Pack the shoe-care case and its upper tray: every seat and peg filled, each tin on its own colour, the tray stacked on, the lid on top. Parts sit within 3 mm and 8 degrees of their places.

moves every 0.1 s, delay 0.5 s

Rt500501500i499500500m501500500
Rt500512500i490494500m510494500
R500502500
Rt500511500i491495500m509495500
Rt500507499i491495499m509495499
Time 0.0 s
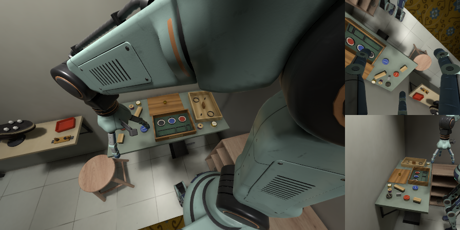C555 R457599297500600500407500463142t500418647i571541647m429541647e532507267

Rt500506500i491495500m509495500
Rt500505500i491495500m509495500
Rt500506500i490494500m510494500
Rt500507500i490494500m510494500 B501501500
Rt500508500i490494500m510494500 B505506500
Rt500508500i490494500m510494500 B512514500
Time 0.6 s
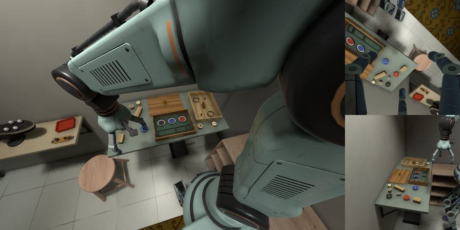C555 R457599297500600500407500463120t500432647i559534647m441534647e532508267

Rt500508500i490494500m510494500 B519521500
Rt500508500i496498500m504498500 B525527500
Rt500508500i496498500m504498500 B528531500
Rt500511500 B528531500
Rt500505499i490494498m510494498 B526530500
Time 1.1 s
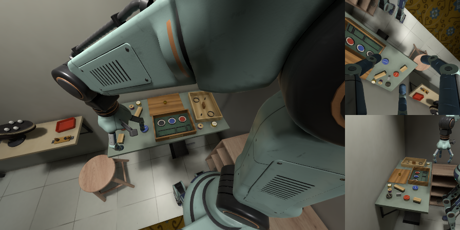C555 R456599297500600500407500463091t500442647i544526647m456526647e531508267

Rt500502500i498499500m502499500 B524527500
Rt500507499i492495498m508495498 B519521500
Rt500503500i503502500m497502500 B512513500
Ri503502500m497502500 B505506500
hold
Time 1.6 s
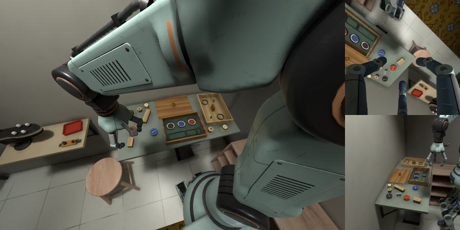C555 R457599297500600500407500463070t500455647i536521647m464521647e533507267

hold
hold
hold
hold
hold
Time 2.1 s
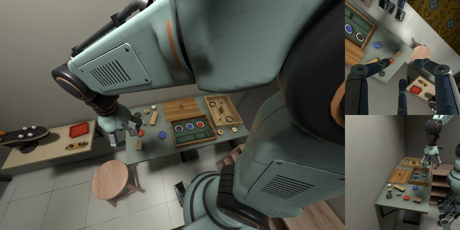C555 R457599297501600500407500463059t500461646i532518646m468518646e533507266

R499506505500501500500
R497514511500502500500
R494525519500504500500
R493532524500505500500
R492537528500505500500
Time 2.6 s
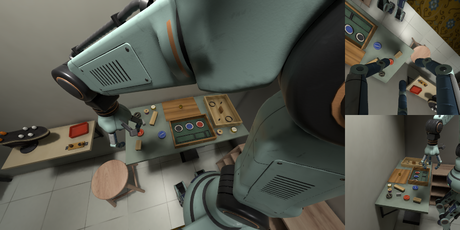C555 R457599297500600500407500463063t500461646i534520646m466520646e532507267

R491539530501506500500
R491540530501506500500
R491540530501506501500
R492540530501506501500
R492540530501506500500
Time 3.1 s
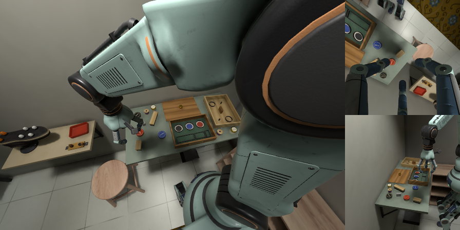C555 R454609304501600499405500467063t500460646i534520646m466520646e525510271

R492541529501506500500
R492543527501505501500
R492544524501504501500
R493543522501504501500
R495538516500503500500
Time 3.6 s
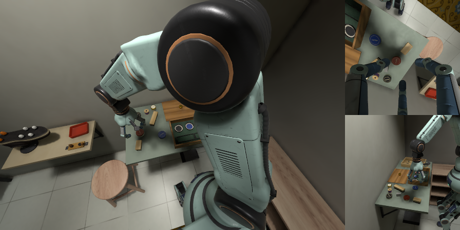C555 R450630320500600500402500478063t500460646i534520646m466520646e511519283

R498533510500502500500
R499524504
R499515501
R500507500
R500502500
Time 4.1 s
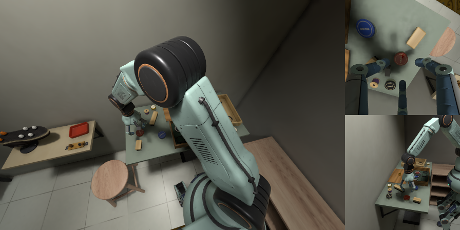C555 R445653334500600500401500487063t500460646i534520646m466520646e498534296

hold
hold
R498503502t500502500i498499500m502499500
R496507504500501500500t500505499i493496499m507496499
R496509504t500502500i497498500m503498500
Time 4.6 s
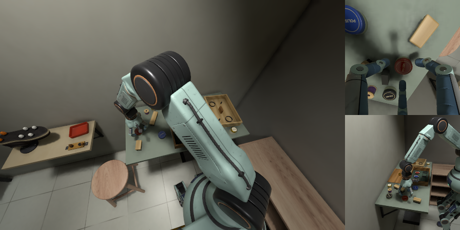C555 R444665337500600500401500489063t500460646i534520646m466520646e494541301

R496507503t500499501i501501501m499501501
R498503502t500497501i504502501m496502501
hold
hold
hold
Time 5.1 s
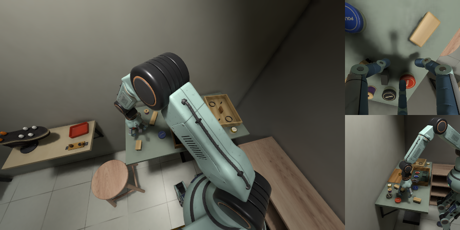C555 R444667338500600500401500489059t500462646i532519646m468519646e493543302

R495496504
R489492510
R480494518
R473497524
R472501525
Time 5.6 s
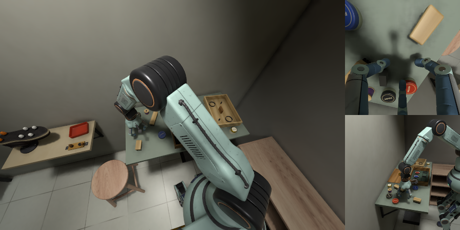C555 R443668339500600500401500490062t500461647i533519647m467519647e492545303

R475503522501500501500
R483505515
R491506509
R496504504
hold
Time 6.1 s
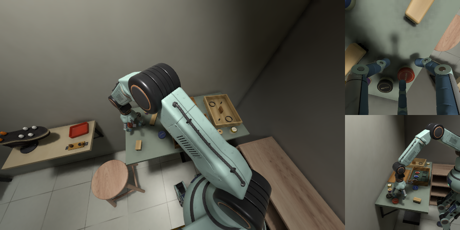C555 R433666347501600500401501490062t500461647i534519647m466519647e489550305

hold
hold
R500506500
R500511499
R500513499
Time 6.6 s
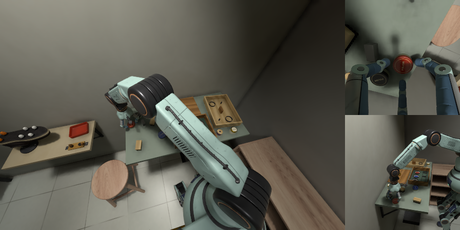C555 R426668353500600500401500490062t500461647i534519647m466519647e485560308

R500510500t500505500i495497500m505497500
R500506500
R500503500t500505500
Rt500505500i495497500m501500500
R500501500t500503499i497498499m503498499
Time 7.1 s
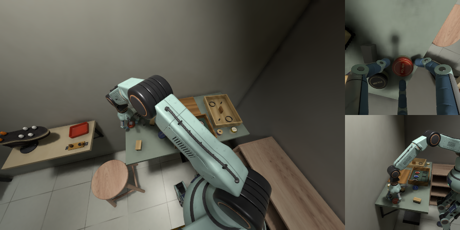C555 R426671353500600501401500490062t500461647i534519647m466519647e484561308

Rt500506498i492496497m508495497
Rt500508497i489494496m512493496
hold
hold
hold
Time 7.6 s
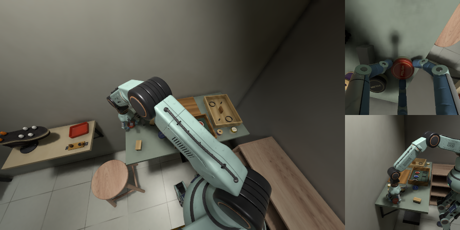C555 R426674353500600501401500490050t500467647i528516647m470517647e484563309

R502490500
R506480500500499500500
R518473500500497500500
R531471500500494500500
R543476501500492500500
R551484501500490500500
R554492501500490499500
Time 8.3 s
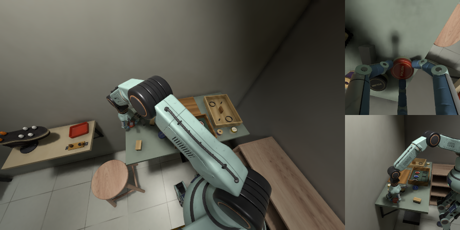C555 R427671353500600501401500489047t500469646i527515646m472516646e484562308

R555495500500490499500
R555498500499490499500
R554498501499490499500
R555498501500489499500
R555498500500489499500
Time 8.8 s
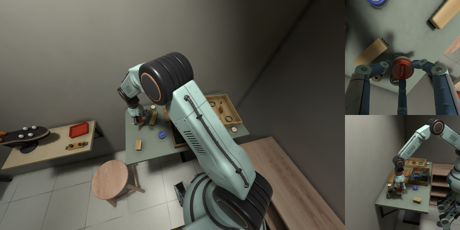C555 R448660353499600501403499476047t500469646i527515646m472516646e496544307

R555499500500490499500
R554499501500490499500
R555499501500490499500
R555498501500490499500i491494497
R555499501500490499500
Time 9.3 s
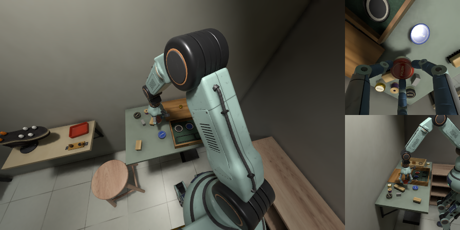C555 R478658354499600501410499457047t500469646i527515646m472516646e511533306

R555499500500489499500
R555499500500489500500
R555500501500490500500
R554505501500490499500
R552510501500490499500
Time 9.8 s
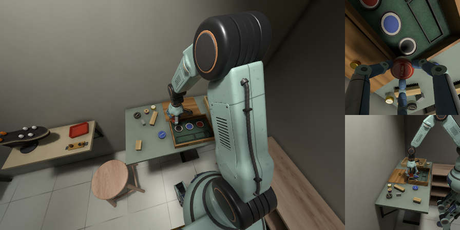C555 R507658354499600501419500441047t500469646i527515646m472516646e525526306

R543516500500492499500
R531521500500494499500
R517520500500496499500
R507515501
R502508500
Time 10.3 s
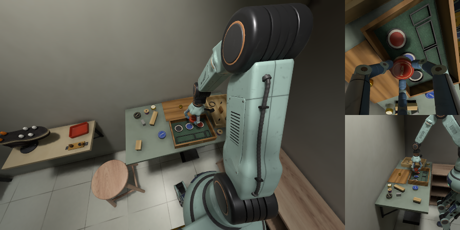C555 R537659355498600500432499426047t500469646i527515646m472516646e539524307

hold
hold
hold
R501502501
R502505501
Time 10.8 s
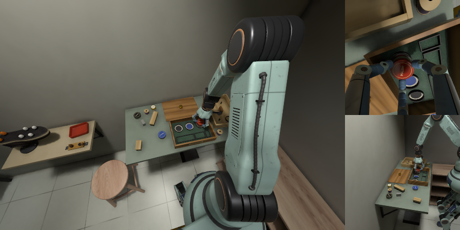C555 R549668355499600500438499421047t500469646i527515646m472516646e546529314

R501506501
R500506500
R500506500
R500506500
hold
hold
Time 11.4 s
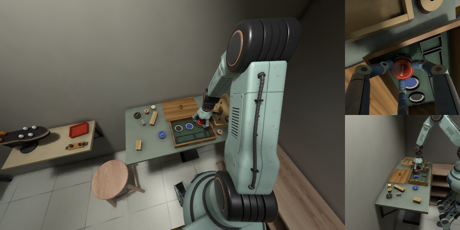C555 R549670355499600500438500421047t500469646i527515646m472516646e546530315

Rt500505499i493496498m507496498
R500501499t500502499i497499499m503498499
Rt500499500i501501500m499501500
Rt500497500i503502500m497502500
Rt500497500i503502500m497502500
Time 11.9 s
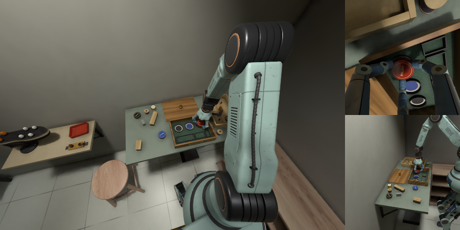C555 R549672355499600500438500421047t500469646i527515646m472516646e546532317

hold
R500498500i502501500
R499491500t500499500i502501500
R495483501t500497500i503502500m498501500
R483477503500501500500i503502501
R471474505500502500500t500497501m498501501
R460479506500502500500
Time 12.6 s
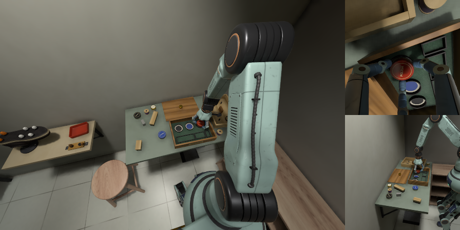C555 R549672355499600500438500421055t500465646i530517646m469518646e546532317

R453488507500503500500i500501500
R449495509500503500500
R449499509499503500500
R449501508500503501500
R449502508500503501500
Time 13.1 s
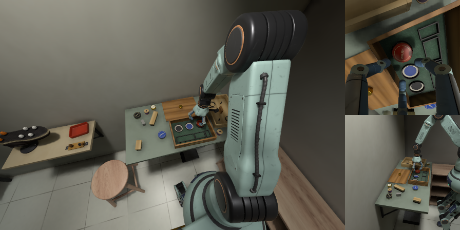C555 R540662356499600501437500423061t500461646i534519647m467519646e542526311

R449503508500503501500
R449502509500503501500
R450502508500503500500
R449502508500503500500
R448502508500503501500
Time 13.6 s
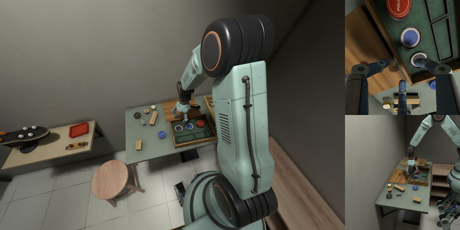C555 R513660360500600500432500426062t500461647i533519647m466519647e530528310

R449502509500504501500
R450503509501504501500
R449503508501503501500
R449502508500503500500
R450503509500503500500
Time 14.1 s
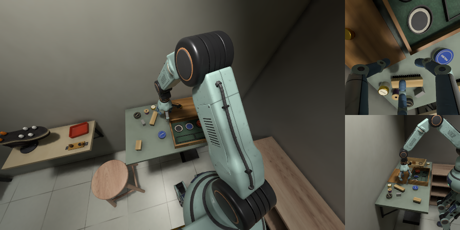C555 R485661365501600500428500430062t500461647i533519647m466519647e517535313

R450505508500503501500
R451506508500503501500
R458508507
R467510505501502501500
R478510503
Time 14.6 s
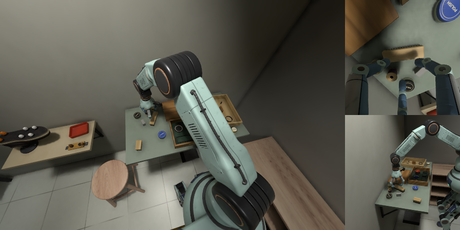C555 R457662369501600500424501435062t500461647i533519647m466519647e503547315

R488509502
R496505501500500500500
R499502500
hold
R500500500
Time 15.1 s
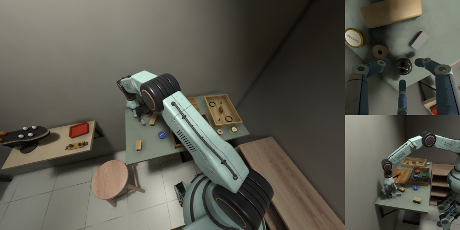C555 R435666373500600500421500439062t500461647i533519647m466519647e490565317

R500501500
R500506500
R500512500
R500513501
R500511500t500506500i496497500m505497500
R500507500
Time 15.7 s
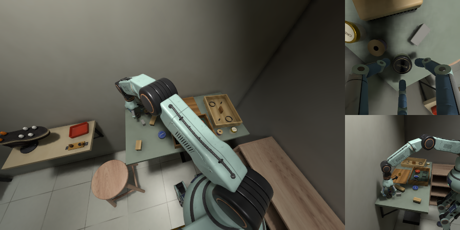C555 R433668373500600500421500439062t500461647i533519647m466519647e488570317

R500503500t500506500i496497500m505497500
R500501500t500505500i495498500m504498500
Rt500503499i497499499m504498499
Rt500505498i494497498m507496497
Rt500508497i490494497m512493496
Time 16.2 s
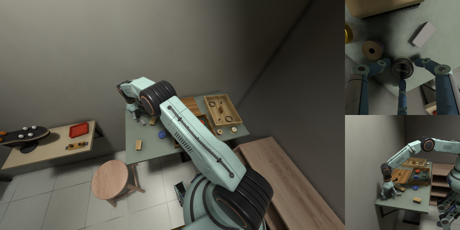C555 R433674373501600500421500439058t500464647i532518647m468518647e488573318

Ri490494497m511493496
hold
Rt500508498i491495497
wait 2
R502491499
R506482498
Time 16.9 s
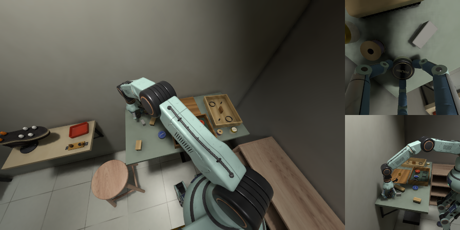C555 R433674373500600500421500439047t500468646i527515646m473516646e488573318

R517475494500501500500
R530474490500502500500
R540476487500503500500
R547482484500503500500
R548489483499503500500
R550492483499503499500
R550493483499503499500
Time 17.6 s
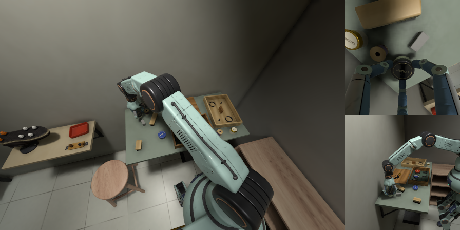C555 R438666371500600500420500440047t500469646i527515646m473516646e490565316

R550494482500503499500
R550494482500504499500
R551494483499504499500
R550496483499503500500
R549499483500503500500
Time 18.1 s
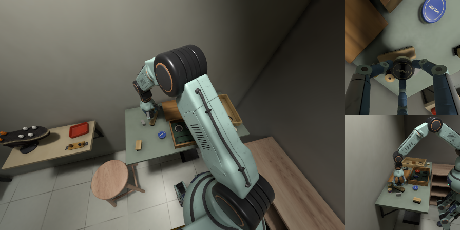C555 R464659363500600500417500444047t500469646i527515646m473516646e504542311

R549505483500503499500
R546512485499503499500
R535520488
R523525492500502499500
R511522496
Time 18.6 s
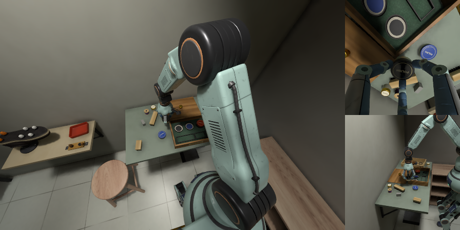C555 R491656353499600500414500450047t500469646i527515646m473516646e519528305

R504516499
R501508500m509493497
hold
hold
R500502500
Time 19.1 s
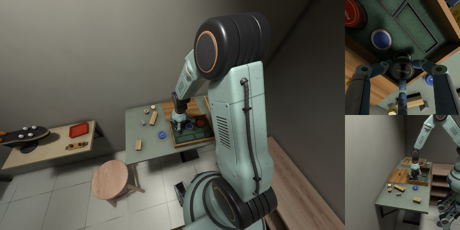C555 R510666346500600500411500454047t500469646i527515646m473516646e526527307

R500505500
R500507500
R500507500
R499507500
R500506500
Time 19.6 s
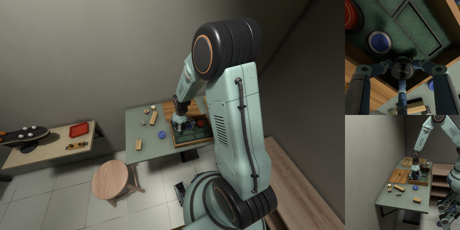C555 R511669347500600500411500454047t500469646i527516646m472515646e525529310

R500503500
hold
hold
Rt500506498i493496498m508495497
R500500500t500502499i498499499m503498499
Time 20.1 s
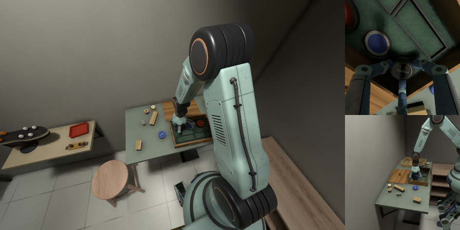C555 R511672346501600500411500454047t500468646i527516646m472515646e524531312

Rt500499500i501501500m499501500
Rt500497500i503502500m497502500
Rt500496500i504502500m496502500
Rt500496500
R500499500
R499492500m499501500
R497484501500501500500
R490476505500504500500
R481471509500508500500t500499500i501501500
R470476513500512499500
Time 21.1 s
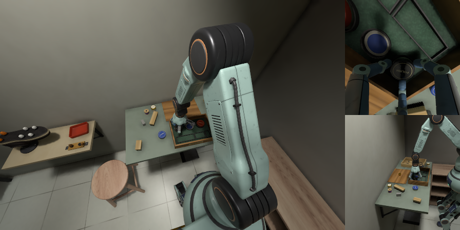C555 R511673347501600500411500454056t500464646i531518646m468518647e524532312

R462484516500515499500
R459493517500516499500
R459498518500517499500
R458502518500517499500
R458505518500517500500
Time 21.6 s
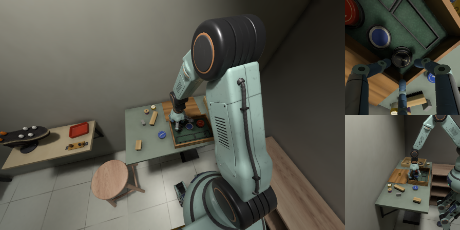C555 R506663349501600500409501459058t500463646i532518646m468518647e525527306

R459507517501516500500
R461509516501516500500
R467511514501514500500
R474512512500511500500
R483512507500507500500
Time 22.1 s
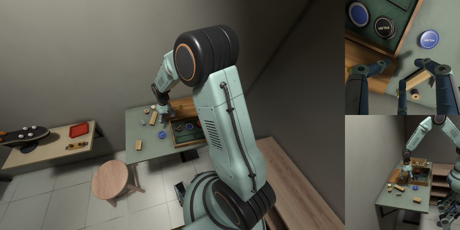C555 R485659358504600500401503489060t500462646i533519646m468519647e515533309

R491511503
R498506501
hold
hold
hold
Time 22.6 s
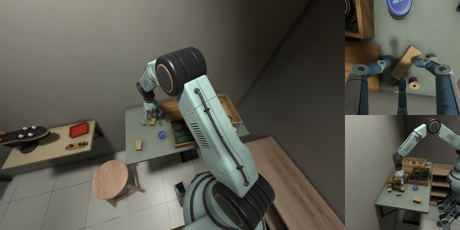C555 R466664366505600499401505516060t500462646i533519646m468519647e504546314

R499507500500501500500
R499514500
R500516501
R501512500t500506500i496497500m505497500
R500507500t500501500i499499500m502499500
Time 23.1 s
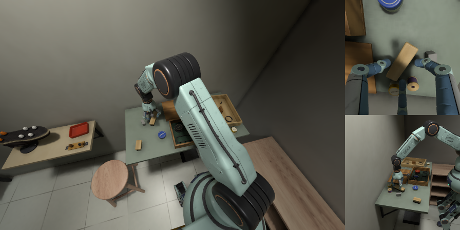C555 R463667367505600499402505518060t500462646i533519646m468519647e502549315

R500504500t500505499i494497499m506496499
Rt500505499i493496499m508496498
Rt500506499
Rt500505499i495496499
Rt500506499i496496499m503496499
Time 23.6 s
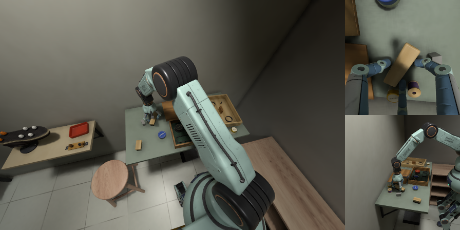C555 R463672367505600499402505519058t500463646i532519646m468518647e501552317

hold
Rt500506499
Rm502495499
hold
hold
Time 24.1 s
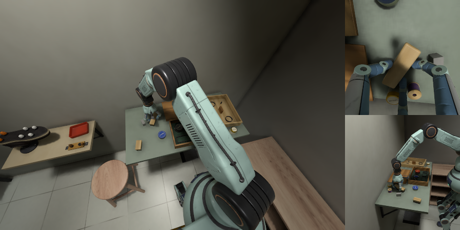C555 R463673367505600499402505519045t500467646i526516646m476516645e501553317

R501492499500501500500
R503482498500502500500i499495499m502495499
R511472493500506500500
R520468487500511500500
R527474483500515500500
R531483481499517500500m501496499
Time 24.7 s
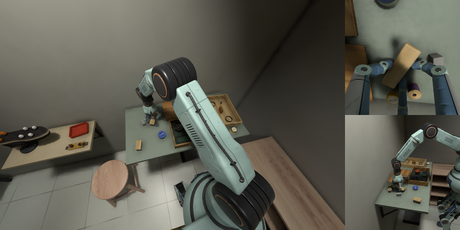C555 R463673367505600499402505519044t500467647i525516646m476515645e501553317

R532491480499518500500
R532495480499518500500
R531496480499518500500m500495500
R531497480499518500500
R532497480499518499500
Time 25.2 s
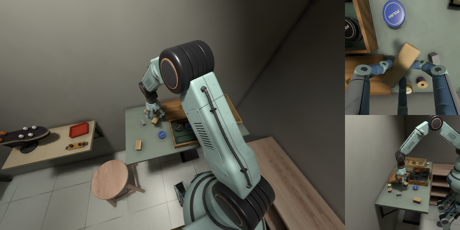C555 R473660361504600499407504537044t500467647i525515646m476514645e507540312

R533498480499518499500
R532498480498518499500
R531497480498518499500t500507498i500496500m501496499
R531498480499518499500
R532500480499518499500
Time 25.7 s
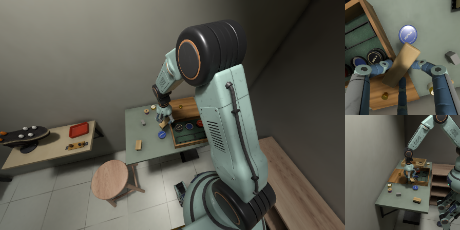C555 R490657350502600496425504566045t500467647i525515645m475514646e517529305

R532504480499518499500
R531509481499517499500
R525517484499514499500
R518523489499510499500
R510521494499506499500
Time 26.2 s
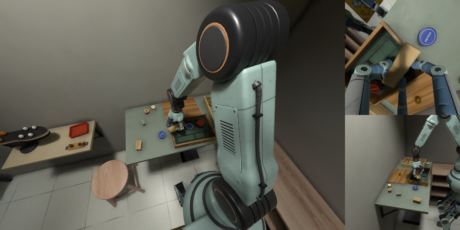C555 R508656339502600494452506587045t500467647i525515646m475514646e526522300

R504515497
R501508499
hold
hold
hold
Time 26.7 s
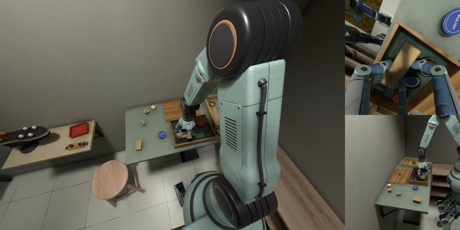C555 R521664330501600492476508597045t500467647i525515646m475514646e531522302

R499502500
R499505500501499500500
R499506500
R500506500
R500507500
R500507500
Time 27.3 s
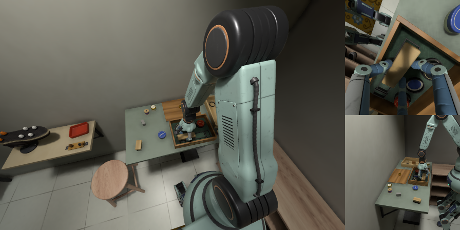C555 R521667330501600492477509597045t500467647i525515646m475514646e530524305

R500504500
hold
R500501500
hold
Rt500506498i500497499m500498499
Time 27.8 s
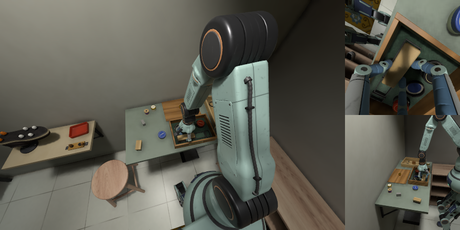C555 R521671330502600492476508597045t500467647i525515646m475514646e529526307

Rt500502500i500499500m500499500
R500500501t500499500i501501500m499501500
Rt500497500i503502500m497501500
Rt500497499i504502500m497502500
Rt500498500m497501500
Rt500499500i503501500m497502500
R499499500t500501500m497502500
R498492500i502501501m497502501
R495484502500498500500t500500499i502501501m497502501
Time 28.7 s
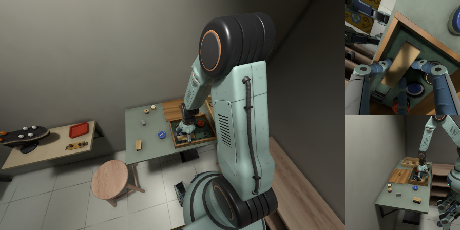C555 R521671330502600492476508597047t500465647i526515646m475515646e529527308

R484479505500495499500t500499500
R472478509500491498500t500499500i501501500
R461482512500488498500
R455489515500486498500
R452496516500485498500i501500500
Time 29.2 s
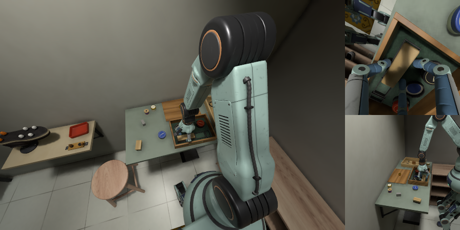C555 R521670330501600492476508597054t500463647i530517646m470517646e529526307

R452500515500484498500
R452501515499485498500
R452501515499485498500
R452502515499485499500
R451502515499484499500
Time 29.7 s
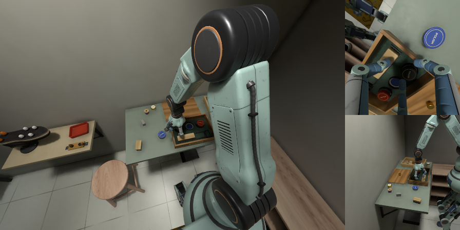C555 R505660336506600493459508591058t500463646i531518647m468518647e523524301

R452502515499485498500
R453503516500485498500
R452505516499485498500
R454506515499486498500
R462508512499488498500
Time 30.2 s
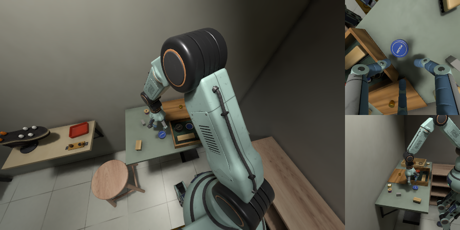C555 R479661344512599494435512575058t500463646i532518647m468518647e508533305

R469509510499490499500
R480510506500494500500
R490509503500497500500
R496506501
R499502501
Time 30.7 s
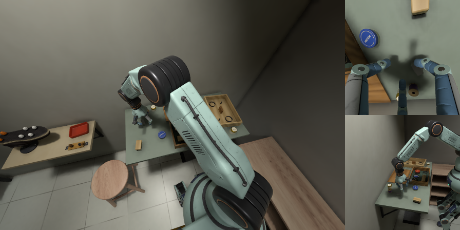C555 R453662352518598496418517554058t500463646i532518647m468518647e493549308

hold
hold
R500508500
R499516500500501500500
R499517500
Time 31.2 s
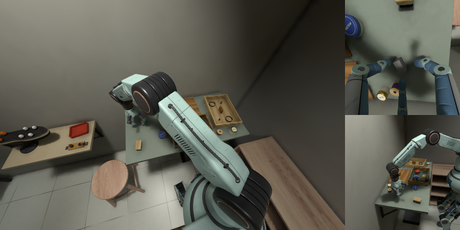C555 R443667355520598497413519544058t500463646i532518647m468518647e487560310

R500514500t500505500i495497500m505497500
R500509500t500511500i490494500m510494500
R500504501t500512500i490494500
Rt500502499i497499499m503498499
R500501500t500500499
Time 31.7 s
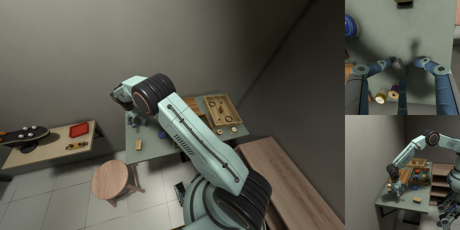C555 R443670355520598497413519545058t500463646i532518647m468518647e486562311

Rm501497498
hold
Rt500504499i498499500m503496499
hold
hold
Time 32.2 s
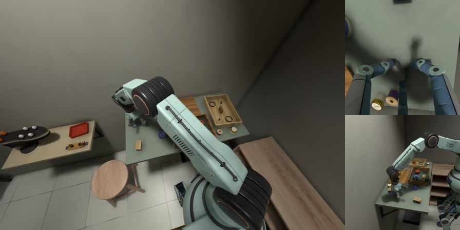C555 R443674356520598497413519545043t500469647i523513647m474517647e485564311

R502492500
R505483499
R515474498500501499500
R526471495500503499500
R538475493499504498500
R546482492499504497500
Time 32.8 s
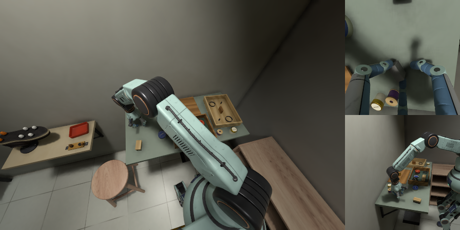C555 R443675355520598497413519545044t500468646i523514646m474516646e485564311

R549489492499505497500
R550494491499505497500
R551497491499505497500
R551498491499504497500
R551498491499504497500
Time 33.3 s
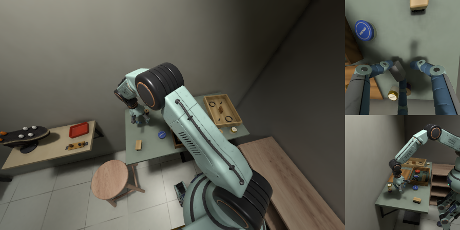C555 R454662353521598496415520548044t500468646i523514646m473516646e493550309

R551498491499505497500
R550498491499505497500
R550499491499504497500
R551498491499504496500
R551498491500505496500
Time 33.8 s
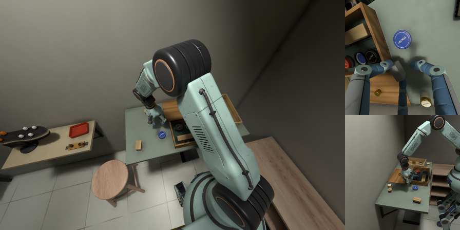C555 R481659349525597493420524555044t500468646i523514646m473516646e506537307

R551498491500505496500
R551498491499505497500
R550499491499504497500
R550501491500504496500
R550506491500505496500
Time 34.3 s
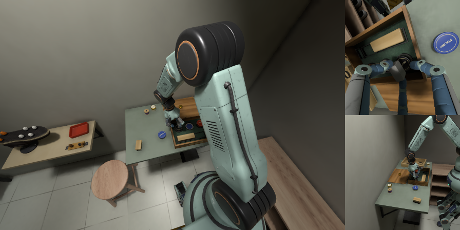C555 R509658344529595489426529561044t500468646i523514646m473516646e518529306

R547511491500505497500
R538517493500503497500m502496500
R526520496500502498500
R514519498
R505514499
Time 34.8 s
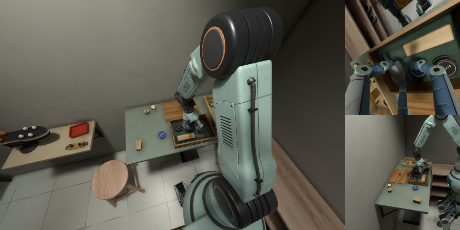C555 R537658339533594486434533567044t500468646i523514646m474516646e530525305

R501508499
hold
hold
hold
R500502501500499500500
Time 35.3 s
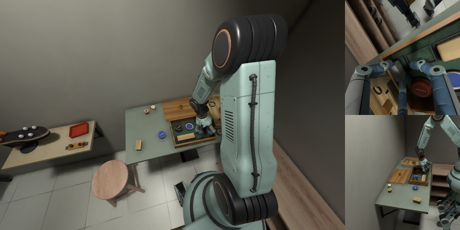C555 R555666336535592484439535571044t500469646i523514646m473516647e536529312

R500505501500499501500
R499505500
R499504500
R498503501
R497502502500500501500
R499501501500500503500
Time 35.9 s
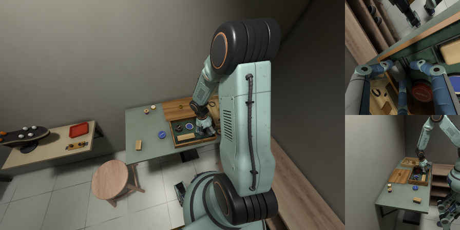C555 R555669335535592484438535570044t500469646i523514646m473516647e536530314

R502502500499500505500t500502500m504496498
R503502500500500508500
R504503500501500510500
R504502499502500509500
R503502499502500508500
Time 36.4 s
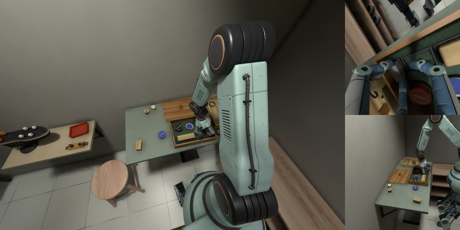C555 R554671336534593484438535570044t500469646i523514646m473516647e536532315

hold
hold
hold
Rt500502500m501498500
R499500500t500501500m501500500
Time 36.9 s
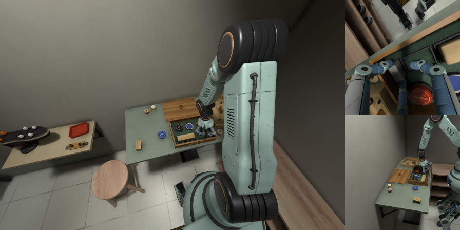C555 R555672336521597485434525570044t500468647i523514646m474515647e541530315

Rt500498500i502501500m498501500
Rt500496500i504502500m497502500
Rm497502500
hold
R499499500t500500499i504502501
R498491500
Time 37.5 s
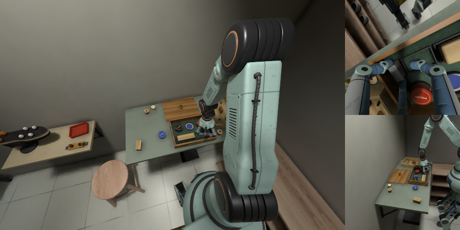C555 R555672336517598486433522571045t500467647i523514646m473516647e543530315

R494483499500499501500t500499500i506503501m497501500
R480478496500495502500t500498500
R466477493500492502500m497501500
R455482491500490502500
R450490490500489503500
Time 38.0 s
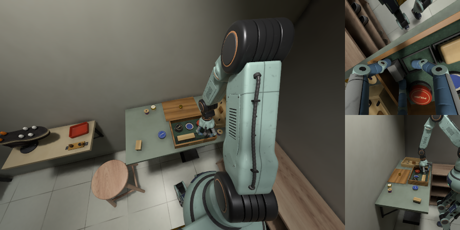C555 R555672336517598486433522571053t500463647i527516646m470518647e543530314

R448495490500489503500
R447498490500489504500
R447501490500488504500
R447501490500488503500
R447501490500488503500
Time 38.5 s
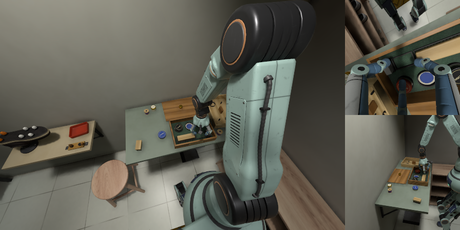C555 R542662333516598488425520563060t500462647i533518647m467519647e537522304

R446501490500488504500
R447501490500488504500
R447501490500488503500
R447501490501488503500
R446501489501488503500
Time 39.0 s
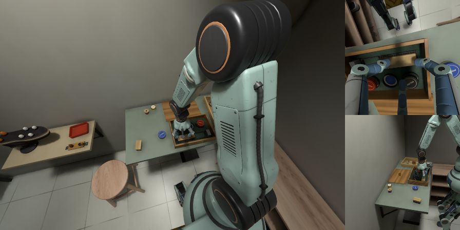C555 R513661328513599492412515545060t500462647i533519647m467519647e524521299

R446501490501488503500
R447502490500488503500
R448503490500488503500
R448504490501489503500
R455507491501490502500
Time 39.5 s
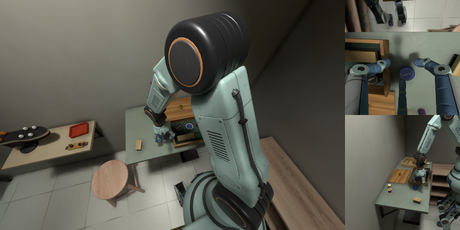C555 R485661322510599496404511524060t500462647i533519647m467519647e512524295

R464510493501492502500
R476511496501494502500
R488510498
R496506499
hold
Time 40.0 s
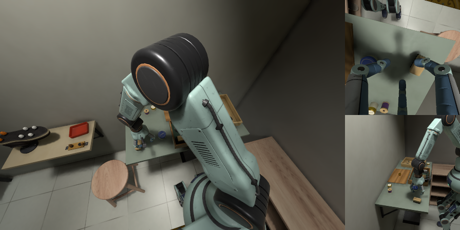C555 R456662317507600499400507503060t500462647i533519647m467519647e498531292

hold
hold
R500507500
R500514501500501500500
R500515501
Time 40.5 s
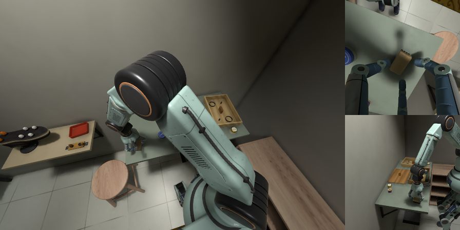C555 R445667314505600501400505494060t500462647i533519647m467519647e490537291

R500511500t500506500i494497500m506497500
R500508500t500501500i498499500m502499500
R500504500t500505499i493496498m507496498
Rt500505500i495497500m505497500
Rt500505500
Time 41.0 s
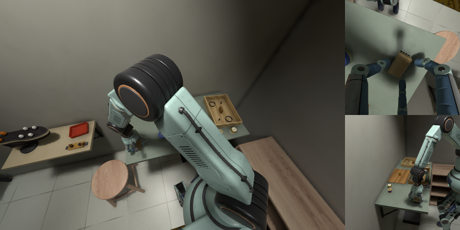C555 R444671315505600500400505495060t500462647i533519647m467519647e489539292

Rt500499501i501501501m503498501
Rt500498500m504497500
Rm505497500
Rt500504499i497498499m502498499
Rt500508498i492495497m505497497
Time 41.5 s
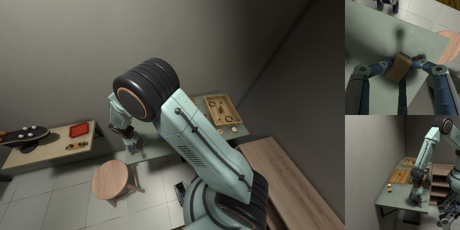C555 R444673315505600501400505495048t500467647i527516646m473516646e488541293

Rt500509498i491494497m505496497
Rt500507498m506496497
Rt500507498i497496499m504495498
hold
Ri499497500m502495499
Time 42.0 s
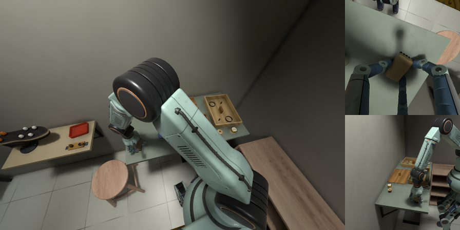C555 R444673315505600501400505495046t500466647i527516647m477514647e488541293

hold
R501499500
R502492501
R505483501500502500500i499496499m502494499
R515475503500506500500
R527471506500511500500
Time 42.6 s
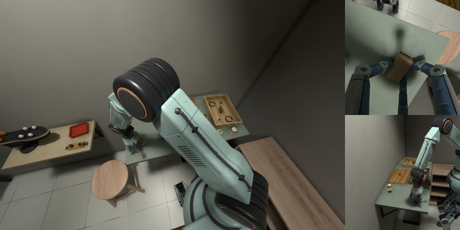C555 R444673315505600501400505495041t500467647i522515646m479514645e488541293

R537476508500515500500
R543484509499517500500
R545491509499518500500i500497499m501493498
R545495509499518500500
R545497510500518499500
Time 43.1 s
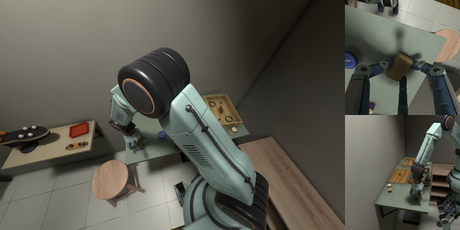C555 R449665316505600500400505501041t500467647i522515646m479514646e492535292

R545498510500517499500
R545498509499517499500
R546497509499518499500
R546497510500518499500i501496500m502495499
R545497510500518499500
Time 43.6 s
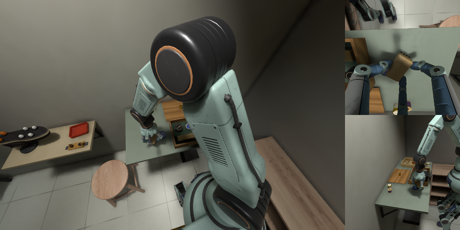C555 R473659320503600498406504533041t500467647i522515645m479513645e508525292

R546498509499518499500
R546497509499518499500
R545497510500517499500
R546498510500517498500
R546499510499518498500
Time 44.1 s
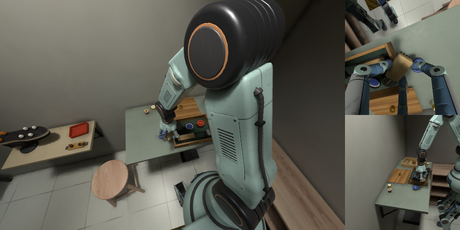C555 R497657326503600496422505562041t500467647i522515645m479513645e520520294

R545500509499518498500
R545505509499518498500
R543511509499517498500
R535519508500513499500
R525523505500509499500
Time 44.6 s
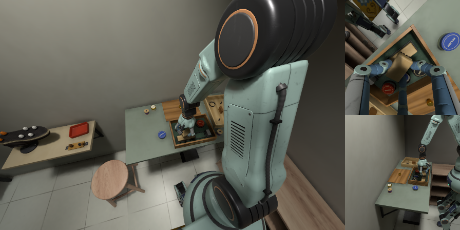C555 R522656331502600494447506584041t500467647i523514646m479513646e532517295

R514521503500505499500
R505515501500502499500
R500508500
hold
hold
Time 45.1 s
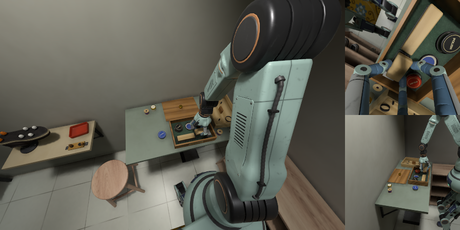C555 R543662335501600491474509596041t500467647i523514646m479513646e541520302

hold
R500502500
R499505501500499501500
R499507501
R500507500
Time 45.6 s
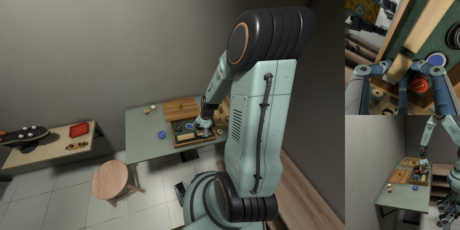C555 R546667336502600491477509597041t500467647i523514646m479513646e543525309

R500507499
R500507499
hold
hold
hold
hold
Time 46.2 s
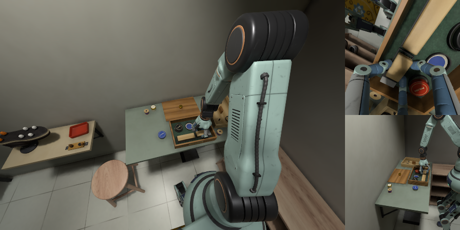C555 R546670336501600491476509597041t500467647i523514646m479513646e543527311

Rt500504499i501498500m501497499
R500500501t500499500i500500501m501500500
Rt500498500i502501500m498501500
Rt500496500i504502500m496502500
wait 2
R497491500t500501500i504502500m494503500
R492482500t500499500i507503501m491504501
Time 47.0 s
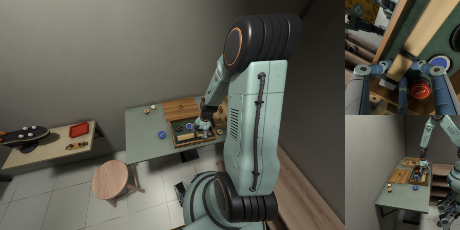C555 R546672336501600491476509597042t500466647i523514646m479513646e543528312

R480477499501500500500
R466477498
R455482498502500500500i503501500m497501500
R448488498
R446494498502500501500
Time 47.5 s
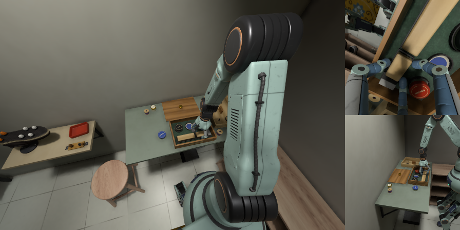C555 R545670336501600491476509597051t500462647i527516646m475516646e542527311

R447497498502501501500
R446499498502501501500
R446501497502500501500
R447504498502500502500
R449507498
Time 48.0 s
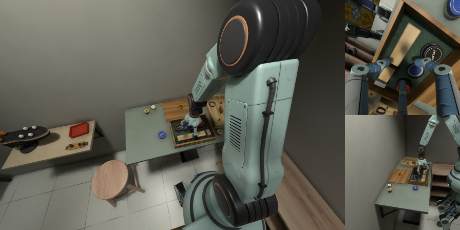C555 R526660335502600494476506597062t500461647i534519647m467519646e534520301

R457514498501500501500
R468519499501500501500
R481518500501500501500
R492514500
R498508500
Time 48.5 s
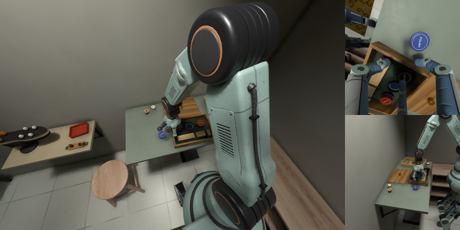C555 R497660334501600498477502597062t500461647i534519647m466519646e521523299

hold
hold
hold
hold
R500506500
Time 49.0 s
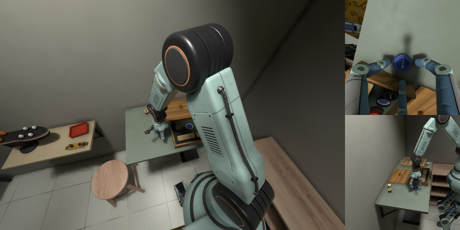C555 R482668333501600500477501597062t500461647i534519647m466519646e511530302

R500512500
R500513500
R500510500t500505500i496498500m504498500
R500507500
Rt500506500i496498500m504498500
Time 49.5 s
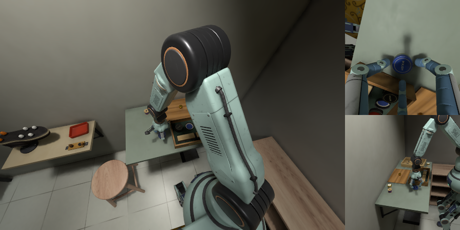C555 R482669333500600500477500597062t500461647i534519647m466519646e510530303

R500501500t500505500i496498500m504498500
Rt500505500i496498500m504498500
Rt500505500i496498500m504498500
Rt500502500i498499500m501499500
Rt500505498i494496498m506496498
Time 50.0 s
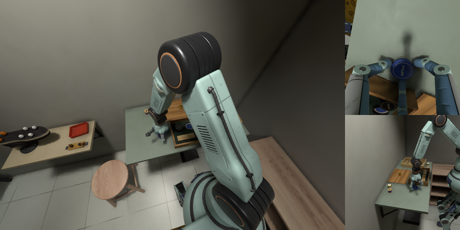C555 R482674333500600500477500597055t500465647i531518647m469518646e508534306

Rt500508497i490494496m510494496
Rt500509497i488493496m512493496
Ri489493496
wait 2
R501492500
R502482501
R507471503500499500500
R514465505
R525467509500497500500
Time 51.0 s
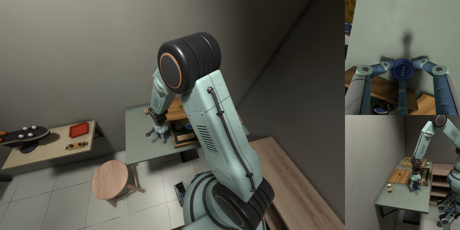C555 R482674333500600500477500597047t500470647i528516646m472516646e508534306

R536474512500495500500
R543485515500495500500
R547495517500495499500
R548503517500494499500
R546508517500494499500
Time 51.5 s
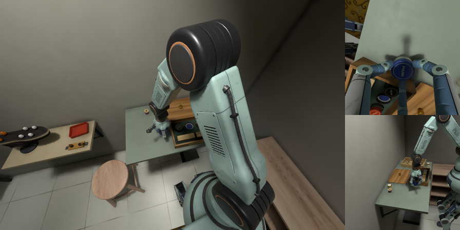C555 R485663335500600500476500597047t500470647i528516646m472516646e514527300

R546512516500495499500
R543515515500495499500
R534518512500495499500
R526520509
R515517506500498500500
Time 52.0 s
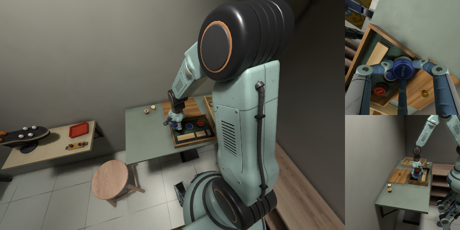C555 R508657343500600500466500594047t500470647i528516646m472516646e527521300

R506513502
R501507500
R500502500501500499500
hold
hold
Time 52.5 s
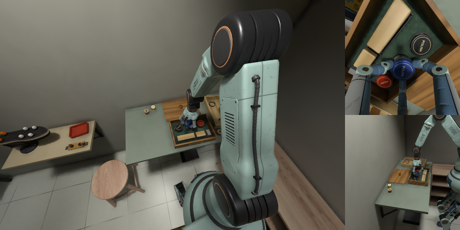C555 R528665350500600499459501591047t500470647i528516646m472516646e535527309

R500503500
R500505500
R500507500
R500507500
R500506500i489495496m510493496
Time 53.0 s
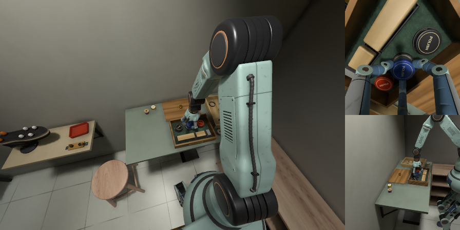C555 R530669351500600500458500591047t500470647i528516646m472516646e535529312

R500505500
hold
hold
hold
Rt500506498i493495498m509496498
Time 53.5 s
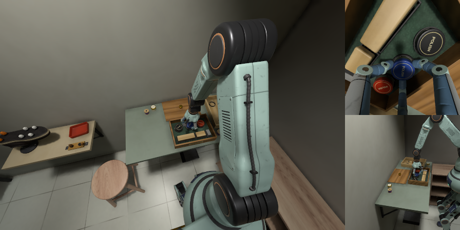C555 R530671351501600500458500591047t500470647i528516646m472516646e535531314

Rt500502499i497498499m503499499
Rt500499500i501501500m499500500
Rt500497500i503502500m497501500
Rt500495500i504502500m496502500
Ri503502500
Rt500496500i501501500m499501500
R499495500i501500500
R498486501
R491477504500499500500t500505500i497497500m504498500
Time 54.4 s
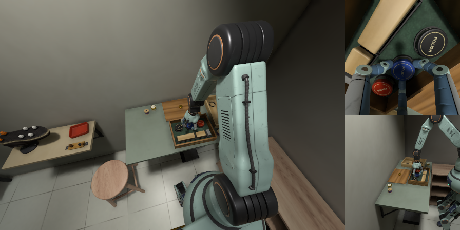C555 R530673351501600500458500591051t500468647i529518646m470517646e535531315

R480471508500498500500
R467473513500496500500t500505500i496498500m504498500
R457482517500495500500t500501500i499500500m501500500
R452491519500495500500t500504499i495497499m505498499
R452498520500495501500t500501500i498499500m502499500
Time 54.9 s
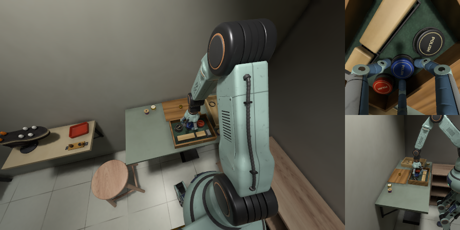C555 R530670351501600500458500591058t500463647i532519646m468518646e535530313

R451501520500494501500t500503499i497498499m504498499
R451503520500494500500t500499501i501500501m499500501
R450504520500495500500i501500501m499500501
R450504519500495501500
R451504519500494501500
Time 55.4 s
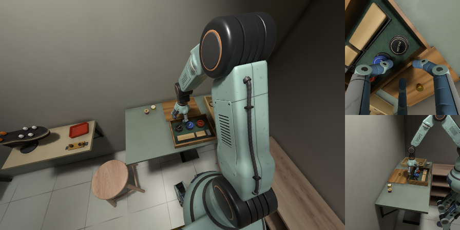C555 R511659358501600500451501587049t500468647i528516646m472516646e528527308

R452504520501494501500
R452505519501495501500
R451506519500495501500
R454508518500495501500
R463510515501495501500
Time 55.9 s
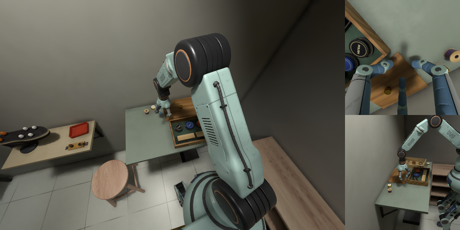C555 R484660369501600499442501582046t500469647i527515647m473515647e515538314

R473511511
R484511507501498500500
R493508503
R498504501
R500501501500500501500
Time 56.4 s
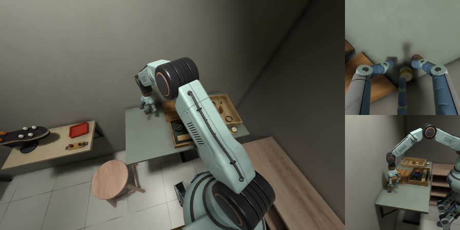C555 R458663379501600499434501575046t500469647i527515647m473515647e502556320

hold
R500500500
R500504500
R500511500
R500515500
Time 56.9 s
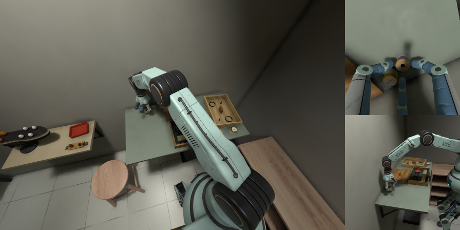C555 R450668382501600500432500573046t500469647i527515647m473515647e497565322

R500514500
R500510500t500506500i491495500m510495500
R500506500
R500503500t500506500i495497500m505497500
Rt500506499i496498499m504498499
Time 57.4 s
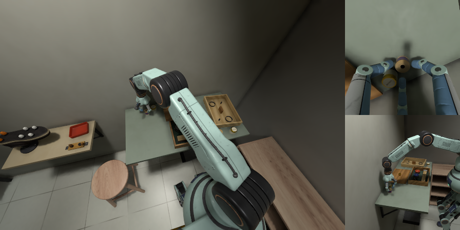C555 R450670382500600500432500573046t500469647i527515647m473515647e497567322

Rt500503498i496498498m504498498
Rt500506497i492495496m508495496
Rt500508496i488493494m512493494
hold
Ri489494495
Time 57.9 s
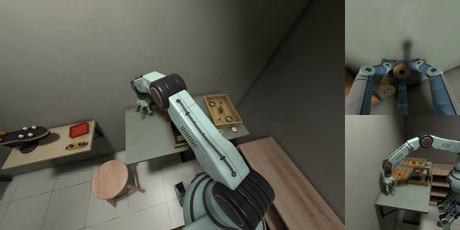C555 R449675382500600500432500573032t500474647i520511647m480511647e496570323

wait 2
R501491500
R504481501
R513472502500501500500
R523467504
R534470505500502500500
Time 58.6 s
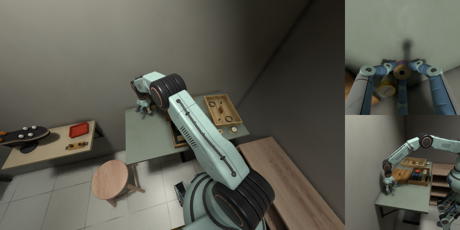C555 R450675382500600500432500573029t500476646i519511646m482511646e496569323

R544479506
R549488507499502500500
R551494508499503499500
R552498508500503499500
R552500508500502500500
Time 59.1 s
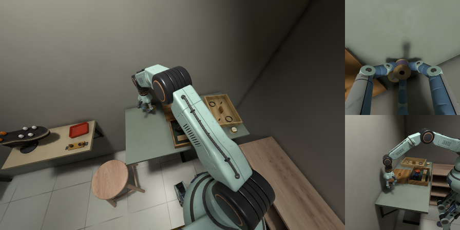C555 R455664383500600500432500574029t500476646i519511646m482511646e500560322

R553500508500502500500
R553501508500503499500
R552501508500503499500
R552501508500503499500
R552500508500502500500
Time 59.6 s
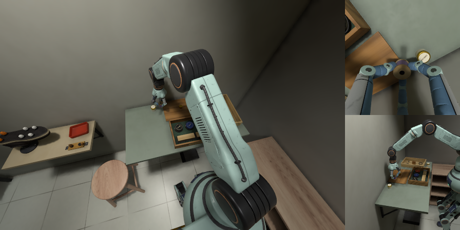C555 R481658387500600500436500577029t500476646i519511646m482511646e514548322

R552500508500502500500
R552501508500503499500
R552501507500503499500
R551501507500502500500
R552500507500502500500
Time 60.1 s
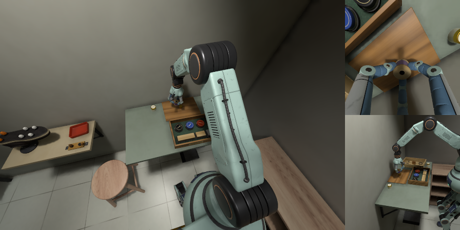C555 R509658392500600500440500580029t500476646i519511646m482511646e527544324

R551500508500503499500
R552501508500503499500
R552502507500503499500
R553501508500503500500
R552501508500502500500i488495495
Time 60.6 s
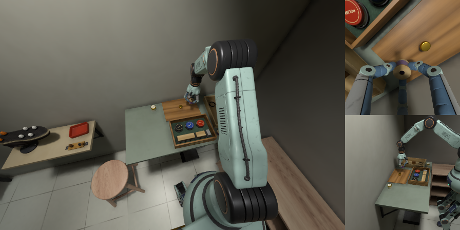C555 R538658396499600500443500582029t500476646i519511646m482511646e541544327

R551501507500502499500
R551503507500503499500
R549506507
R543510507500502500500
R534513505
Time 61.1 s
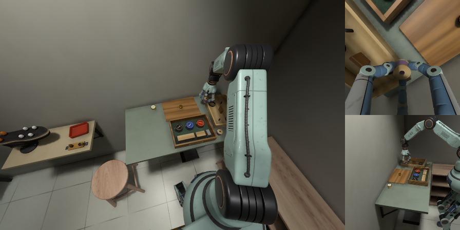C555 R566659400499600500448500585029t500476646i519511646m482511646e555548330

R521513503501501499500
R510511501501501499500
R503506501
Rm512495495
hold
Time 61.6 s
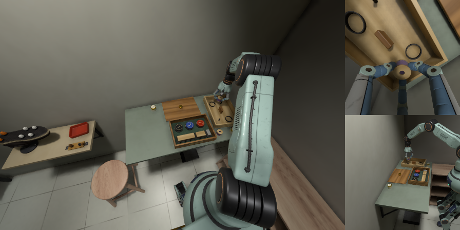C555 R592661404499600499451500587029t500476646i519511646m482511646e569557333

hold
R500503501
R501506502
R500507501
R500507500
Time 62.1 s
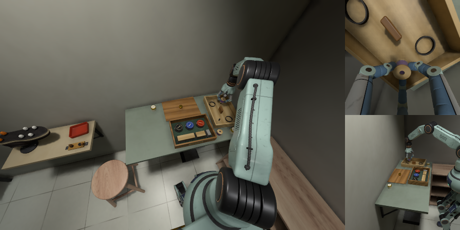C555 R598666405500600500452500588029t500476646i519511646m482511646e572562334

R500510500
R500512500
R500510500
R500507500
hold
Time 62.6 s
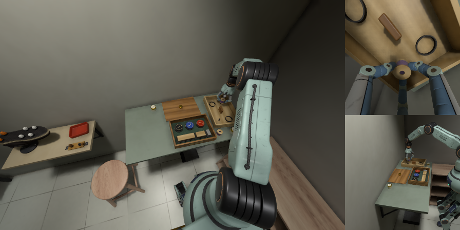C555 R598668406500600500452500588029t500477646i519511646m482511646e572564334

hold
Rt500505499i491495497m509496497
Rt500502499i497498499m503499499
R500500500t500499500i501501500m499501500
Rt500497500i503502500m497502500
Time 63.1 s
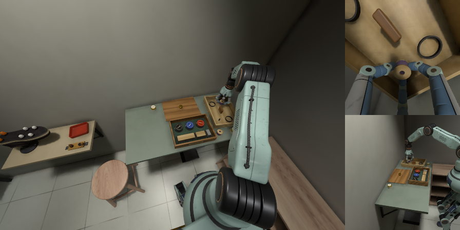C555 R598673406500600500452500588029t500477646i519511646m482511646e573567336

Rt500495500i504503500m496502500
hold
Rt500498500i504502500m496502500
R500498500t500499500m496502500
R500490498
R501482493500501500500t500497500i503502500m496502500
R502475480500503500500
R503473467500505500500
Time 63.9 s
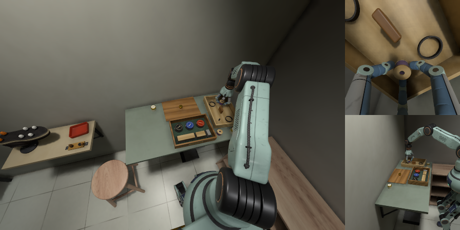C555 R598673406500600500452500588038t500472646i523514646m478513646e573567336

R503478456500507500500
R504486450499508500500
R504493447499508500500
R505497447499508500500
R504498446499508501500
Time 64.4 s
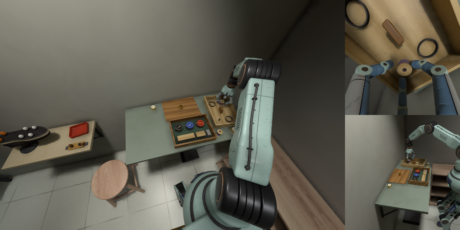C555 R599666401500600500454500589046t500469646i526516646m473516646e572559332

R504499446499508501500
R505502447499508500500
R504506450499507500500
R503510457499506500500
R503514467499505500500
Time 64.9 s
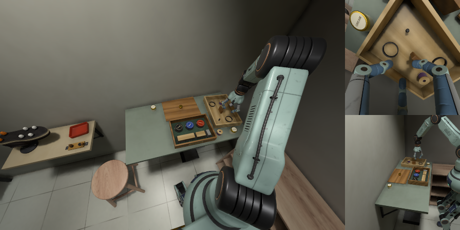C555 R601659375500600500467500594048t500468646i527516646m472516646e571538318

R502514480499503500500
R500512491
R500507497
hold
hold
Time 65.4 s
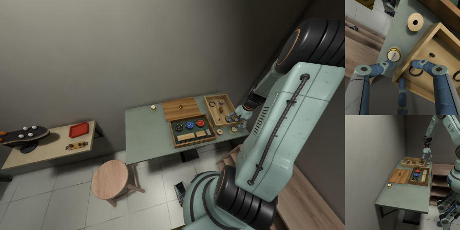C555 R603661348500600500480500598048t500468646i527516646m472516646e573528308

R500501500501500500500
R500506500503501500500
R501512500504501501500
R501514501503500500500
R501514501t500504500i497497500m504498500
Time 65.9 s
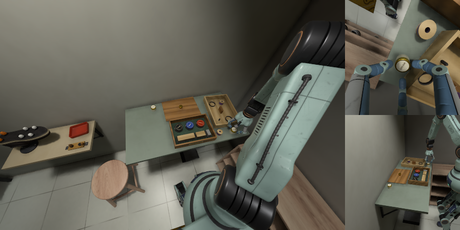C555 R604666342500600499483501599048t500468646i527516646m472516646e575529308

R500509500
R500504500i496498500m504498500
Rt500504500i496498500m504497500
Ri496498500
Rt500501500i501500500m504497500
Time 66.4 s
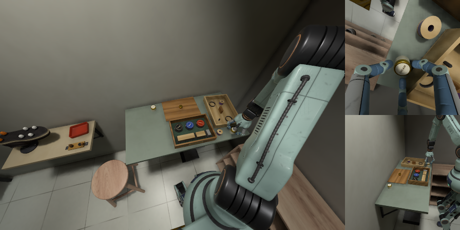C555 R604671342499600504484496599048t500468646i527516646m472516646e577531310

Rt500502500i497498499m503498499
Rt500505498i493496497m507496497
Rt500507497i490494496m509495496
Rt500505498i492496497m507496497
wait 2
R500491500t500505498
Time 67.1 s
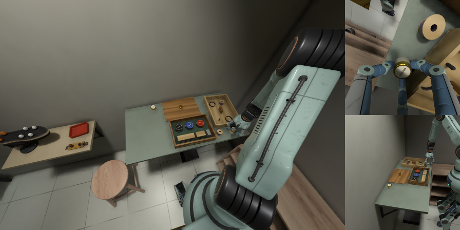C555 R604673342500600504483496599038t500473647i524514647m477513647e578533311

R500480501500499500500i492496497m507496497
R500466505500498500500t500506498
R500458511500495500500
R500463523500490500500t500507498i491495497m509495497
R499476534500485500500i490494496m510495496
R500495540500482500500
R500511539500482500500
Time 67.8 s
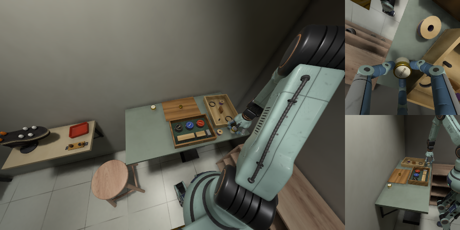C555 R604669342500600504483496598037t500473646i523513646m478513646e576530309

R500523531500486500500
R499529522500490500500
R500525512
R500517504501498500500
R500508500
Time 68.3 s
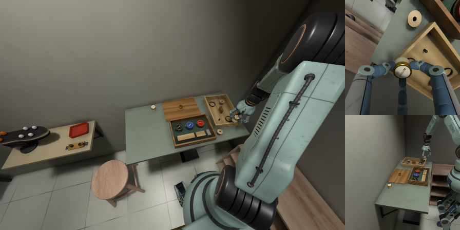C555 R604654356499600504462496593036t500474646i523513646m478513646e571527307

hold
R500500500
hold
hold
R500502500
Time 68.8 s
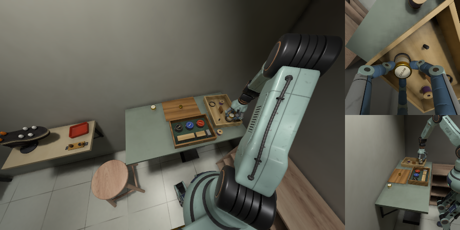C555 R604666366498600503448496585036t500474646i523513646m478513646e575538317

R500505500
R500506500
R500506500
R500506500
R500506500
hold
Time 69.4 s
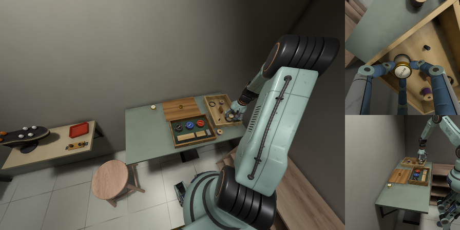C555 R604668367498600504448496585036t500474646i523513646m478513646e575538318

R500501500
Rt500508497i490495496m509494496
hold
Rt500506498i492496497m507495497
Rt500502499i497499499m502498499
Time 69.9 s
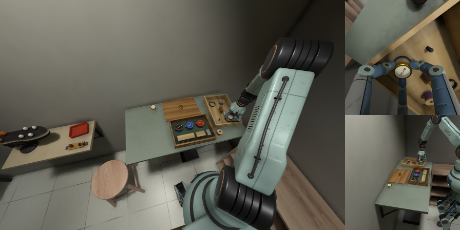C555 R604671367498600504448496585036t500474646i523513646m478513646e576540319

R500500500t500499500i501500500m499501500
Rt500496500i503501500m497502500
Ri503501500
hold
Ri501501500m498501500
R500498500i501501500
R499492499500501500500
R497484497500502500500t500499500i500501500
R491477490499506500500t500502500i495498499m505497499
R484474482499511500500t500499500i500501500m499500500
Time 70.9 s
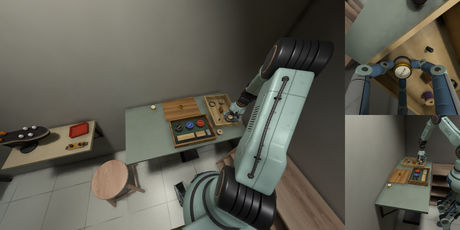C555 R604671367498600504448496585043t500470646i526514646m475515646e576540319

R479480476499514500500t500502500i497498499m504498499
R476489473498516500500t500500501i502501501m498501501
R475497472498517500500
R475501472499518500500
R476505472499517500500
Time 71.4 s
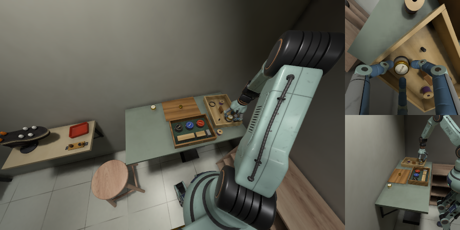C555 R601663363498600503454496588042t500470646i525514646m475514646e573535315

R477508474498516501500
R480513477498514501500
R484516482499511500500
R490516489499507500500
R495513494
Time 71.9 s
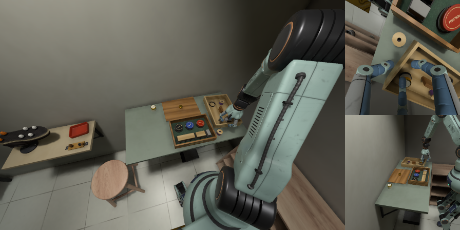C555 R588659349500600502483498599044t500470647i526515647m474515647e565525307

R499507498500501500500
R500502500
hold
hold
R500507500500500503500
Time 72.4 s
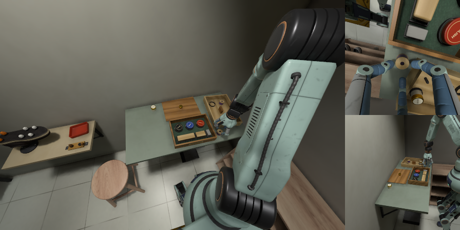C555 R580667339500600500504500600044t500470647i526515647m474515647e562525307

R500513500500500505500
R501516500
R501514500t500506500i496497500m505497500
R500509500
R500504500t500506500i496497500
Rt500505500i495498500m505497500
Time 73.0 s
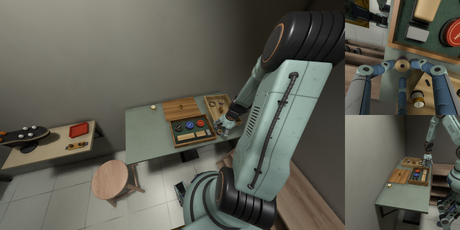C555 R579669339498600500504500600044t500470647i526515647m474515647e563527309

Ri495498500
Rt500502499i497498499m503498499
Rt500505497i493496496m507496496
Rt500509496i489494494m511493494
hold
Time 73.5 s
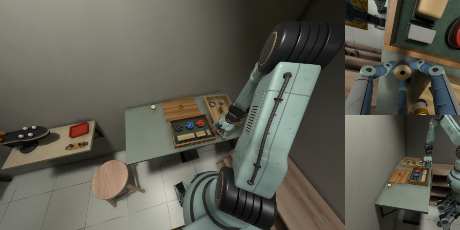C555 R579675338496600500504500600034t500476647i522513647m478513647e566531313

hold
hold
R500492500
R500482501500501500500
R501471504500503500500
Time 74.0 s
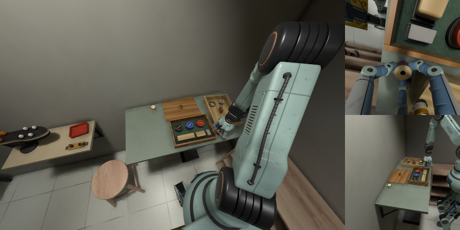C555 R579675338496600500504500600030t500478646i520511646m480511646e566531313

R502464509500507500500
R504467515500512500500
R505475520500515500500
R505486523500516500500
R504494523500517500500
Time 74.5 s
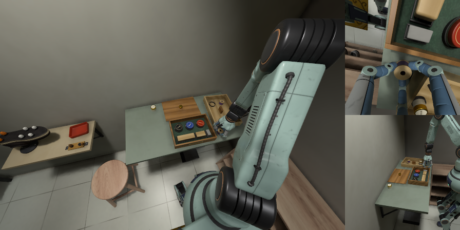C555 R579671339496600500505500600029t500478646i520511646m480511646e565528311

R504500523500517500500
R505504523500517500500
R505507522500517500500
R505510522500517500500
R504514519501514500500
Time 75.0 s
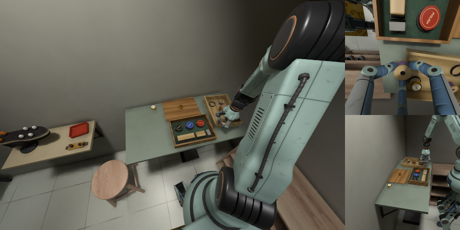C555 R581656347496600501527500596029t500478646i520511646m480511646e561522304

R503517514501511500500
R502516508501506500500
R501513504500503500500
R500507501500501500500
hold
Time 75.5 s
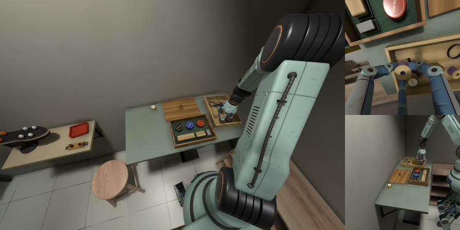C555 R584659359497600501556501583029t500478646i520511646m480511646e563528311

hold
hold
R500503500i491494496
R500505501
R500506501
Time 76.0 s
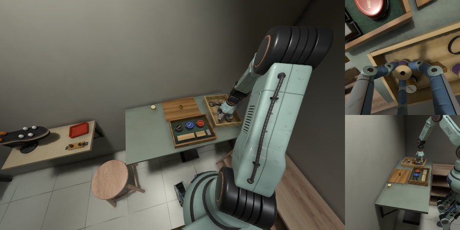C555 R585666364497600502565501576029t500478646i520511646m480511646e565534316

R500507500
R500510500
R500512500
R500510500
R500507500
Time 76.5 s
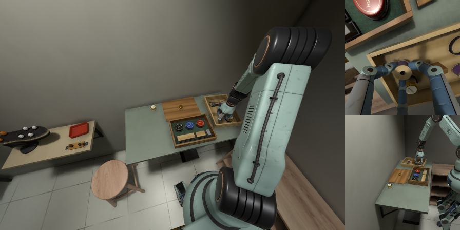C555 R585667364497600502565500576029t500478646i520511646m480511646e565534317

R500504500
hold
hold
R500501500t500504498i495498498m505497498
R500500500t500501500i499500500m500500501
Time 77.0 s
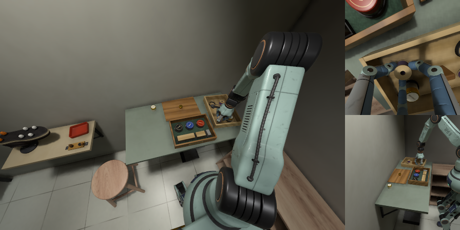C555 R585672364497600502565500576029t500478646i520511646m480511646e566537319

Rt500498500i502501500m498501500
Rt500496500i503502500m496502500
Rt500492500i505503500m495503500
Ri505503500m495503500
Rt500496500i503502500m497502500
R500495500
R499486500
R492477501500498500500t500497500i502502500m497501500
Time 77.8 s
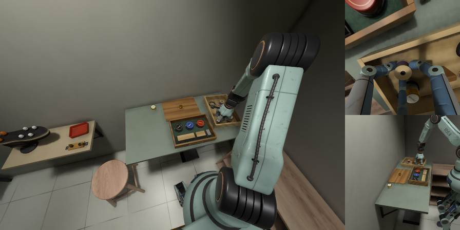C555 R585673364497600502565500576034t500476646i522512646m479513646e567538320

R481468504500495500500
R468467507500492499500
R457475510500488499500m499501500
R450486512500486500500
R446494513500486500500
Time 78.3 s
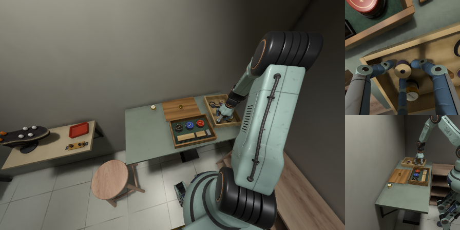C555 R585670364497600502565500576044t500470646i527515646m474515646e566536318

R446500513500486500500
R446503512500486500500
R445503512500485500500
R446503512500485500500
R446504512500486500500
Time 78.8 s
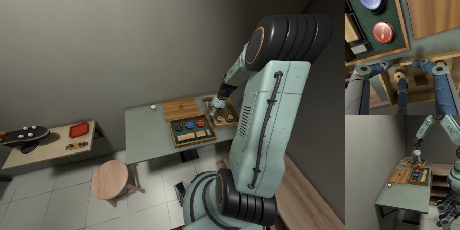C555 R566656368498600502551499586050t500467646i528516646m471516646e554528312

R446504512500486500500
R445503512500485500500
R445503513500485500500
R445503513500485500500
R445503512500486500500
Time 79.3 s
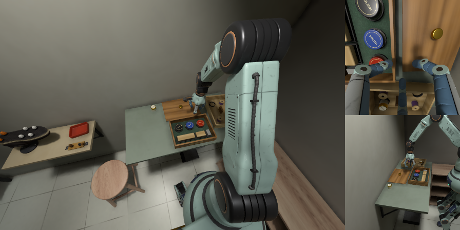C555 R537657374498600501525499597050t500467646i529516646m471517646e540531315

R446503512500486500500
R446504512500485500500
R446504512500485500500
R447505512500486500500
R450507511500487500500
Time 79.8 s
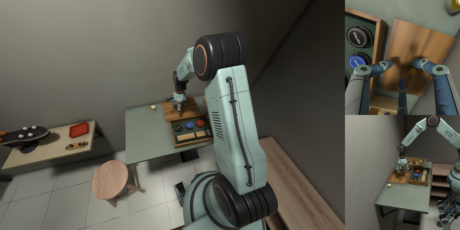C555 R507659381499600501498499600050t500467646i529516646m471517646e526538319

R456509510500488500500
R467510508500491501500
R479511505500494501500
R489509502
hold
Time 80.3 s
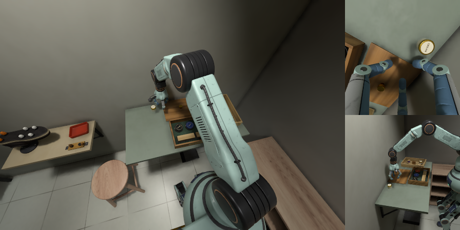C555 R478661387500600500471500596050t500467646i529517646m471517646e512552323

hold
hold
hold
hold
R500507500
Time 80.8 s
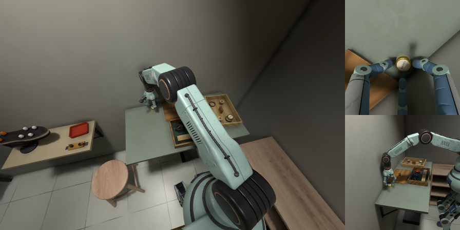C555 R462666391501600499457501590050t500467646i529517646m471517646e503565326

R500514500
R500516500500499500500
R500513500t500505500i496498500m504498500
R500508500
Rt500505500m504498500
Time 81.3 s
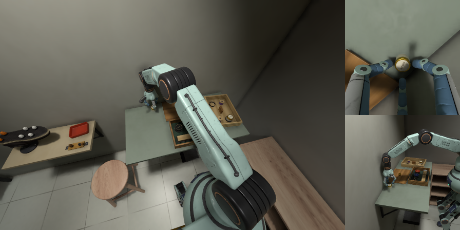C555 R462666391500600500458500591050t500467646i529517646m471517646e503565326

R500501500t500505500i496498500m504497500
Rt500505500i497498500m504497500
Rt500505500i497498500m504497500
Rt500502499i498499499m502498499
Rt500505498i494496498m507496497
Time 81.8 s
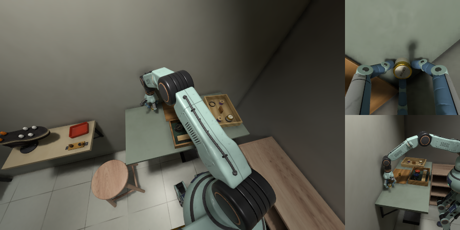C555 R462673391500600499457501590043t500471646i526515646m474515646e502569327

Rt500508496i490494495m511494495
Ri489494495
Rt500508497i490494496
hold
Rm510494496
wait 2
R504492501500499500500
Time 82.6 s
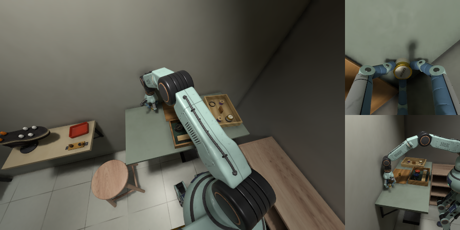C555 R462673391500600500457501590036t500475646i523513646m477513646e502569327

R510485501500497500500
R524481502500492500500
R537481504500487500500
R546484505500485500500
R550489504500484500500
R552491505500483499500
R552493505499483499500
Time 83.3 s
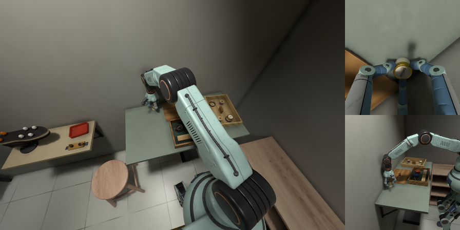C555 R465669391500600500454500589036t500475646i523513646m477513646e504566327

R553494505500482500500
R552494505500482500500
R553493505500483499500
R552494505500483499500
R552494505500483499500
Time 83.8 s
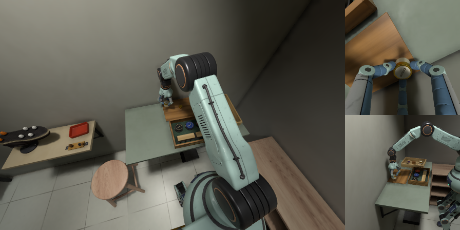C555 R491662394500600500430500571036t500475646i523513646m477513646e517553327

R552494505500483499500
R553494505500482499500
R552494504499482500500
R553494505499482500500
R553495505500483499500
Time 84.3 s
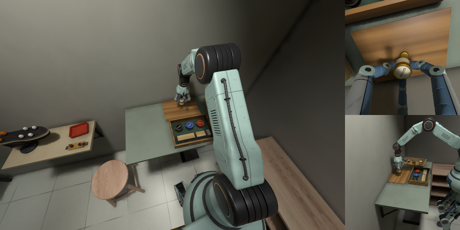C555 R519659397500600500410500544036t500475646i523513646m477513646e531547327

R553496505500483499500
R552498505500483499500
R552504505500483500500
R549511504500484500500
R537520503500487499500
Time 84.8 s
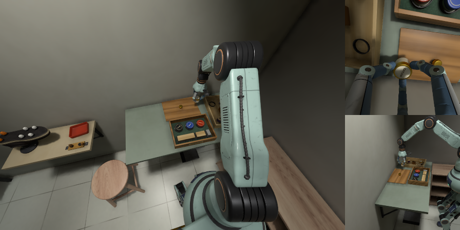C555 R548656399500600499401500513036t500475646i523513646m477513646e545545328

R524525502501491499500
R512522501
R505516501500499500500
R501508500
hold
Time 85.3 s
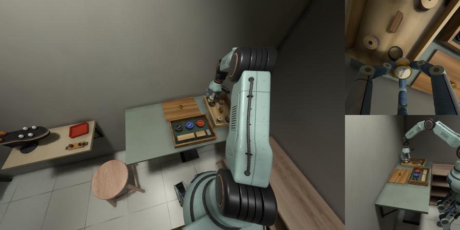C555 R575658402500600499402500482036t500475646i523513646m477513646e558550330

hold
R499500500
hold
R500502500
R500505501
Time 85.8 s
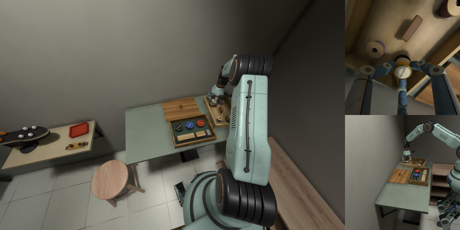C555 R580667403500600499403500476036t500475646i523513646m477513646e563556333

R500507501
R499507500
R500506500
R500505500
hold
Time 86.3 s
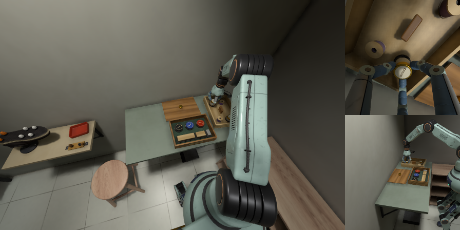C555 R580668403500600499403500476036t500475646i523513646m477513646e563556333

hold
Rt500506498i493496497m508495497
Rt500502499i497499499m503498499
Rt500499500i501501500m499501500
Rt500497500i503502500m497502500
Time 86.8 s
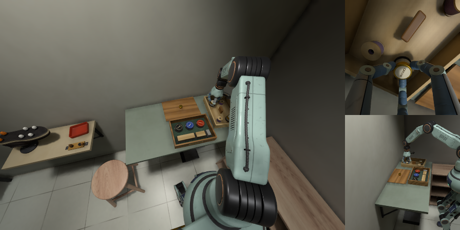C555 R580671403500600499403500476036t500475646i523513646m478513646e563559334

Rt500497500
R500500500m498501500
R500499500t500498500
R500493499t500498500
R502486497t500504500i497498500m503498500
R506479490500502500500
R510477482500503500500m504498500
R515481474500504500500t500502500i497498500m503498500
R518488469500505500500t500501500i499499500
R517496470500505500500t500505498i494497498m506496497
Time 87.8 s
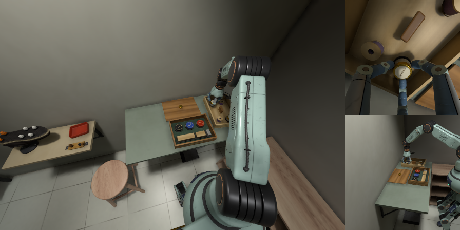C555 R580670403500600499403500476044t500470646i526515646m474515646e563558334

R513502476500504500500t500501500i499500500m501499500
R508506485499503500500t500504499i496497499m505497498
R504507493t500498501i501500501m499501501
R501505498t500503499i496498499m504498499
R500502500t500497501i502501501m497502501
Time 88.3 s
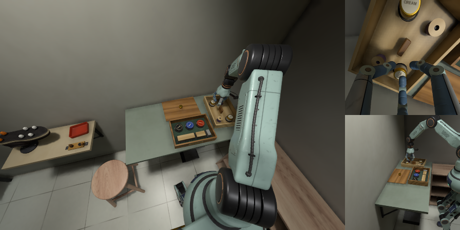C555 R586660392500600500402500482035t500475646i522513646m478513646e565545326

Rt500498501i502501501m497502501
hold
R500502500m498501501
R500508500
R500514500
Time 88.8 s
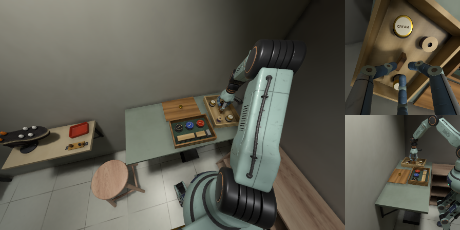C555 R590662384500600500401500487028t500478646i519511645m482511645e567543324

R500515500
R500512500t500506500i496498500m505497500
R500508500t500512500i490495500m510494500
R500504500t500512500i490494500m510494500
Rt500502499i498499499m502499499
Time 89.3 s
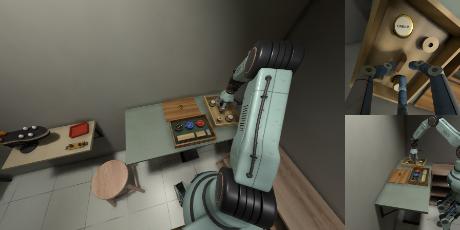C555 R590664385500600499401500487033t500476647i521512646m479512646e567544325

Rt500510493i489492492m512492491
R500501500t500520486i478485481m523484480
Rt500526483i473482477m527482476
Ri481484483m519483483
Rt500528483i483483486m517482486
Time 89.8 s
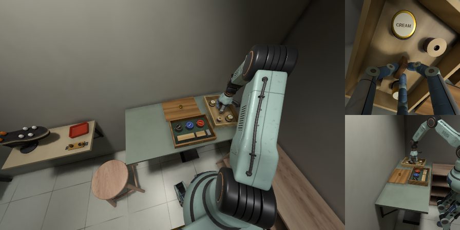C555 R590669385500600499401500487019t500482648i515510647m485509647e568547327

Ri484482486m516481486
hold
R500498500
R501498500i485481485m515480485
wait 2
Ri486481486m513480486
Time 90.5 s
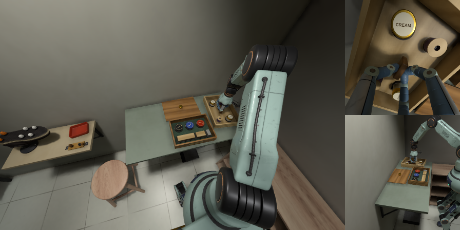C555 R590670384500600499401500487008t500483645i506508642m495508642e568547327

hold
hold
Rt500528482i487480486m512479486
hold
Ri488480487m511479487
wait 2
R499490500t500529481i489480487m510479487
R499480499500501500500
R496469497500503500500i490480488m509478488
R492461494500505500500
R486461490500510500500i491479488m508478488
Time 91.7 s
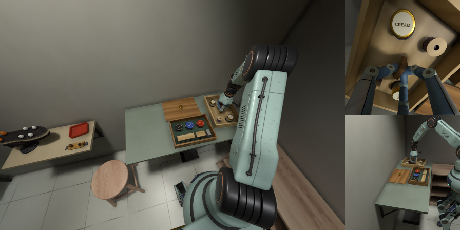C555 R590670384500600499401500487008t500482646i506507642m495507642e568547327

R481467486499514500500
R477478484499517500500t500530480i492479489m507478489
R476488483499518500500
R475494483499518501500
R475497483499518501500i493479489m506478489
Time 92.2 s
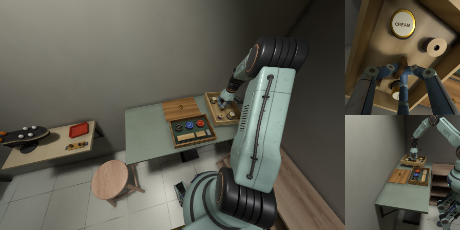C555 R589658383500600500400500491008t500482646i506507642m494506642e565539321

R475498483499517500500t500528483i479485480m521485480
R475499483499517500500
R475499483499518500500
R475498483499518500500i480485481
R476498482498518500500
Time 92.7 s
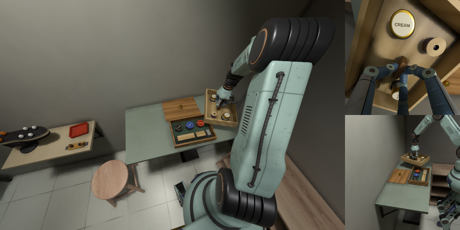C555 R577648375500600499402500522008t500482646i506506642m494506642e558529312

R476498483499517500500t500527484
R475499483499518500500
R475499483499518500500
R475498483499518500500
R475498483499517500500
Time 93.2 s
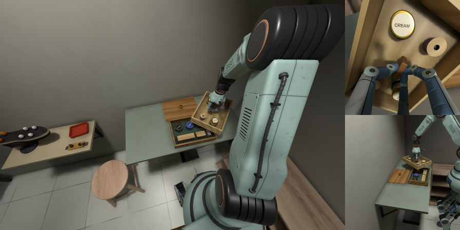C555 R563648365499600498415501553008t500482646i506507642m495507642e551523307

R475499483499517500500
R476499483499518500500
R476501483498518500500
R476503484498517500500m520484481
R479506486499515500500
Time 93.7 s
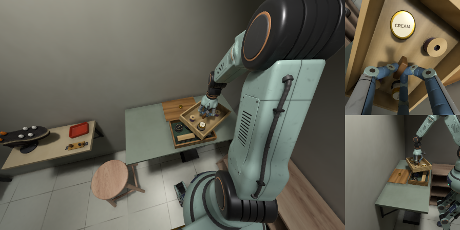C555 R550647356499600496437502578008t500482646i506507642m495507642e546520301

R483509488499512500500
R489511492499508500500
R495510496500504500500
R498505498
hold
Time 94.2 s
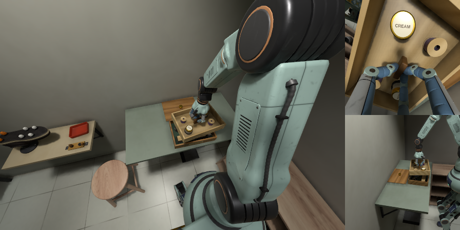C555 R537648346499600494466505594008t500482646i506507642m495507642e541517297

R500499500
hold
hold
hold
R500499500
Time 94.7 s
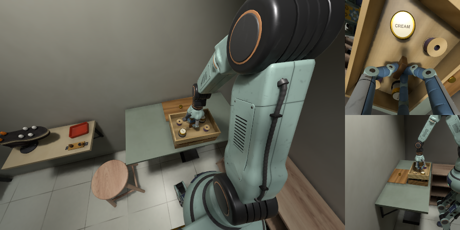C555 R531654343498600494479505598008t500482646i506507642m495507642e538519299

R500500500
hold
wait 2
R500502500
R500504500500500499500
R500505500
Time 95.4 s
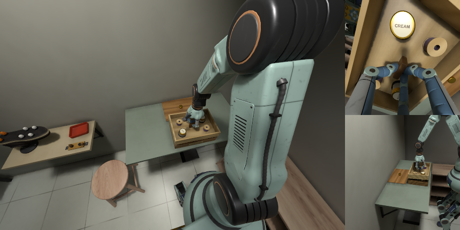C555 R531654343498600494478505598008t500482646i506507642m495507642e538519299

R500504500
R501503501
R502501503
R501503501503501498500
R500505498505500498500
R499504498
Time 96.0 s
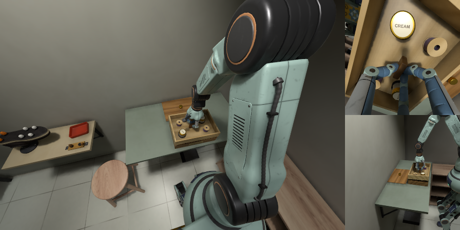C555 R531656343499600494478505597008t500482646i506507642m495507642e538520301

R499502498
hold
hold
R500501500t500521489i484488487m516487487
Rt500507497i494496496m506495496
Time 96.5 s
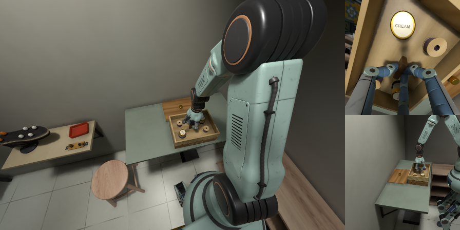C555 R532658343501600498479502598008t500483646i506507642m495507642e537521302

Rt500499500i501500500m499500500
Rt500497500i503501500m497502500
Rt500495500i504502500m496502500
Rt500494500i509503502m491503502
Rt500495500i511504504m488503504
R500498500t500499501i510503504
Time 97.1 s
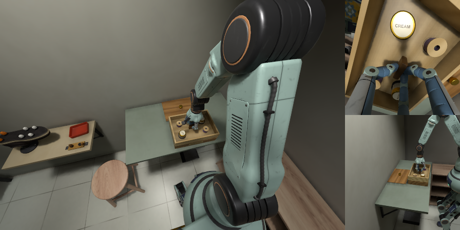C555 R531659343501600499479501598009t500482646i506507642m495507642e537521302

R500491501t500501500m493502502
R499483505t500498500i506502501m494502501
R495477515m495502501
R492476527500501500500
R488484539
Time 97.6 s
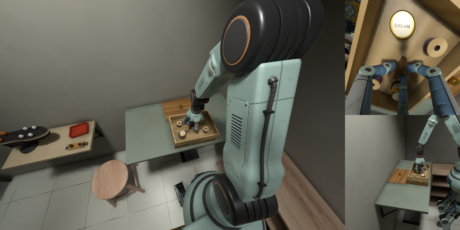C555 R531659343501600499479501598027t500475646i516511645m485511645e537521302

R486494545
R485502547
R486506548501501501500
R486510547
R486513545
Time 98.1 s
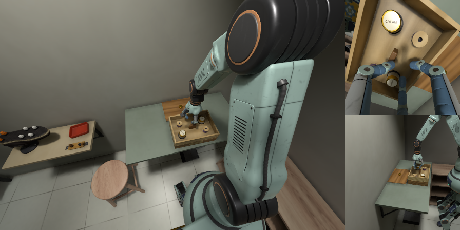C555 R529649351501600499479501598038t500473646i523514646m477513647e537518299

R487518543501501500500
R488523538
R491526528
R495525518
R498520509
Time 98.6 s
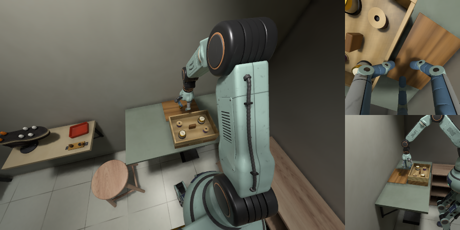C555 R521652377500600499480501598038t500473646i523514646m477514647e534530313

R499514503
hold
hold
R500501500
R499507500
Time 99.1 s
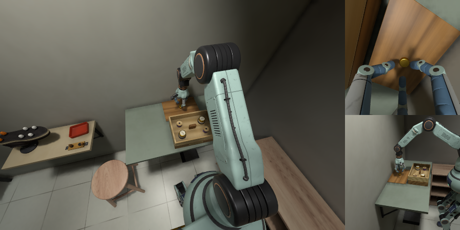C555 R516664392500600499481501598038t500473646i523514646m477514647e530546326

R499513500
R499514500
R499512500t500505500i495497500m505497500
R500508500t500511500i490494500m510494500
R500504500t500511500i490494500m510494500
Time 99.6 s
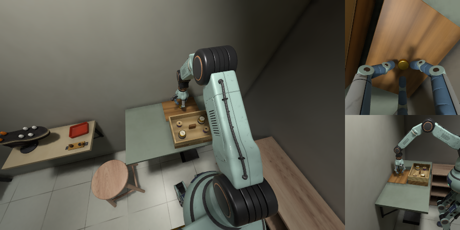C555 R516667393500600499481501598038t500473646i523514646m477514647e530549328

Rt500502499i497498498m504498498
Rt500507496i489494494m511494493
Rt500515491i480488486m521488486
Rt500520489i475486483m525485483
Rt500519490i476487484m525486484
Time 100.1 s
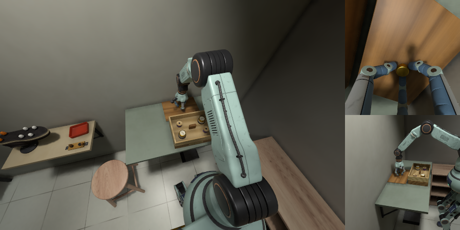C555 R515673393500600499481501598026t500479647i518511647m482511647e529552330

Rt500518491
Ri477487485
hold
R500498500
R500491500
R500480500
R501466500
R501455498
R502449493
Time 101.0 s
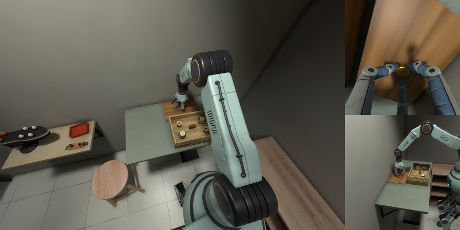C555 R515673393500600499481501598022t500481645i516509645m483509646e529553330

R504450486
R509461472499501500500
R512471461498501501500
R514480454
R515486452498500500500
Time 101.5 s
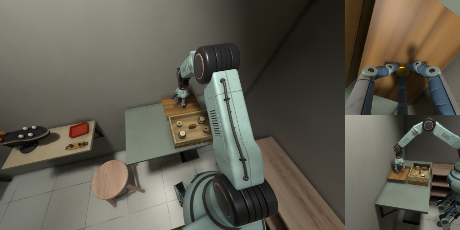C555 R516660393500600500481500598022t500481645i516509645m484509646e530545325

R516489450498500500500
R516491449498501500500
R516495449498501501500
R515500451497501501500
R512509461i476488486m524486485
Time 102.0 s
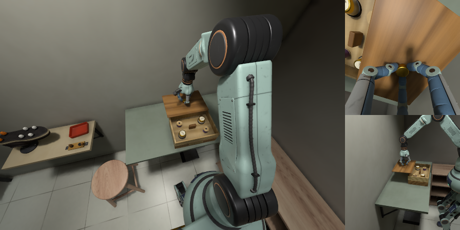C555 R521641376499600499482501598022t500481645i516509645m484510646e535526309

R509517472
R505518485
R502514493
R501507498
R500502500
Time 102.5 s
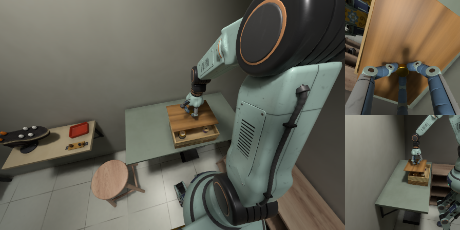C555 R529638349498600496483503598022t500481645i516509645m484509646e539514291

hold
hold
R500501500500499500500
R500504499501499500500
R500505499
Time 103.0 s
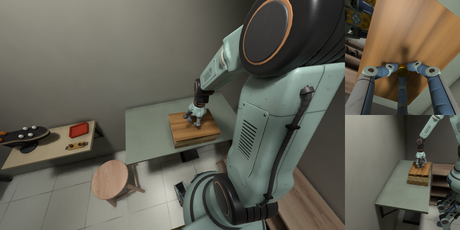C555 R532645341498600495483505598022t500481645i516509646m483509646e540514291

R500505500
R501503502
R502502504501500499500
R501503502503500498500
R500505499505500498500
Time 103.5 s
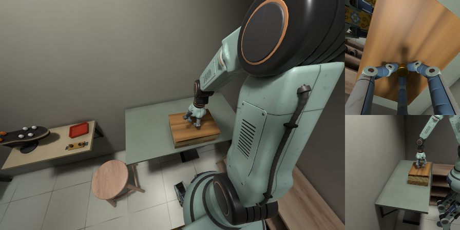C555 R532647341498600496482504598022t500481645i516510646m483509646e539515292

R499505497
R499503498
R499501499
hold
hold
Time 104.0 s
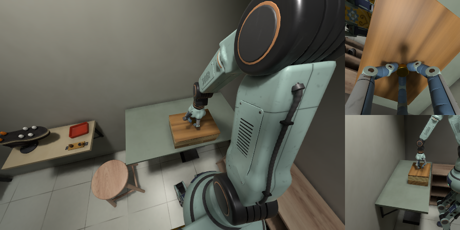C555 R532649342500600499482501598022t500481645i516510646m483509646e539516294

hold
R500501500t500509496i487493494m513493494
Rt500499500i499500500m501500500
R500500500t500498500i502501500m498501500
Rt500496500i503502500m497502500
Rt500496500i503502500m497502500
hold
Ri503502500m497502500
R500495500t500498501i503501500
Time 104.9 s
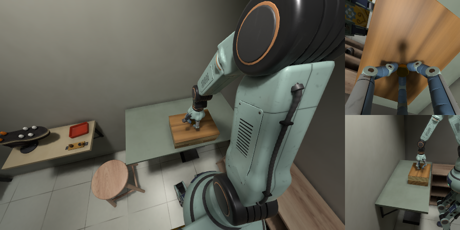C555 R532651341500600501482499598023t500481645i517510646m483510646e538516294

R500488500t500498501i503501500
R501478500t500498501m499501500
R501469499
R501464492t500499500
R502464484
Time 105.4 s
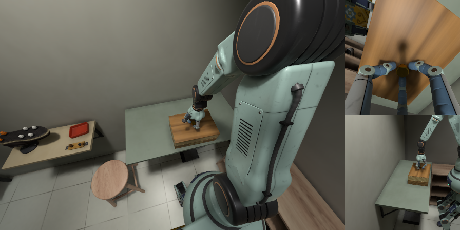C555 R532651341500600501482499598033t500476646i520512646m479512646e539516294

R504472479
R504482477
R503491480
R502495486
R501498493
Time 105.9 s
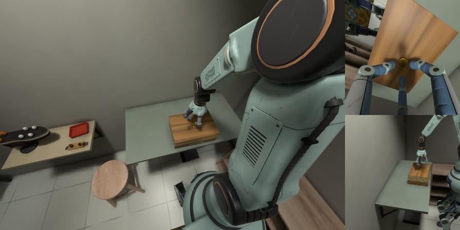C555 R532638340500600501482499598037t500474647i523513646m477513646e541510282

hold
hold
hold
hold
hold
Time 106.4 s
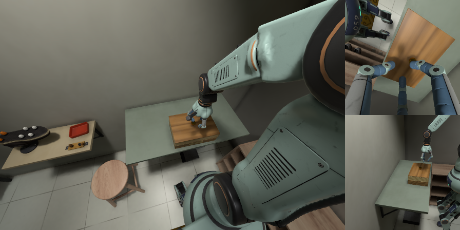C555 R534629329500600501482499598038t500473646i523513646m477514646e543506267

hold
hold
hold
hold
hold
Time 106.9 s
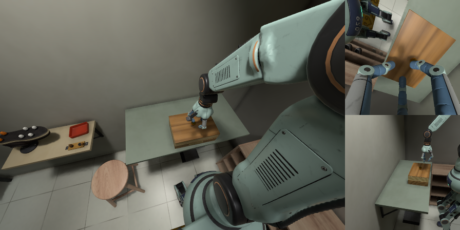C555 R534628329500600501482499598038t500473646i523513646m477514646e543506266

hold
hold
hold
hold
hold
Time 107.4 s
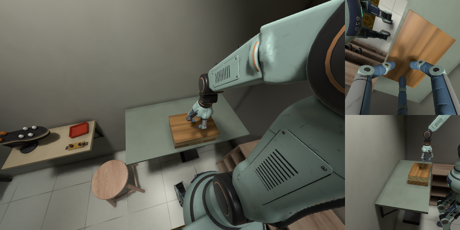C555 R534629329500600501482499598038t500473646i523513646m477514646e543506266

done
